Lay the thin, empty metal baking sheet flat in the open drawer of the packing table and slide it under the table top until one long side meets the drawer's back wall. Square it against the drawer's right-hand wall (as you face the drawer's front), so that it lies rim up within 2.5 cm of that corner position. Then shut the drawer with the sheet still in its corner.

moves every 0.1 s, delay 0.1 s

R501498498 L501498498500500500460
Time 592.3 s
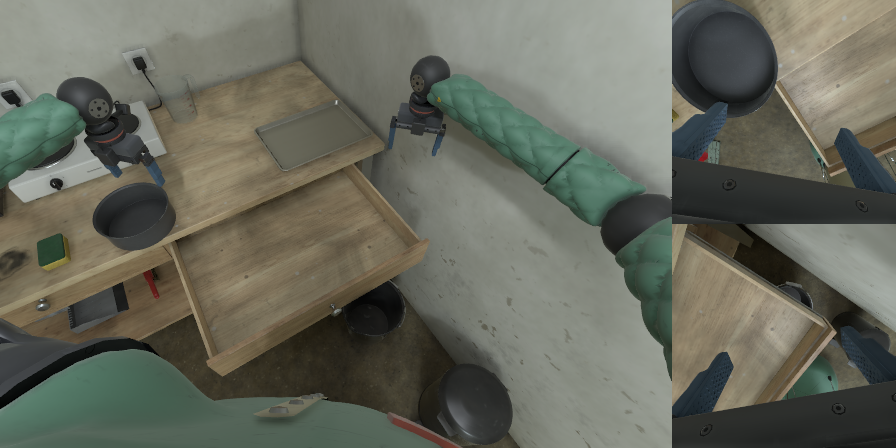C555 R555661425500600500597500476110e627610319 L380654390500600500597500476110e321598277

L507500503500501500460
L518504511500503500460
L528507518501505501460e524536530
L535509524501506501478e532546534
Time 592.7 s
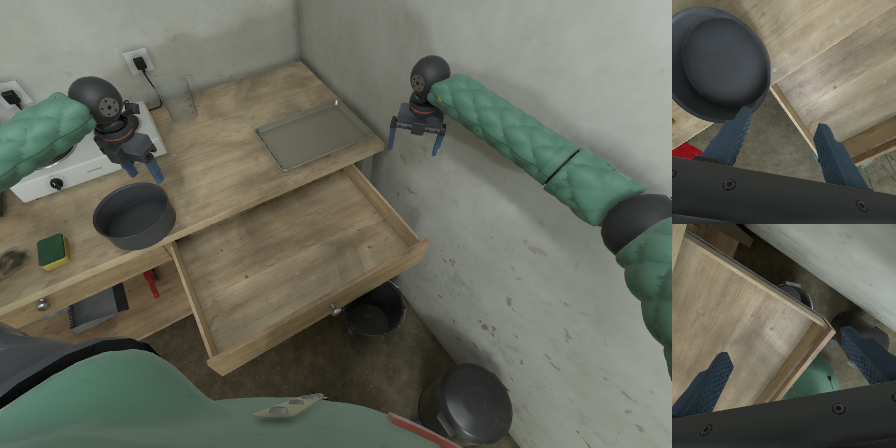C555 R555661425500600500597500476110e627610320 L386656394499600500596500472044e325603283

L540511527501507500500e537545538
L543511530501507500500
R500499498 L546513530501508501500
L545512530501508501500
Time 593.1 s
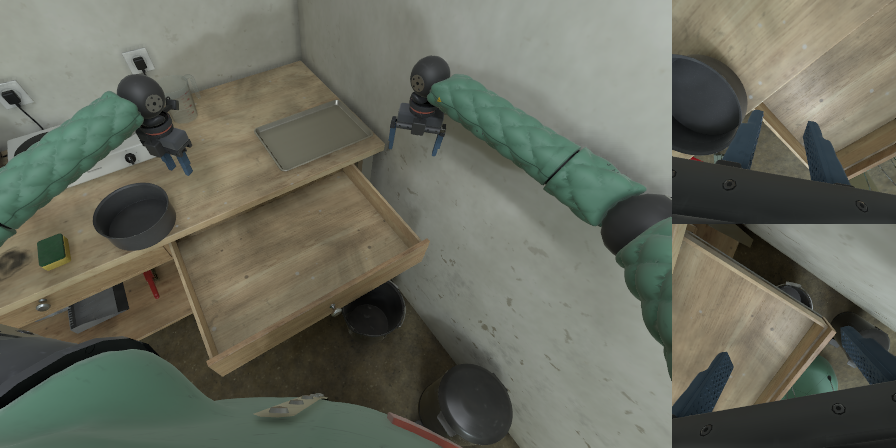C555 R555662424500600500597500476110e627610319 L401661405499600500593501463043e335616294

R500498498 L546512531501508501500
L545512531501507500500
L545513531501507500500
L545513531501508501500
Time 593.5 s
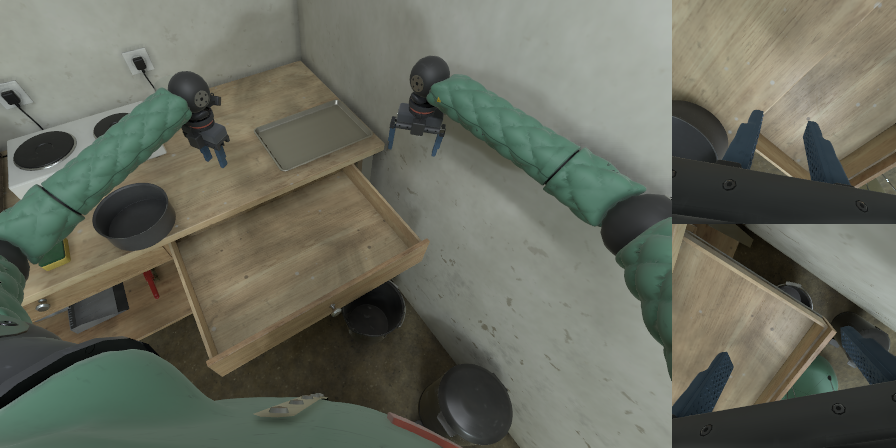C555 R555662424500600500597500476110e626610319 L420667419498600501588502453043e351627310

L545513531501508501500
L546513531501508500500
L546512531501508500500
R501498498 L545512531501508501500
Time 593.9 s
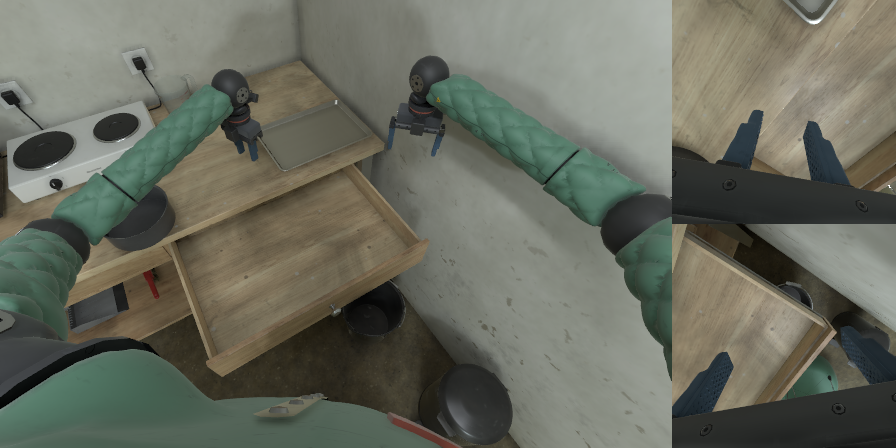C555 R554662424500600500597500476110e626610319 L439674432498600502582503443043e369633324

L545512531501507501500
L545512531501507500500
L545512531502508500500
R500498499 L545513531502508500500
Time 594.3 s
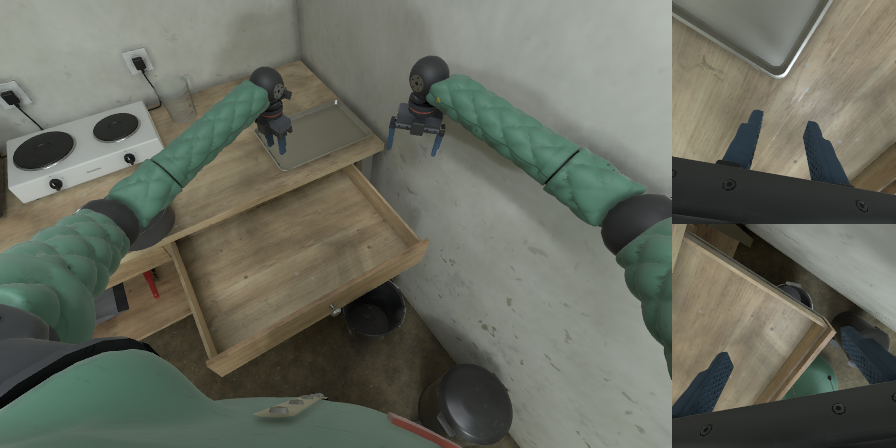C555 R554662424500600500597500476110e626610318 L457680446497600502575504434043e388634336

L545513531501508501500
L545513531501508501500
L544515530501508500500
L543521529501508500500e568491524
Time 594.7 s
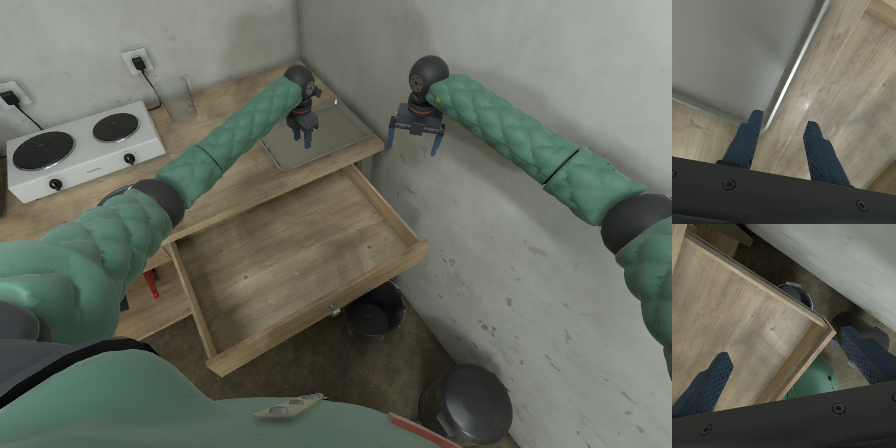C555 R554662424500600500597500476110e625610318 L476686460497600503567505426043e408632348

L539528527502509501500e570489521
L534536522502510501500e569487519
L526537517501509500500e563483516
L516532510501507500500
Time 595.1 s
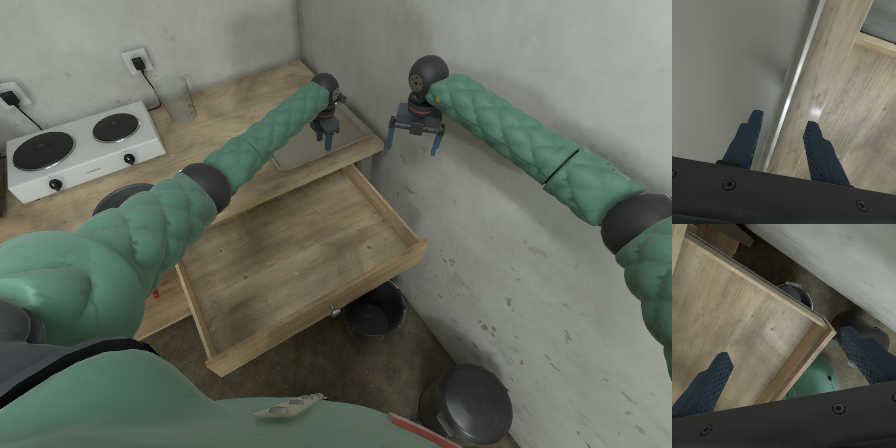C555 R554662424500600500597500476110e625610318 L491699471496600505556506417043e431628355

L509523505501505500500
hold
L499502498501500500500
L499499498
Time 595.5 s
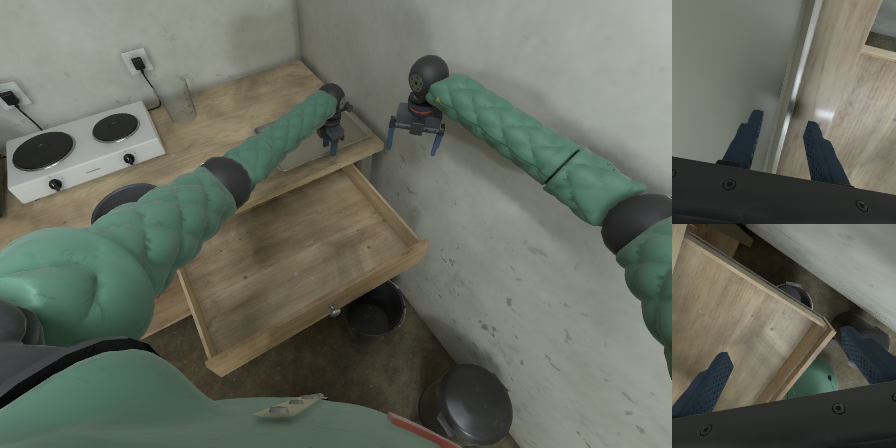C555 R553662423500600500597500476110e625610318 L495707473496600505551507414043e442626357

hold
hold
L500499498
L500501498
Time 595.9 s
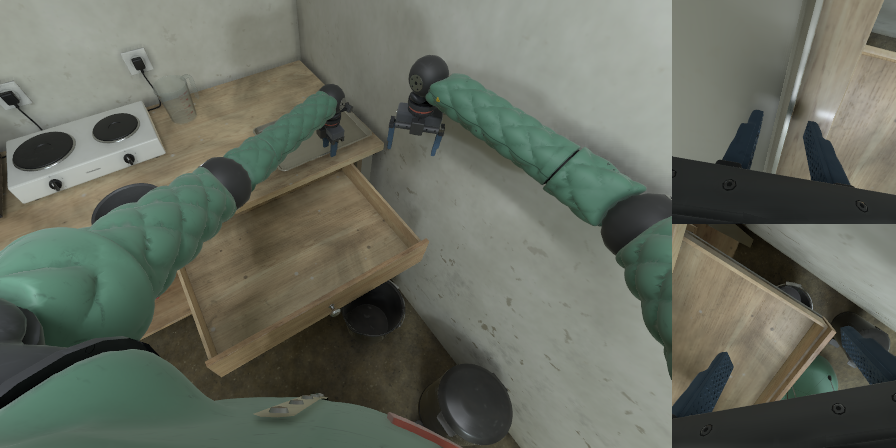C555 R554662423500600500597500476110e625610318 L495708474496600506551507414043e442626357

L500503498
L500503498
R501498498 L500503498
L500503498
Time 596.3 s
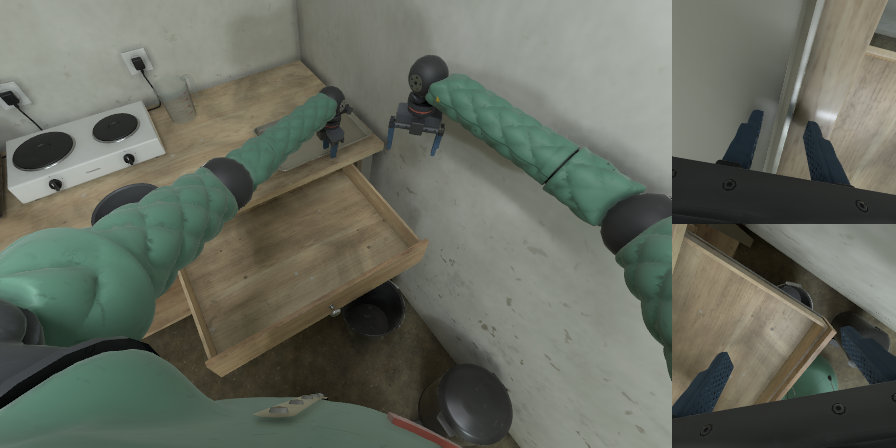C555 R553662423500600500597500476110e625610318 L495710474496600506551507414043e443626357

L500503498
L499503498
L499503498
L499503497
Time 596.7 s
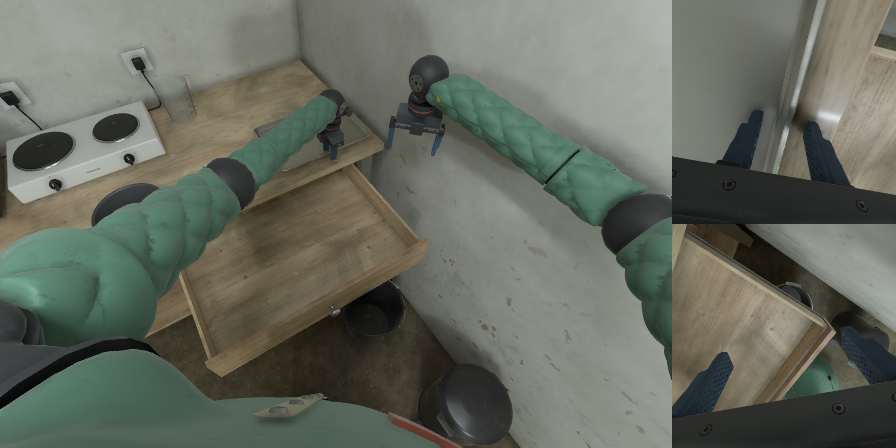C555 R554661423500600500597500476110e625610318 L495712474496600506551507414043e444627357

L500504497
L499496497
R500499499
hold
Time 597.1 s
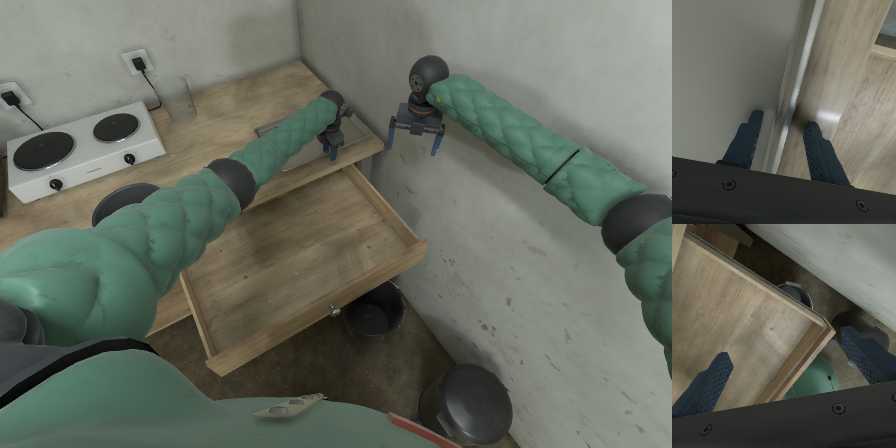C555 R554662424500600500597500476110e625610318 L495712474496600506551507414043e444627357

hold
hold
hold
L500497498500500500460
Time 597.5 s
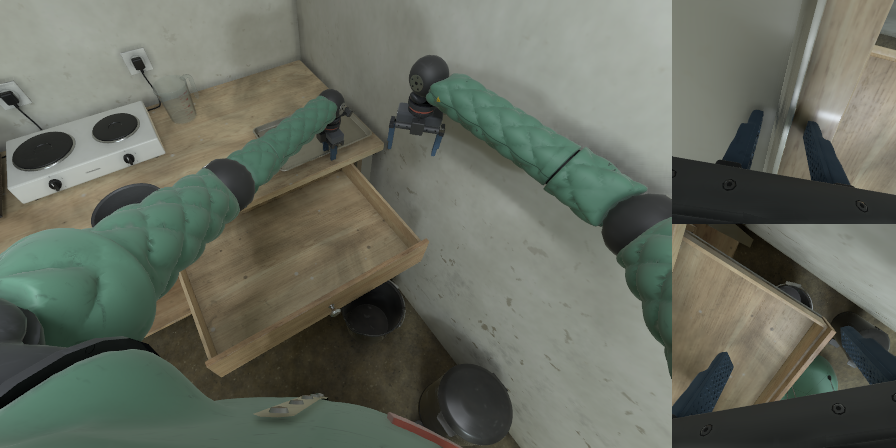C555 R554661423500600500597500476110e625610318 L495712473496600506551507414043e444627357

L500498499500500500460
L501498499500500500460
hold
L500497497500500500480
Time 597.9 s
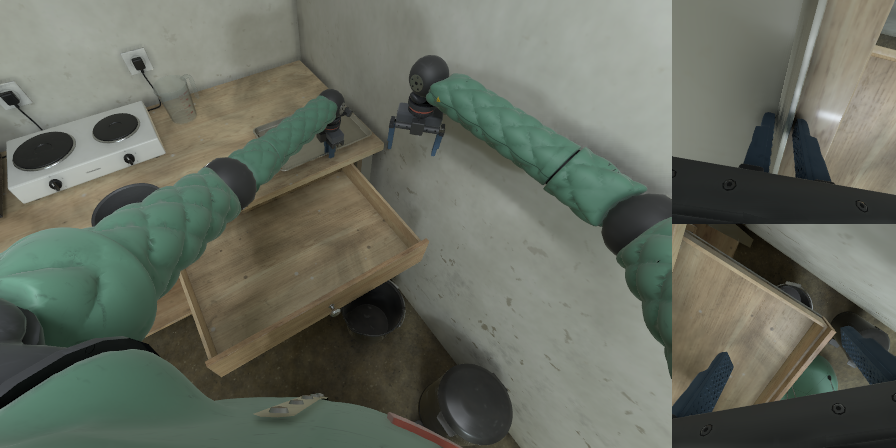C555 R554661423500600500597500476110e625610318 L495712474496600506551507414012e444626357

hold
hold
hold
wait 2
L502490495498500498500
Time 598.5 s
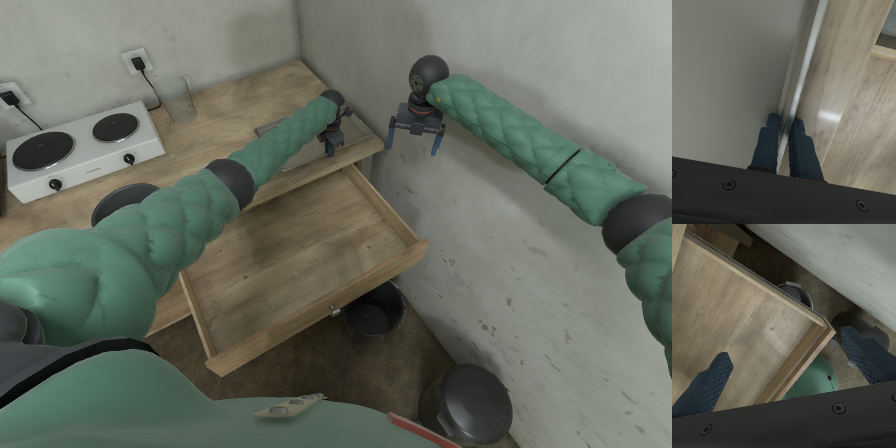C555 R554661423500600500597500476110e625610318 L495712473496600506551508414012e444627357

L504482491497500497500
L507472488495500496500
L510463484493500495500
L510454483491500494500
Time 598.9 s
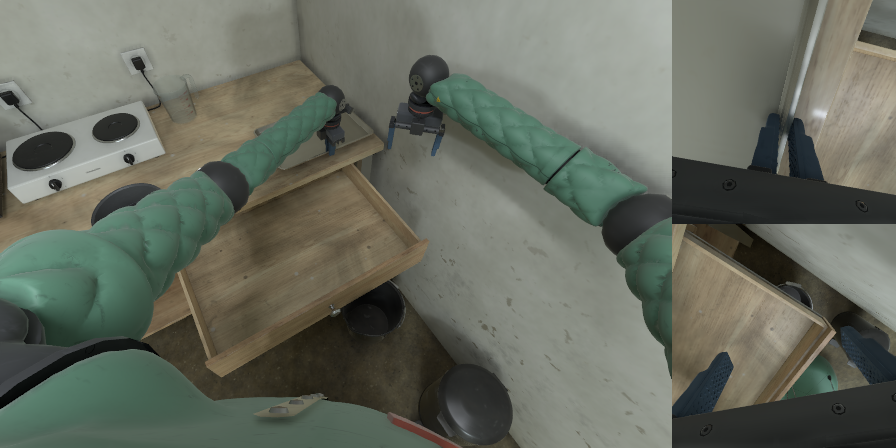C555 R554661423500600500597500476110e625610318 L496706471498600503551504414011e440628356

L509449484489501494500
L509445486488501493500
L508442489488501492500
L505444493487500492500
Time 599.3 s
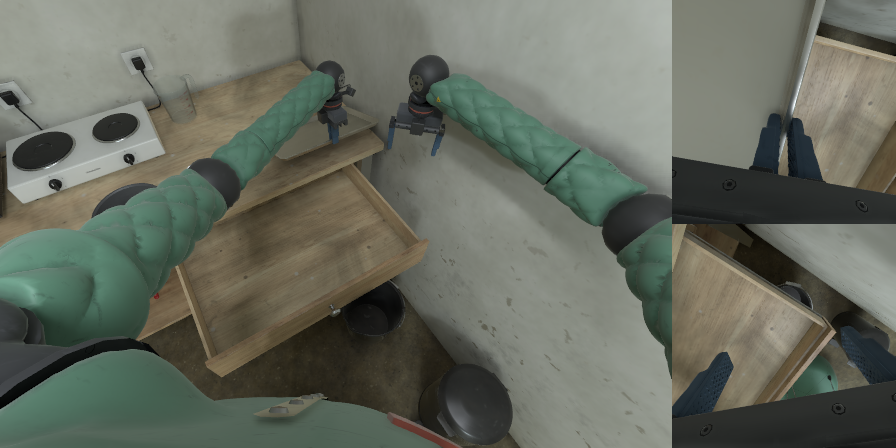C555 R554661423500600500597500476110e626610318 L500687465506599490551488415010e436626357

L502445496487500492500
L500448500487500493500
L498452503488500493500
L498457504488500493500
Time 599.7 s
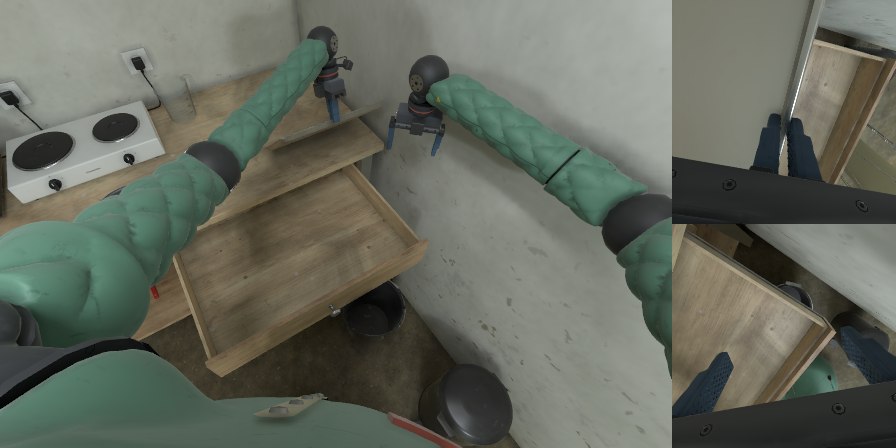C555 R554661423500600500597500476110e625610318 L500663464518593469548464420010e440615364

L497466504490500493500
L498472502490500494500
L500478499492500495500
L503480495493500496500
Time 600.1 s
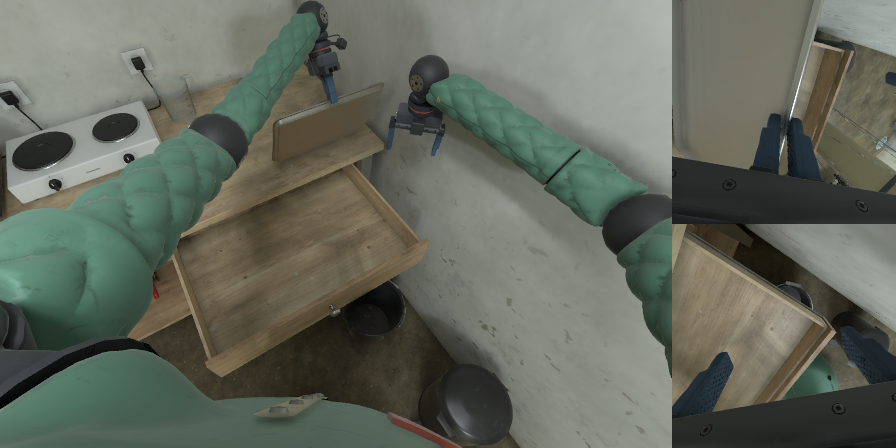C555 R554661423500600500597500476110e625610317 L499652466526586457544449426009e443607367

L503482491495500497500e517474510
L502483484497500498500e498486506
L498486475e479499500
L492490464499500499500e466511493
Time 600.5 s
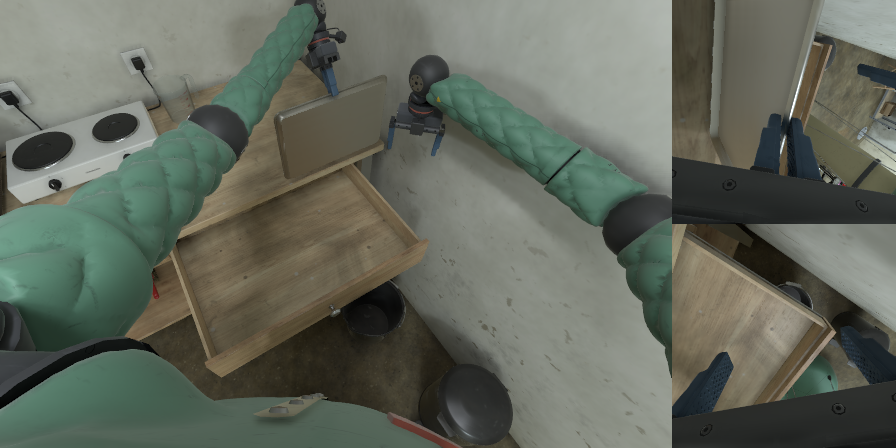C555 R554661423500600500597500476110e625610317 L500645463529582450542442430009e441605368

L487493455e459518487
L482496450e450514485
L481499449e444503486
L480508451e444495487
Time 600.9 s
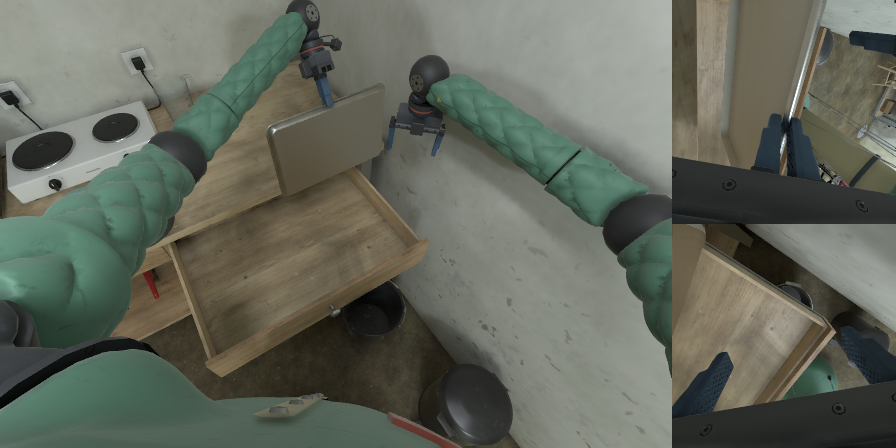C555 R554661423500600500597500476110e626610317 L495643446529582451541443429008e418615361

L482519457e453490490
L485531468e466488493
L489540480e485497495
R502499499 L494546491e505509497
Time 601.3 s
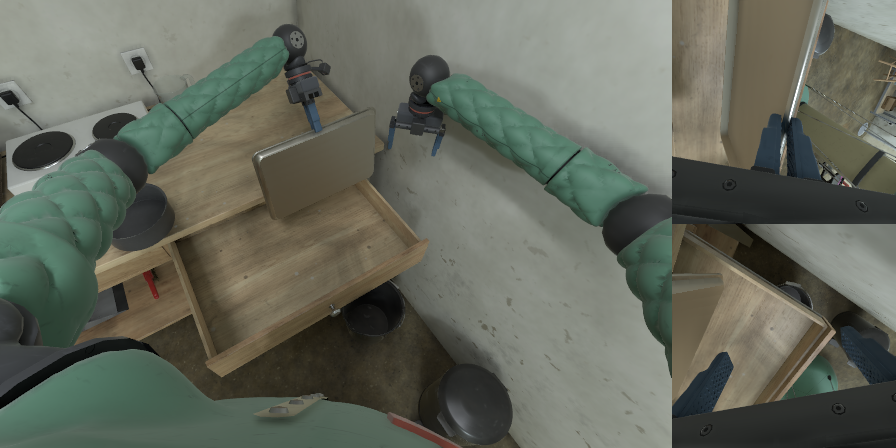C555 R554661423500600500597500476110e626610318 L488652428530581450541442430008e393612355

R502499499 L498550497e516516498
L501545499e521516500
L500540498e521514501
R500498498 L499531499e521511502
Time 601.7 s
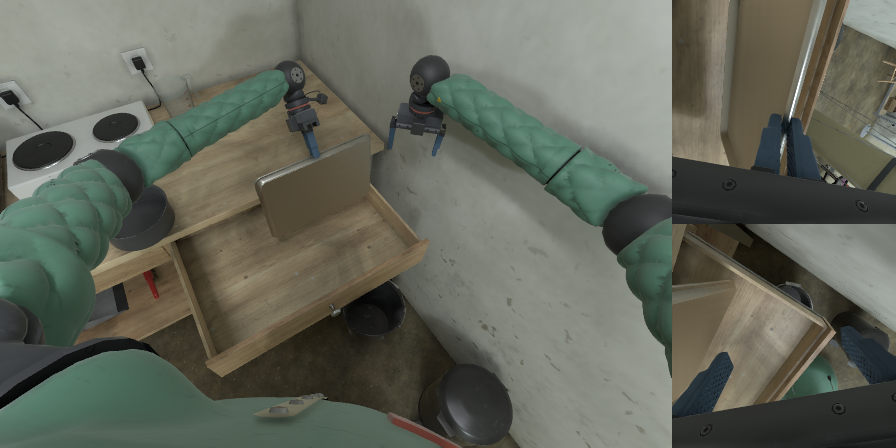C555 R554662423500600500597500476110e626610318 L487673426530581450541442430008e393617351

L500520499e520508504
R500498498 L501508498e517504505
Le514501505
L500496500
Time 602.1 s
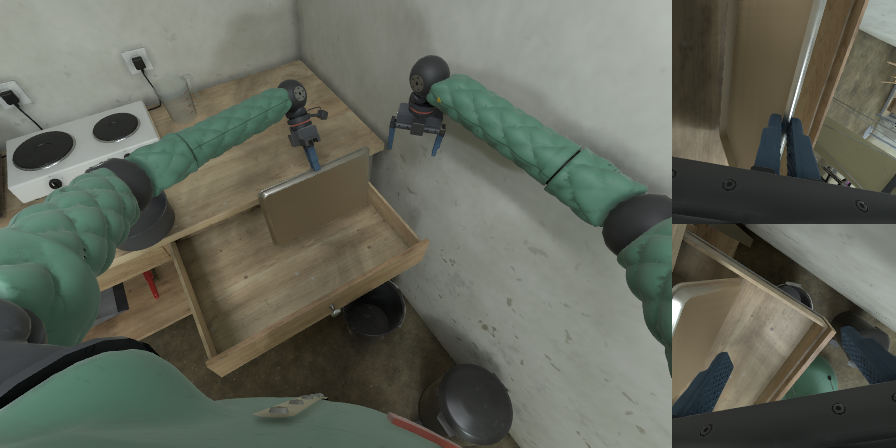C555 R554662423500600500597500476110e626610318 L486684426530581450541442430008e395621350

hold
L501498498499500499500
L503504495
L505510491
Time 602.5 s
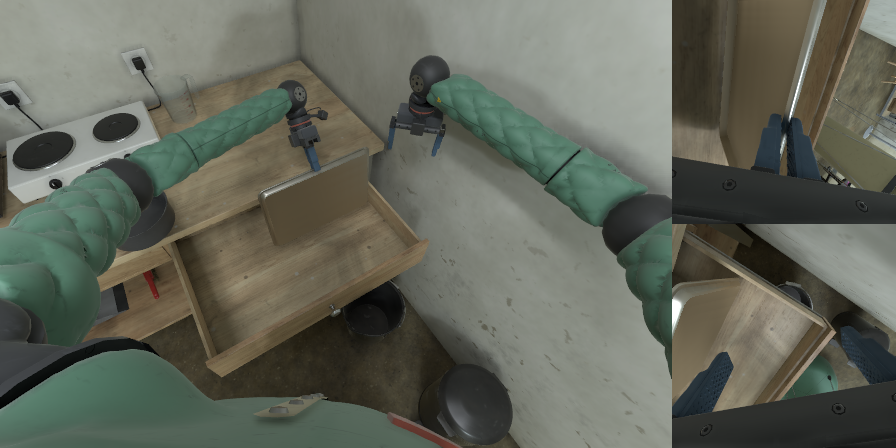C555 R554662423500600500597500476110e626610318 L486684426530581450541442430008e396621350

L508508485499500500500
L511503481
L512500478501500501500
L514500475502500501500
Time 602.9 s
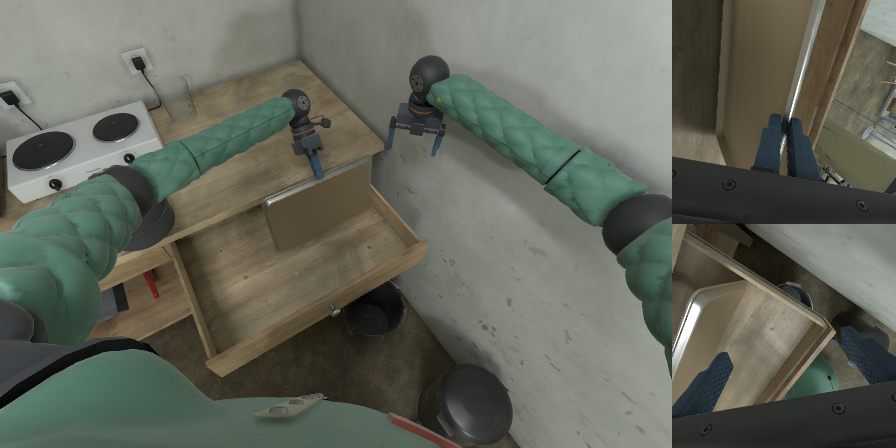C555 R554662423500600500597500476110e626610318 L489688421530581449541441430009e395624348

L516503472504500502500
L519506467506500503500
L523511461508500505500e500509494
L525517457509501506500e502510494
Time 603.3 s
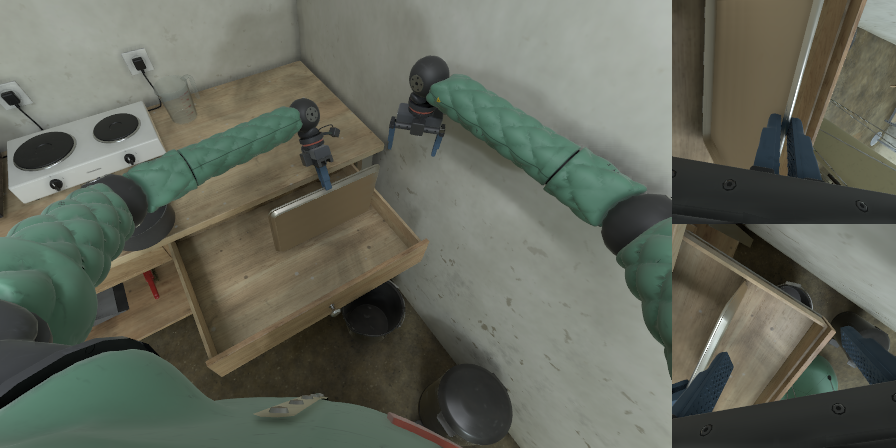C555 R554662424500600500597500476110e626610319 L496689410528585455543448427009e391627345

L525524457510501507500e506513493
L524531459511500507500e509515493
L520539465514501508500
L516546471515501509500
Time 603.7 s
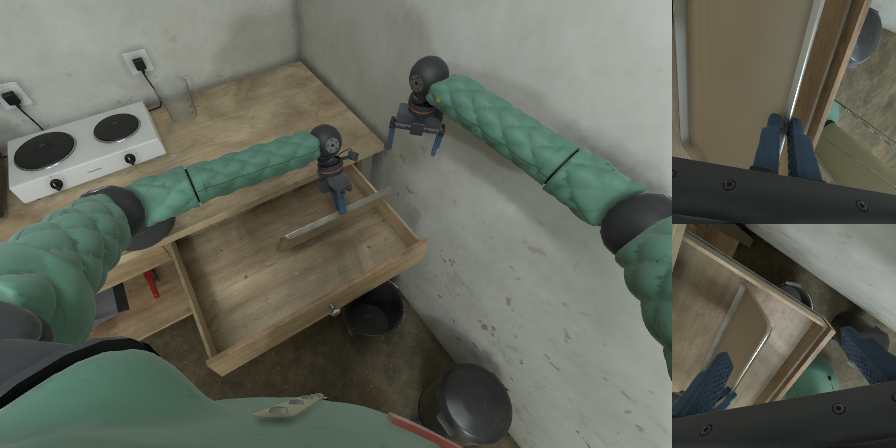C555 R554662424500600500597500476110e625610320 L507699392518594471548466419010e391632341

L510550480516501510500
L506553488516500510500
R501498498 L501557496516500510500
L498556503515500508500
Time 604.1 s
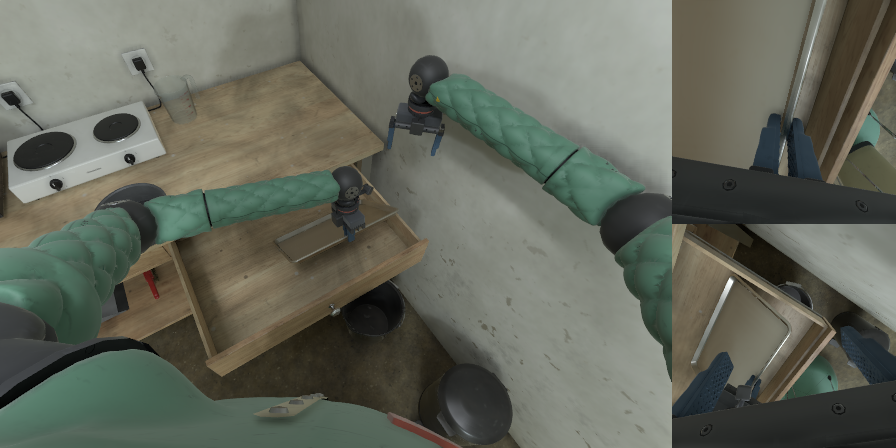C555 R554662424500600500597500476110e625610319 L511718384506599490551488414010e395638338

L493552510514500508500e523515496
R500498498 L491548514512500507500e523512498
L491537514e520509499
L492529512502500501500e516508499
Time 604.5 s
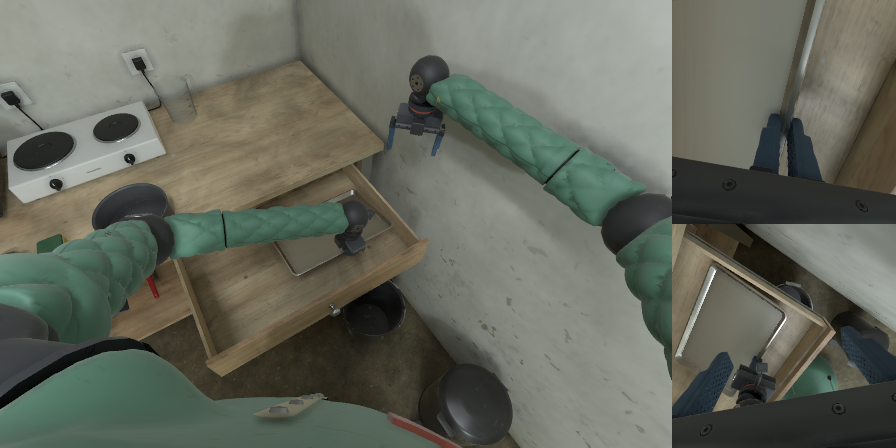C555 R554662424500600500597500476110e625610319 L509740388494599510550512414010e402644335

L493519510e513506500
L494514508e512504501
L492507512e510501503
L489502518e508498505
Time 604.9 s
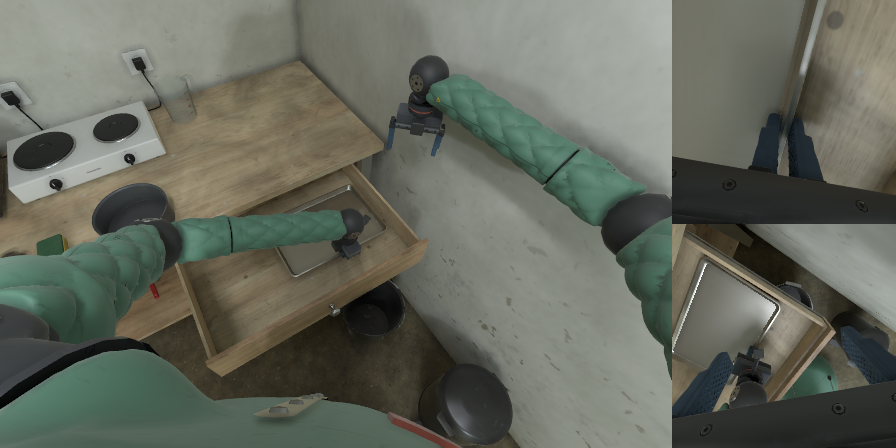C555 R554662424500600500597500476110e625610319 L506751393493599512550514415011e405646335

L484499527e507495508
L481499533e507494510
L481499531e508494509
L486498523e508496507
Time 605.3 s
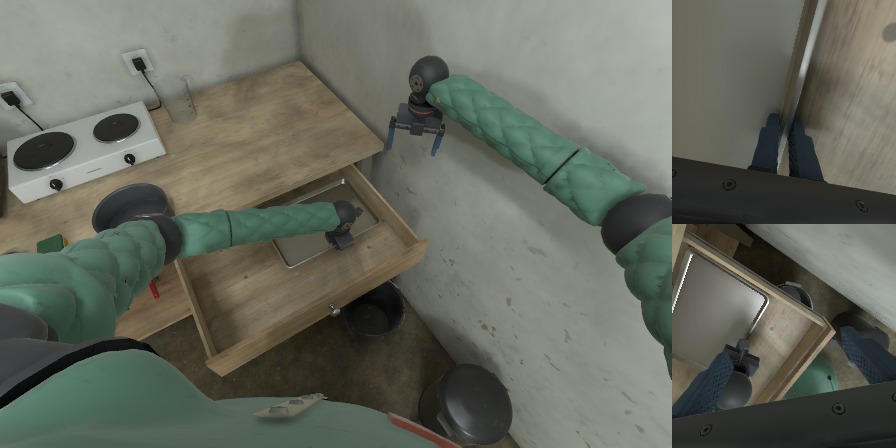C555 R554662424500600500597500476110e625610319 L500752403493599512550514414011e405644337

L491498512
hold
hold
L500498499
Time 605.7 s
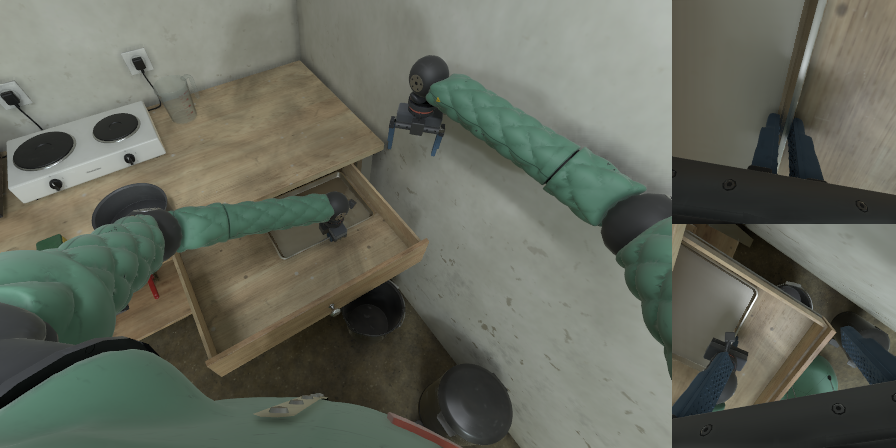C555 R554662424500600500597500476110e625610319 L496752409493599512550514415011e405642338

hold
L499498501
L499498502
L498498503
L498498504
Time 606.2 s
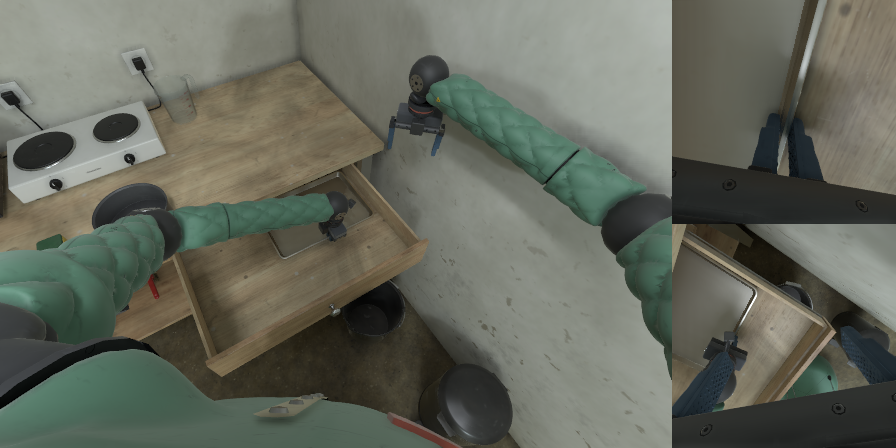C555 R554661424500600500597500476110e625610319 L496752410493599512550514415011e405642338

L497498504
L500498499
hold
hold
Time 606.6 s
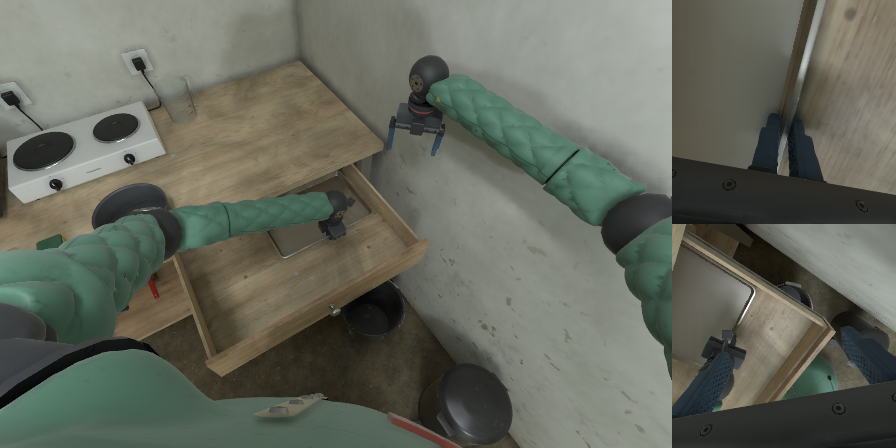C555 R554661424500600500597500476110e625610319 L495752411493599512551514415011e405642339

R500498498 L500498498
hold
hold
L504498500
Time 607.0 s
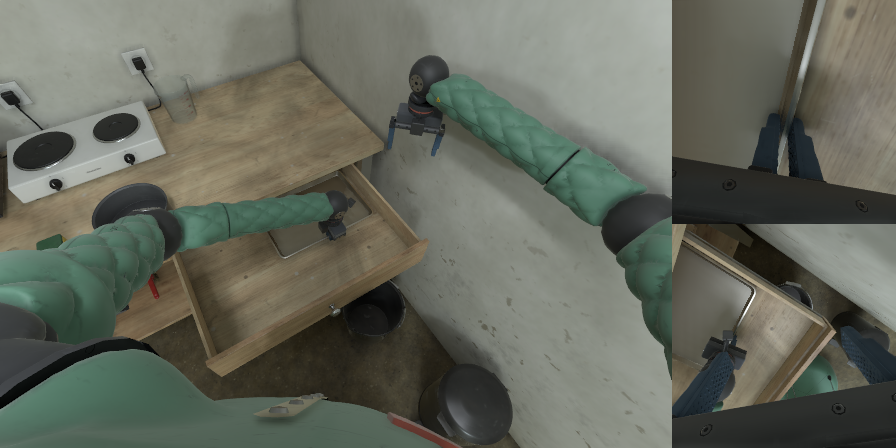C555 R554661424500600500597500476110e625610319 L496752411493599512550514415011e405642338

L509498503
L511498504
L511498505
L508498505
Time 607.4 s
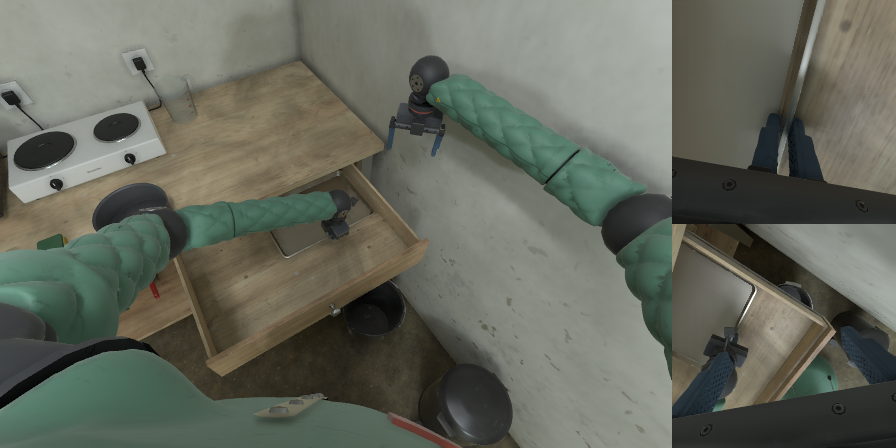C555 R554661424500600500597500476110e626610319 L498752412493599512551514415011e408643339

L506498505
hold
hold
hold
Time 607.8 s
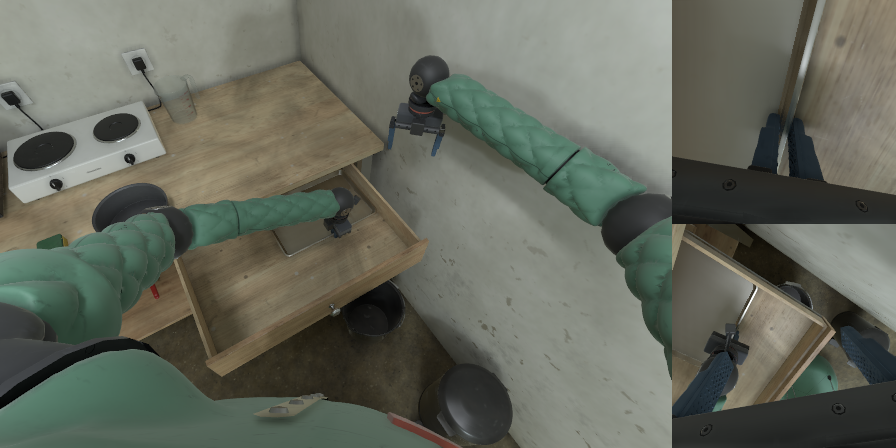C555 R554662424500600500597500476110e625610319 L500752414493599512551514415011e410643340

hold
L502498500
L503498501
hold
L504498502
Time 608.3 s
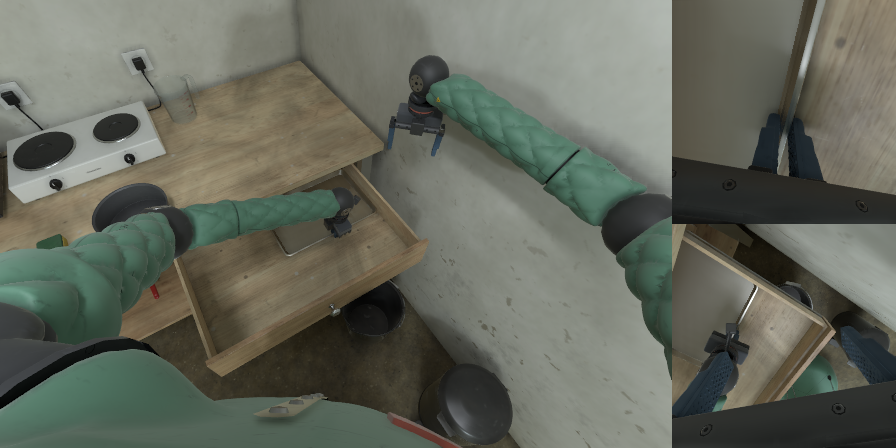C555 R554661424500600500597500476110e625610319 L500752414493599512550514415011e411643340

hold
hold
L503498501501500499519
hold
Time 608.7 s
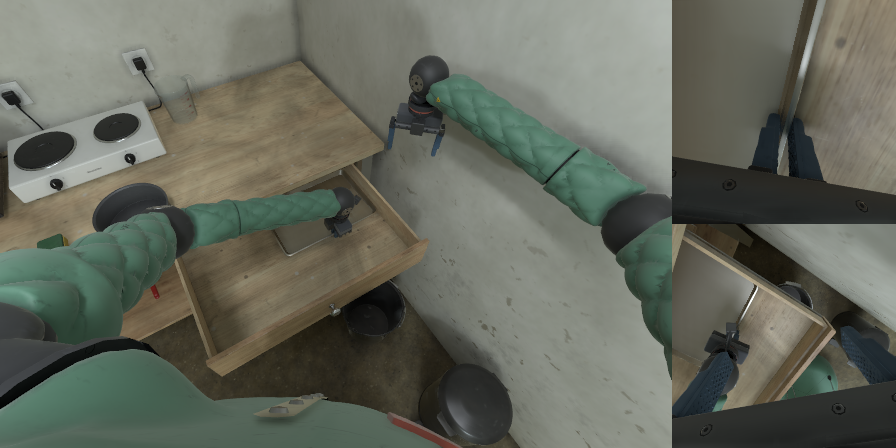C555 R554661424500600500597500476110e626610319 L500752414492599512551514415011e411643341

L503498500
hold
L500495497
L500489497
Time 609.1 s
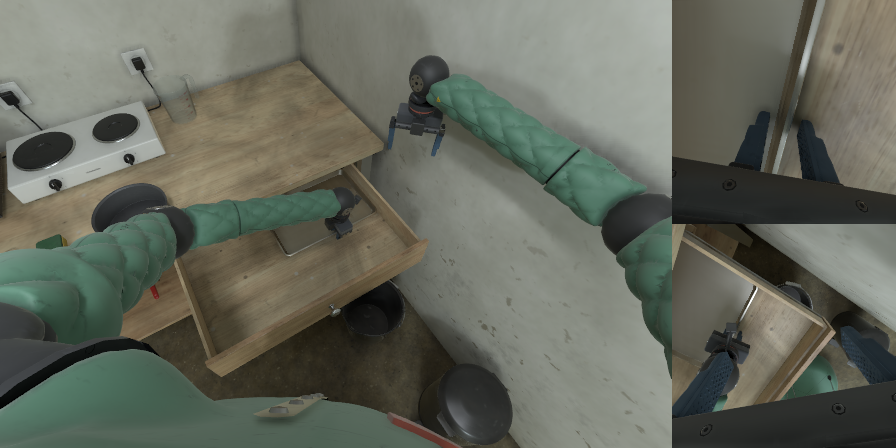C555 R554662423500600500597500476110e625610318 L501752414493599512551514415030e411642340

R500498498 L500477493
L499467487502500501500
L496461476504500503500
L494460465506500504500e475490498
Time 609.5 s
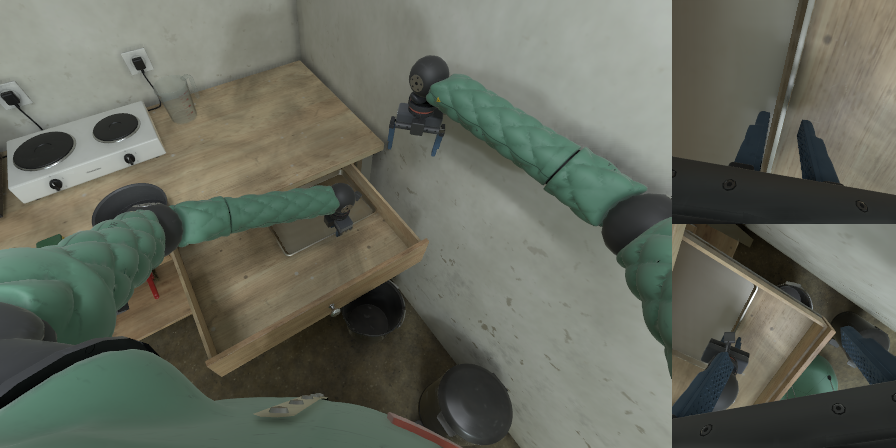C555 R554662423500600500597500476110e626610318 L500740408492598515550517415030e403640339

L492461460507500504500
L492462458507500505500
L493465455507500505500
L495467453507500505500
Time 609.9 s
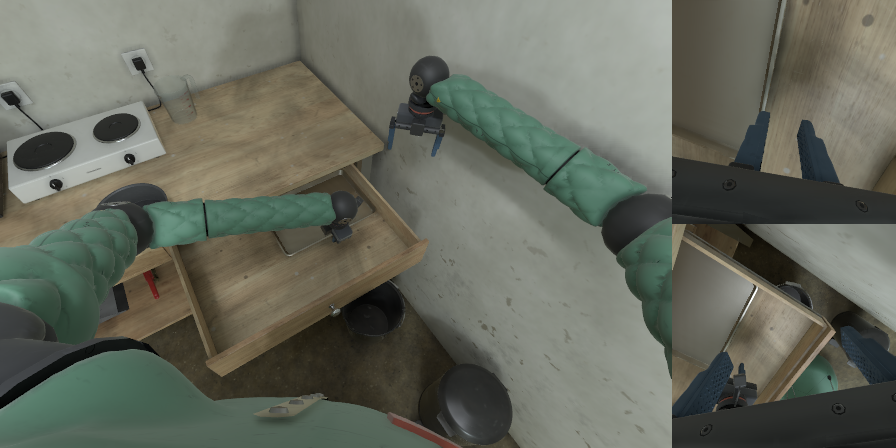C555 R554662424500600500597500476110e626610319 L497726394486596524549528417030e393637338

L496472450507500505500e489500494
L498477449507500505500e493502495
L500483445506500504500e497507492
L501488444506500504500e502511490
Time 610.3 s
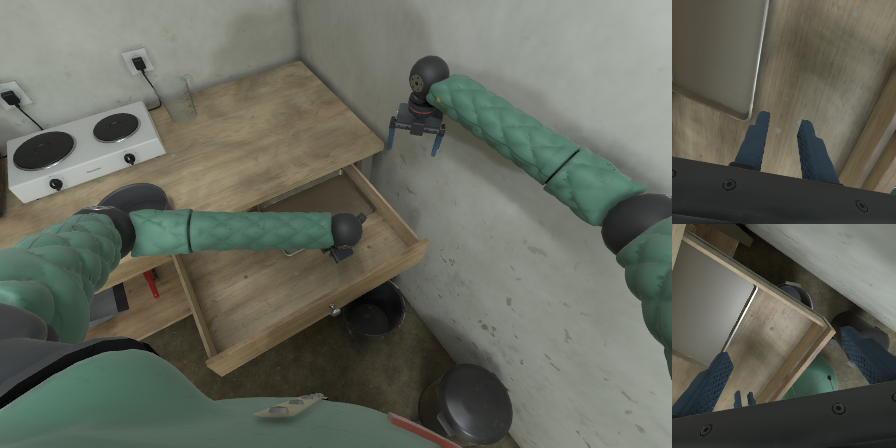C555 R554661424500600500597500476110e626610319 L496715374481592534547539421030e386636334

L502493443506500505500e506514489
L504497443506500504500e510517489
L505499444506500504500e511518489
L504500445506500504500e513519488
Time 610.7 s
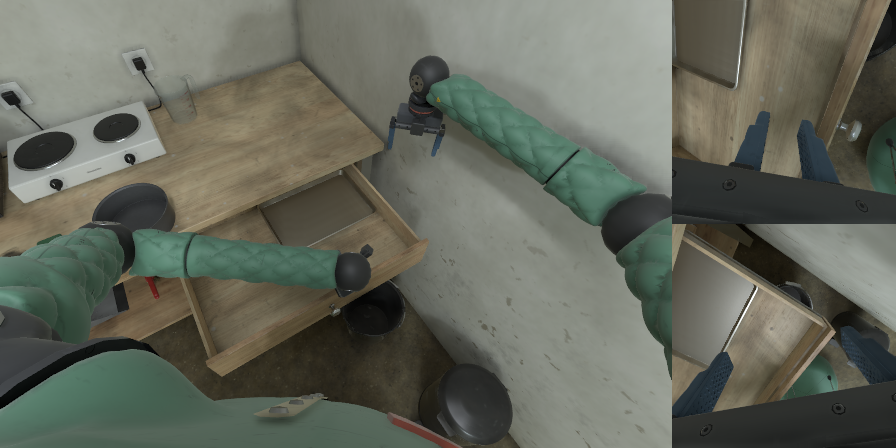C555 R554661424500600500597500476110e626610319 L497713348475587543544550425030e387643328

R500498499 L502506446506500504500e513520485
L499516451505499504500e512520484
L494531463505500503500e508517483
L489544478504500503500e503513484
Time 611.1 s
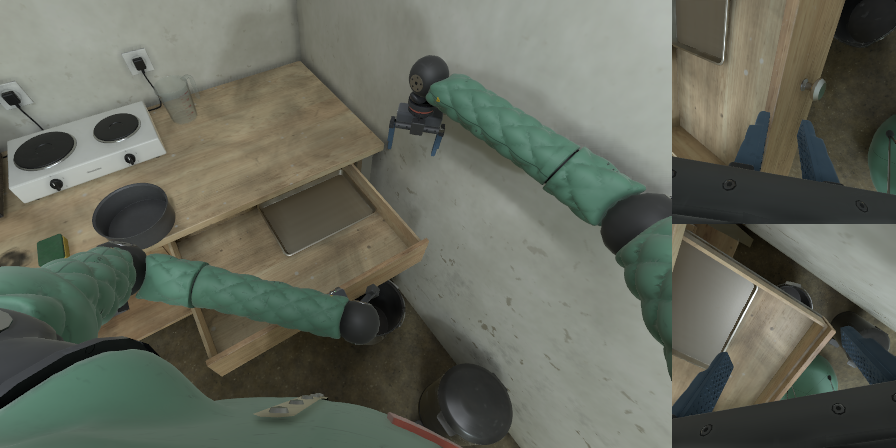C555 R554661424500600500597500476110e625610319 L497718329471582549542557429030e390650323

L486550491503500502500e501510487
L486549496502500501500e501508490
L488541498501500501500e501506492
L492529498e502505495
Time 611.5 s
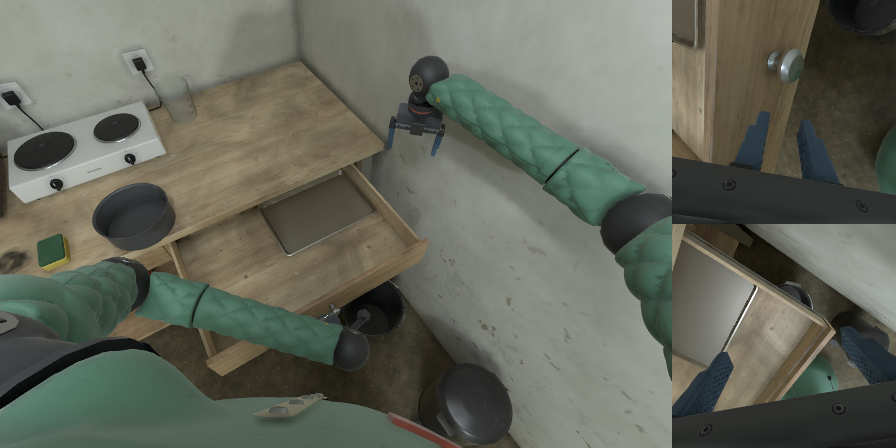C555 R554662424500600500597500476110e625610320 L491739326469579553540561432030e391655317

L496514498
L498503499501500500500
hold
L500499499500500500500
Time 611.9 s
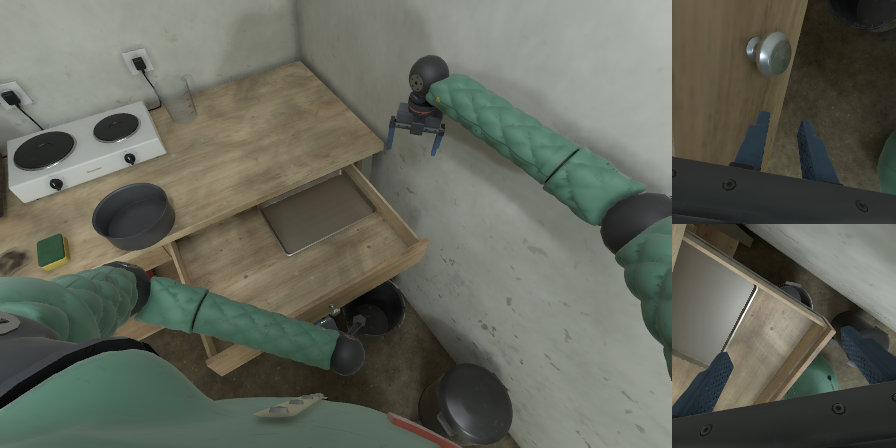C555 R554661424500600500597500476110e625610320 L489744326469579553540562432030e391656315

L500499500500500500470
L497499505
L494498511
L492498514
L491499516
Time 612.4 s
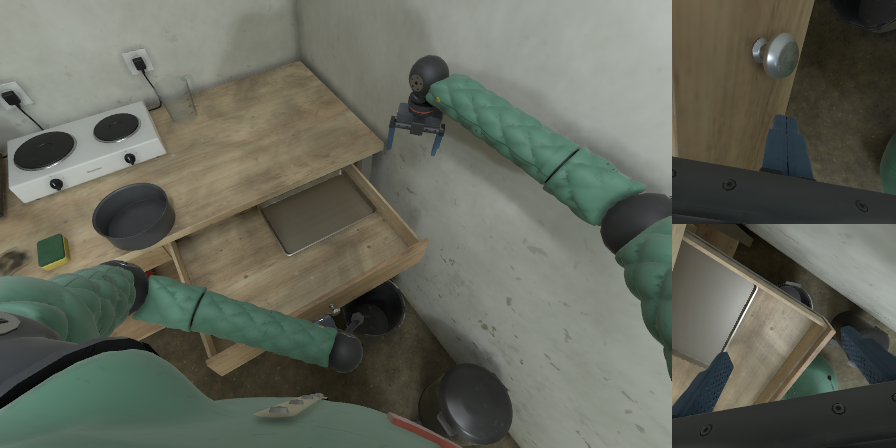C555 R554661424500600500597500476110e625610320 L488744328469579553540562433000e389655315

L488500520502500501500
L484500526504500502500
L476500540507500504500e494486513
L467501555511500506500e493483517
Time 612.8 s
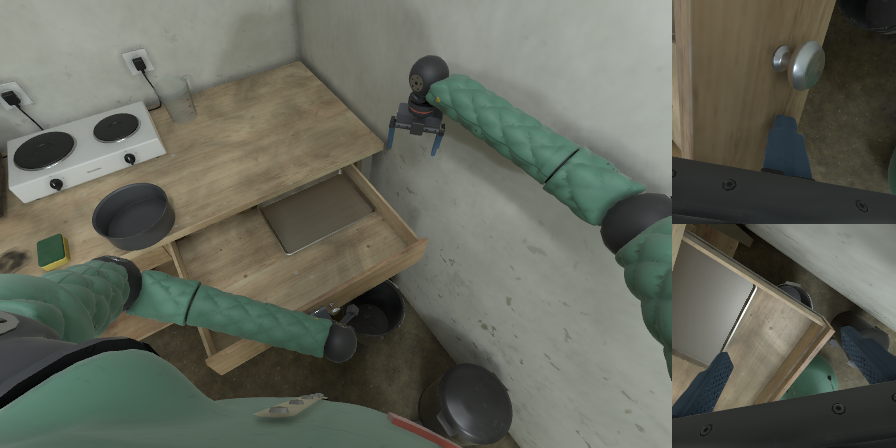C555 R554661425500600500597500476110e625610320 L484744334468578554540563433000e386652317

R499500501 L464502561512500507500e494484516
L463502561512500508500e495486514
L464502559512500507500e497488512
L464503559512500507500e497489512
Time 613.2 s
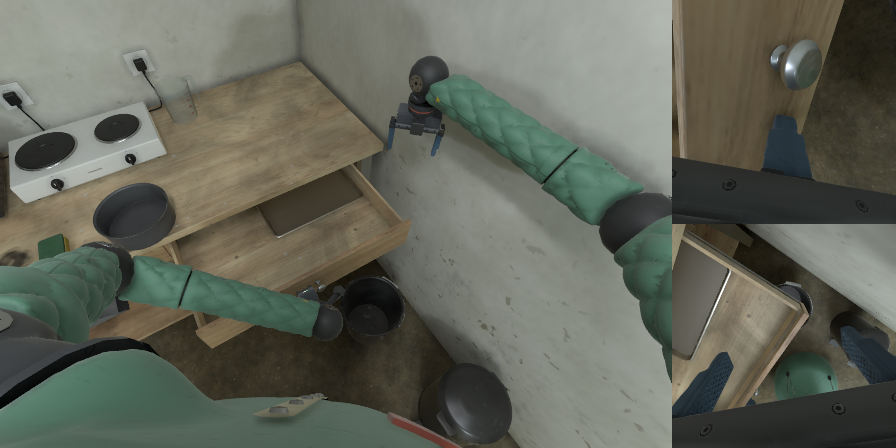C554 R554662425500600500597500476110e625610321 L472745355462567564534574442000e383647323

R500498498 L465503559511500506500e499490512
L465504559511500506500e500490512
L465504559510500506500
L465505559510500506500
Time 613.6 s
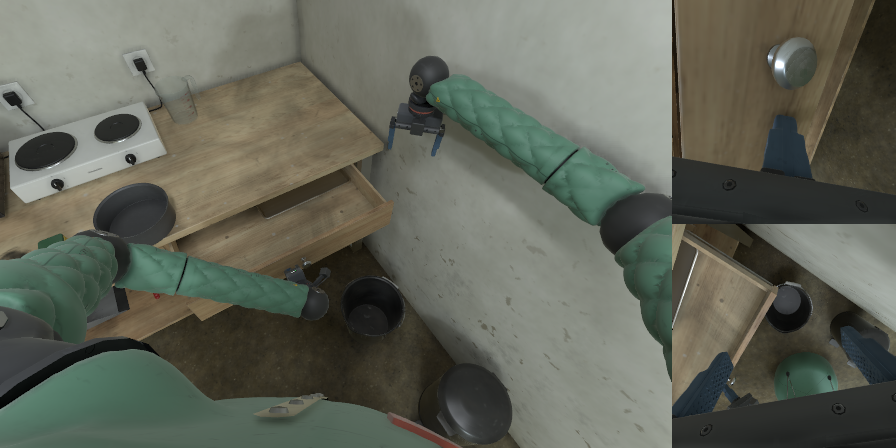C554 R554661425500600500597500476110e625610321 L460745376456552573527586456000e382643327

L465505558509501506500
R499499500 L466505557509501505500e509495511
L465504558509500505500e511496512
L466504558508500504500e512497512
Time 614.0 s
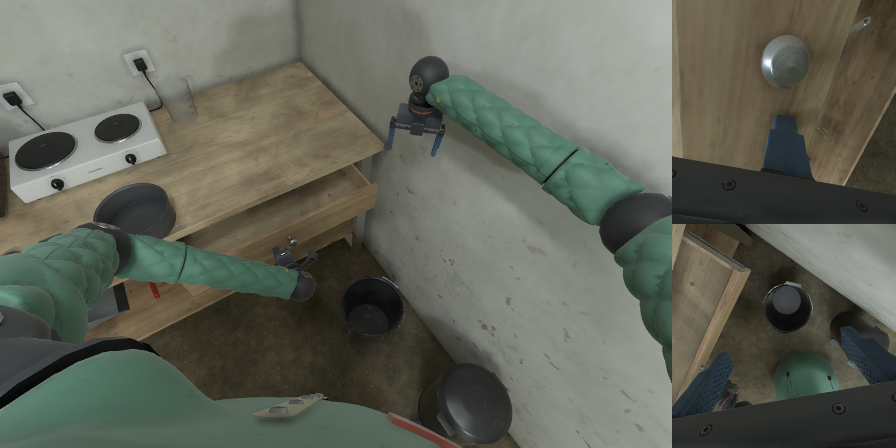C554 R554662425500600500597500476110e625610321 L447746398453536580518593469000e384641330

L466504557505500503500e511497511
L467503555502500502500e510496510
L469503551e508495510
L473502544499501499500e508496510
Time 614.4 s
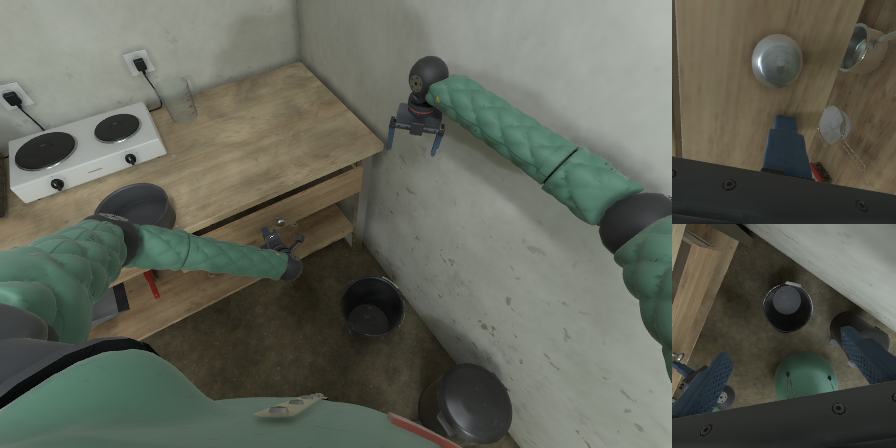C554 R554662425500600500597500476110e625610321 L433746421450524583513597479000e387638335

L480502534
L485502525
L491502515
hold
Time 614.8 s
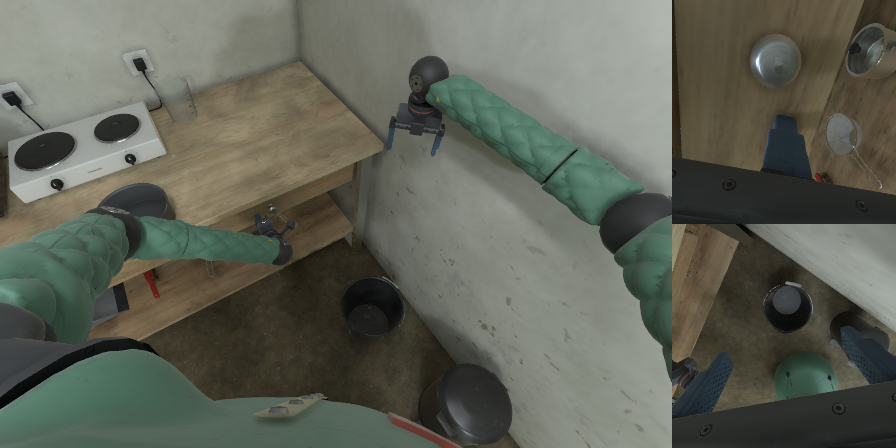C554 R554662425500600500597500476110e625610320 L427746431450524583513597479000e388637336

L496502506
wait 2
L495502508
L494502510
L493502512
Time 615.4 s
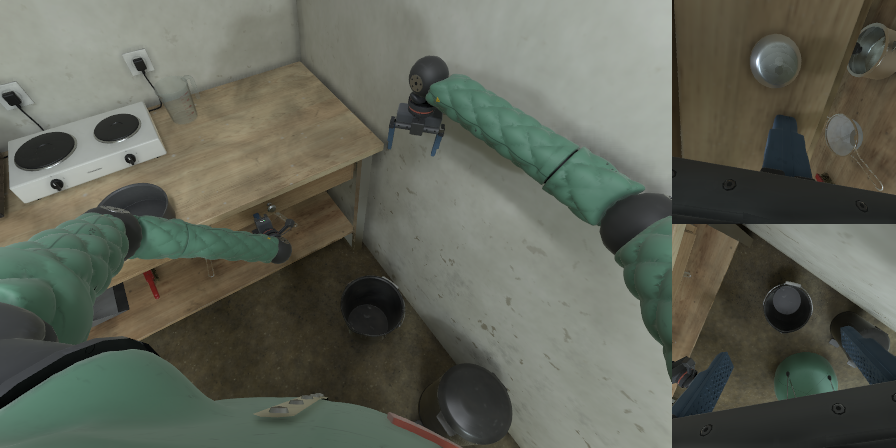C554 R554661425500600500597500476110e625610320 L426746432450525583513597479000e388637336

L493502513
L493502512
L493502512
L493502512
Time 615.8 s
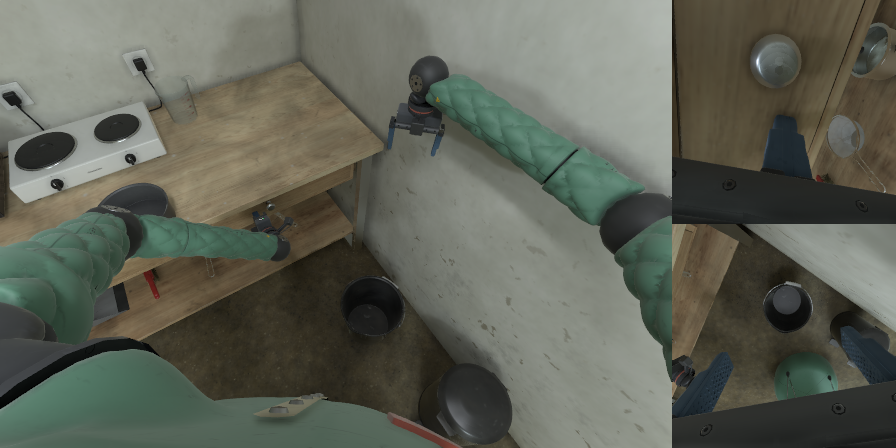C554 R554662425500600500597500476110e625610320 L425746434450525583513597479000e388637336

L491502514
L490502516
L500500500500500500500
hold
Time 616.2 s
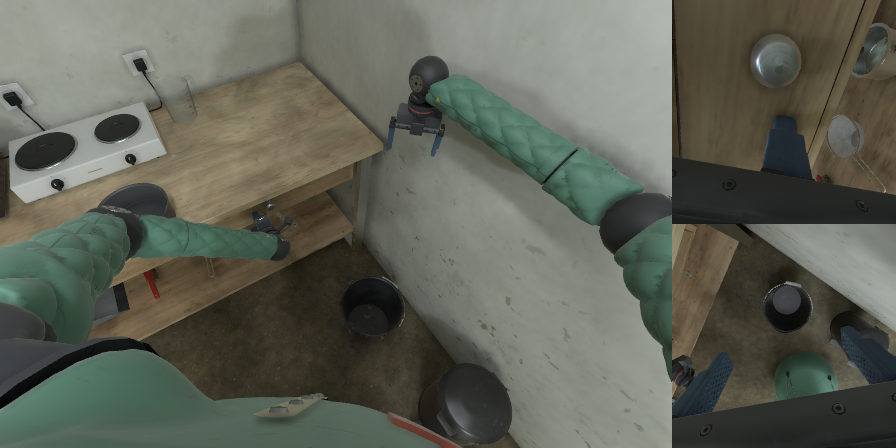C554 R554661425500600500597500476110e625610321 L425746435450525583513597479000e388637337

R499498499 L500501500499501499500
hold
hold
R502498497 L499497500
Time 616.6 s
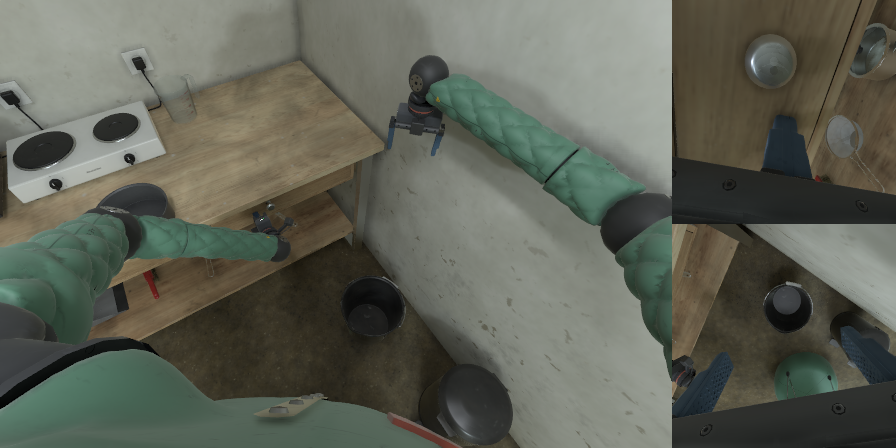C555 R554662424500600500597500476110e626610319 L426747432451525583513597479000e388637334

R501499498 L502497495499500500540
L508495485500500500540
L517493472500500500540
L524490461500500500540e499503496
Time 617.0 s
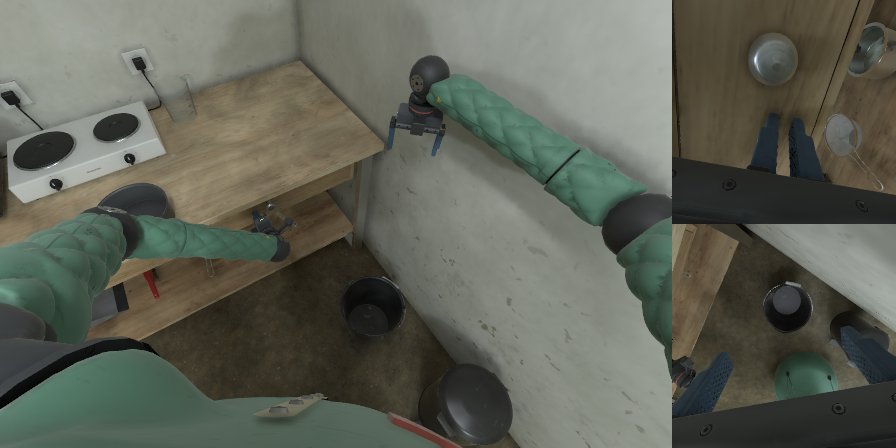C555 R554662424500600500597500476110e626610319 L427746431451526583513597478023e387637334

R501498498 L526488457500500500540e499503496
L527488455500500500540e500505495
L523490460500500500529e502507495
L517493471
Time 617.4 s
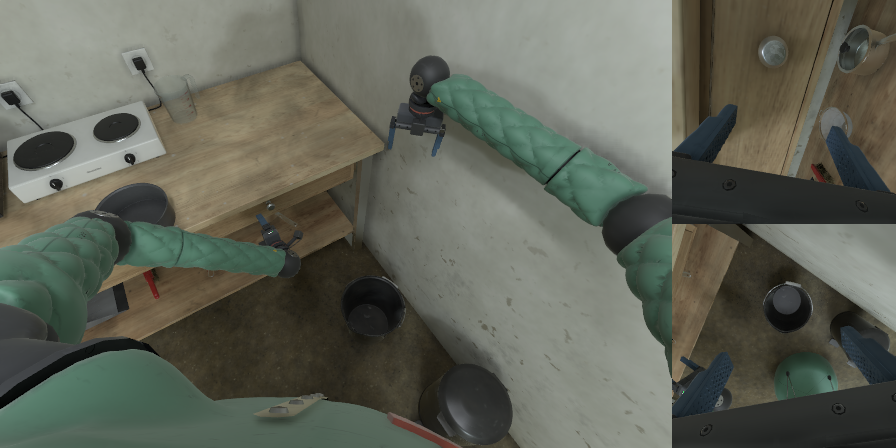C555 R554661424500600500597500476110e626610319 L437742414451526583514596477102e383637332

L511495481
L505496492
hold
hold
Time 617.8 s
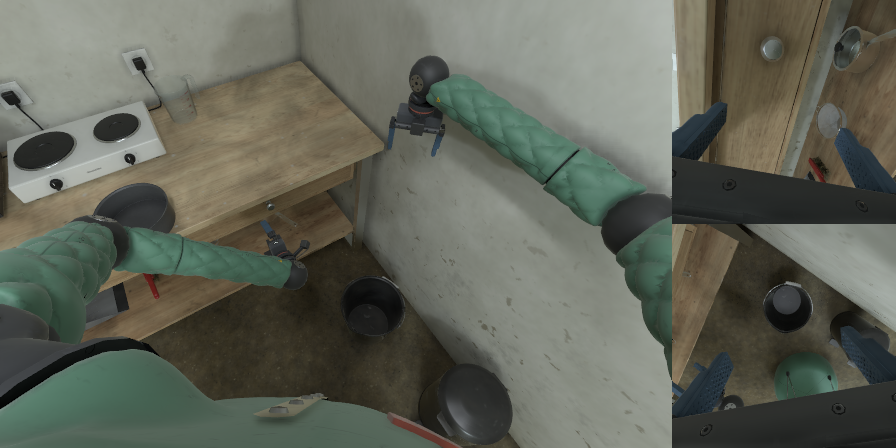C555 R554662424500600500597500476110e626610319 L442741405451527583514596477110e383638330

hold
hold
L501498498
L502497498
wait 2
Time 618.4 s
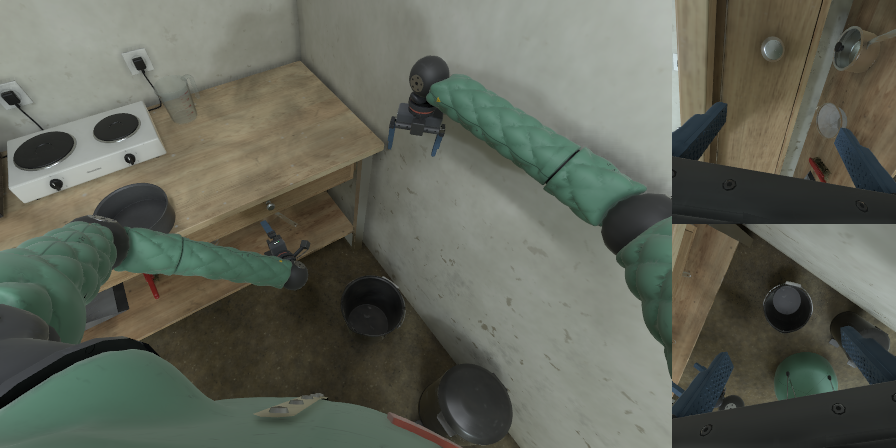C555 R554662424500600500597500476110e626610319 L442740405451526583514596477110e383638330

hold
hold
hold
hold
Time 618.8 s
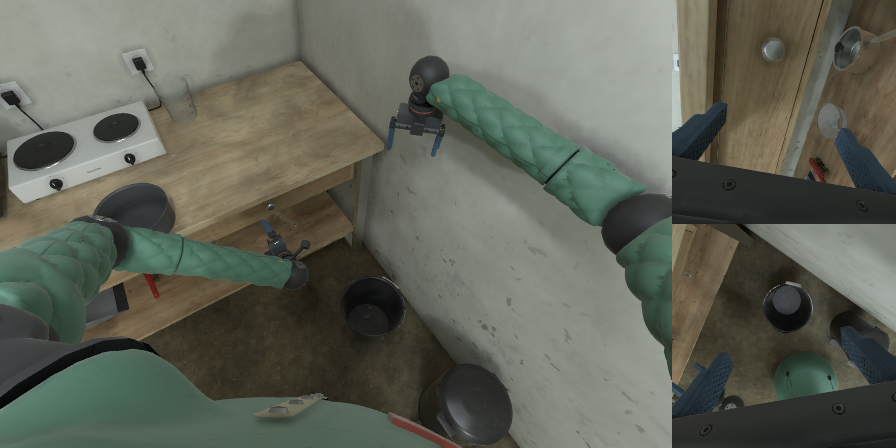C555 R554662424500600500597500476110e626610319 L442740405451526583514596477110e383638330

hold
hold
hold
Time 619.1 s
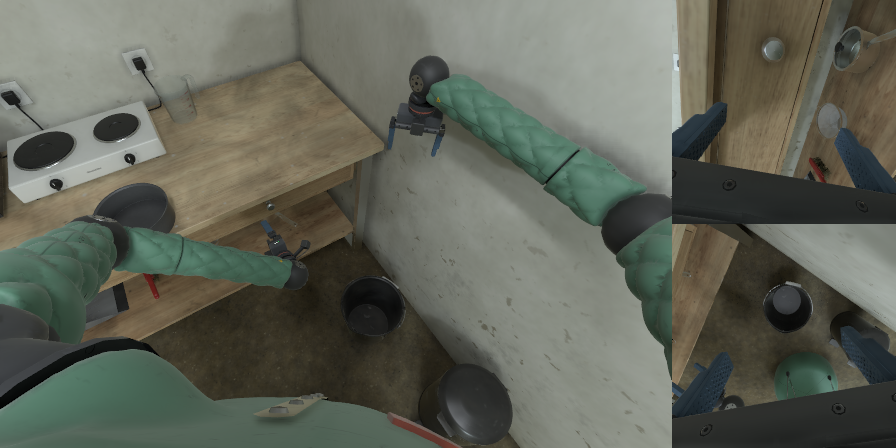C555 R554662424500600500597500476110e626610319 L442740405451526583514596477110e383638330

hold
hold
hold
hold
hold
hold
hold
hold
hold
hold
hold
hold
L500498499
done
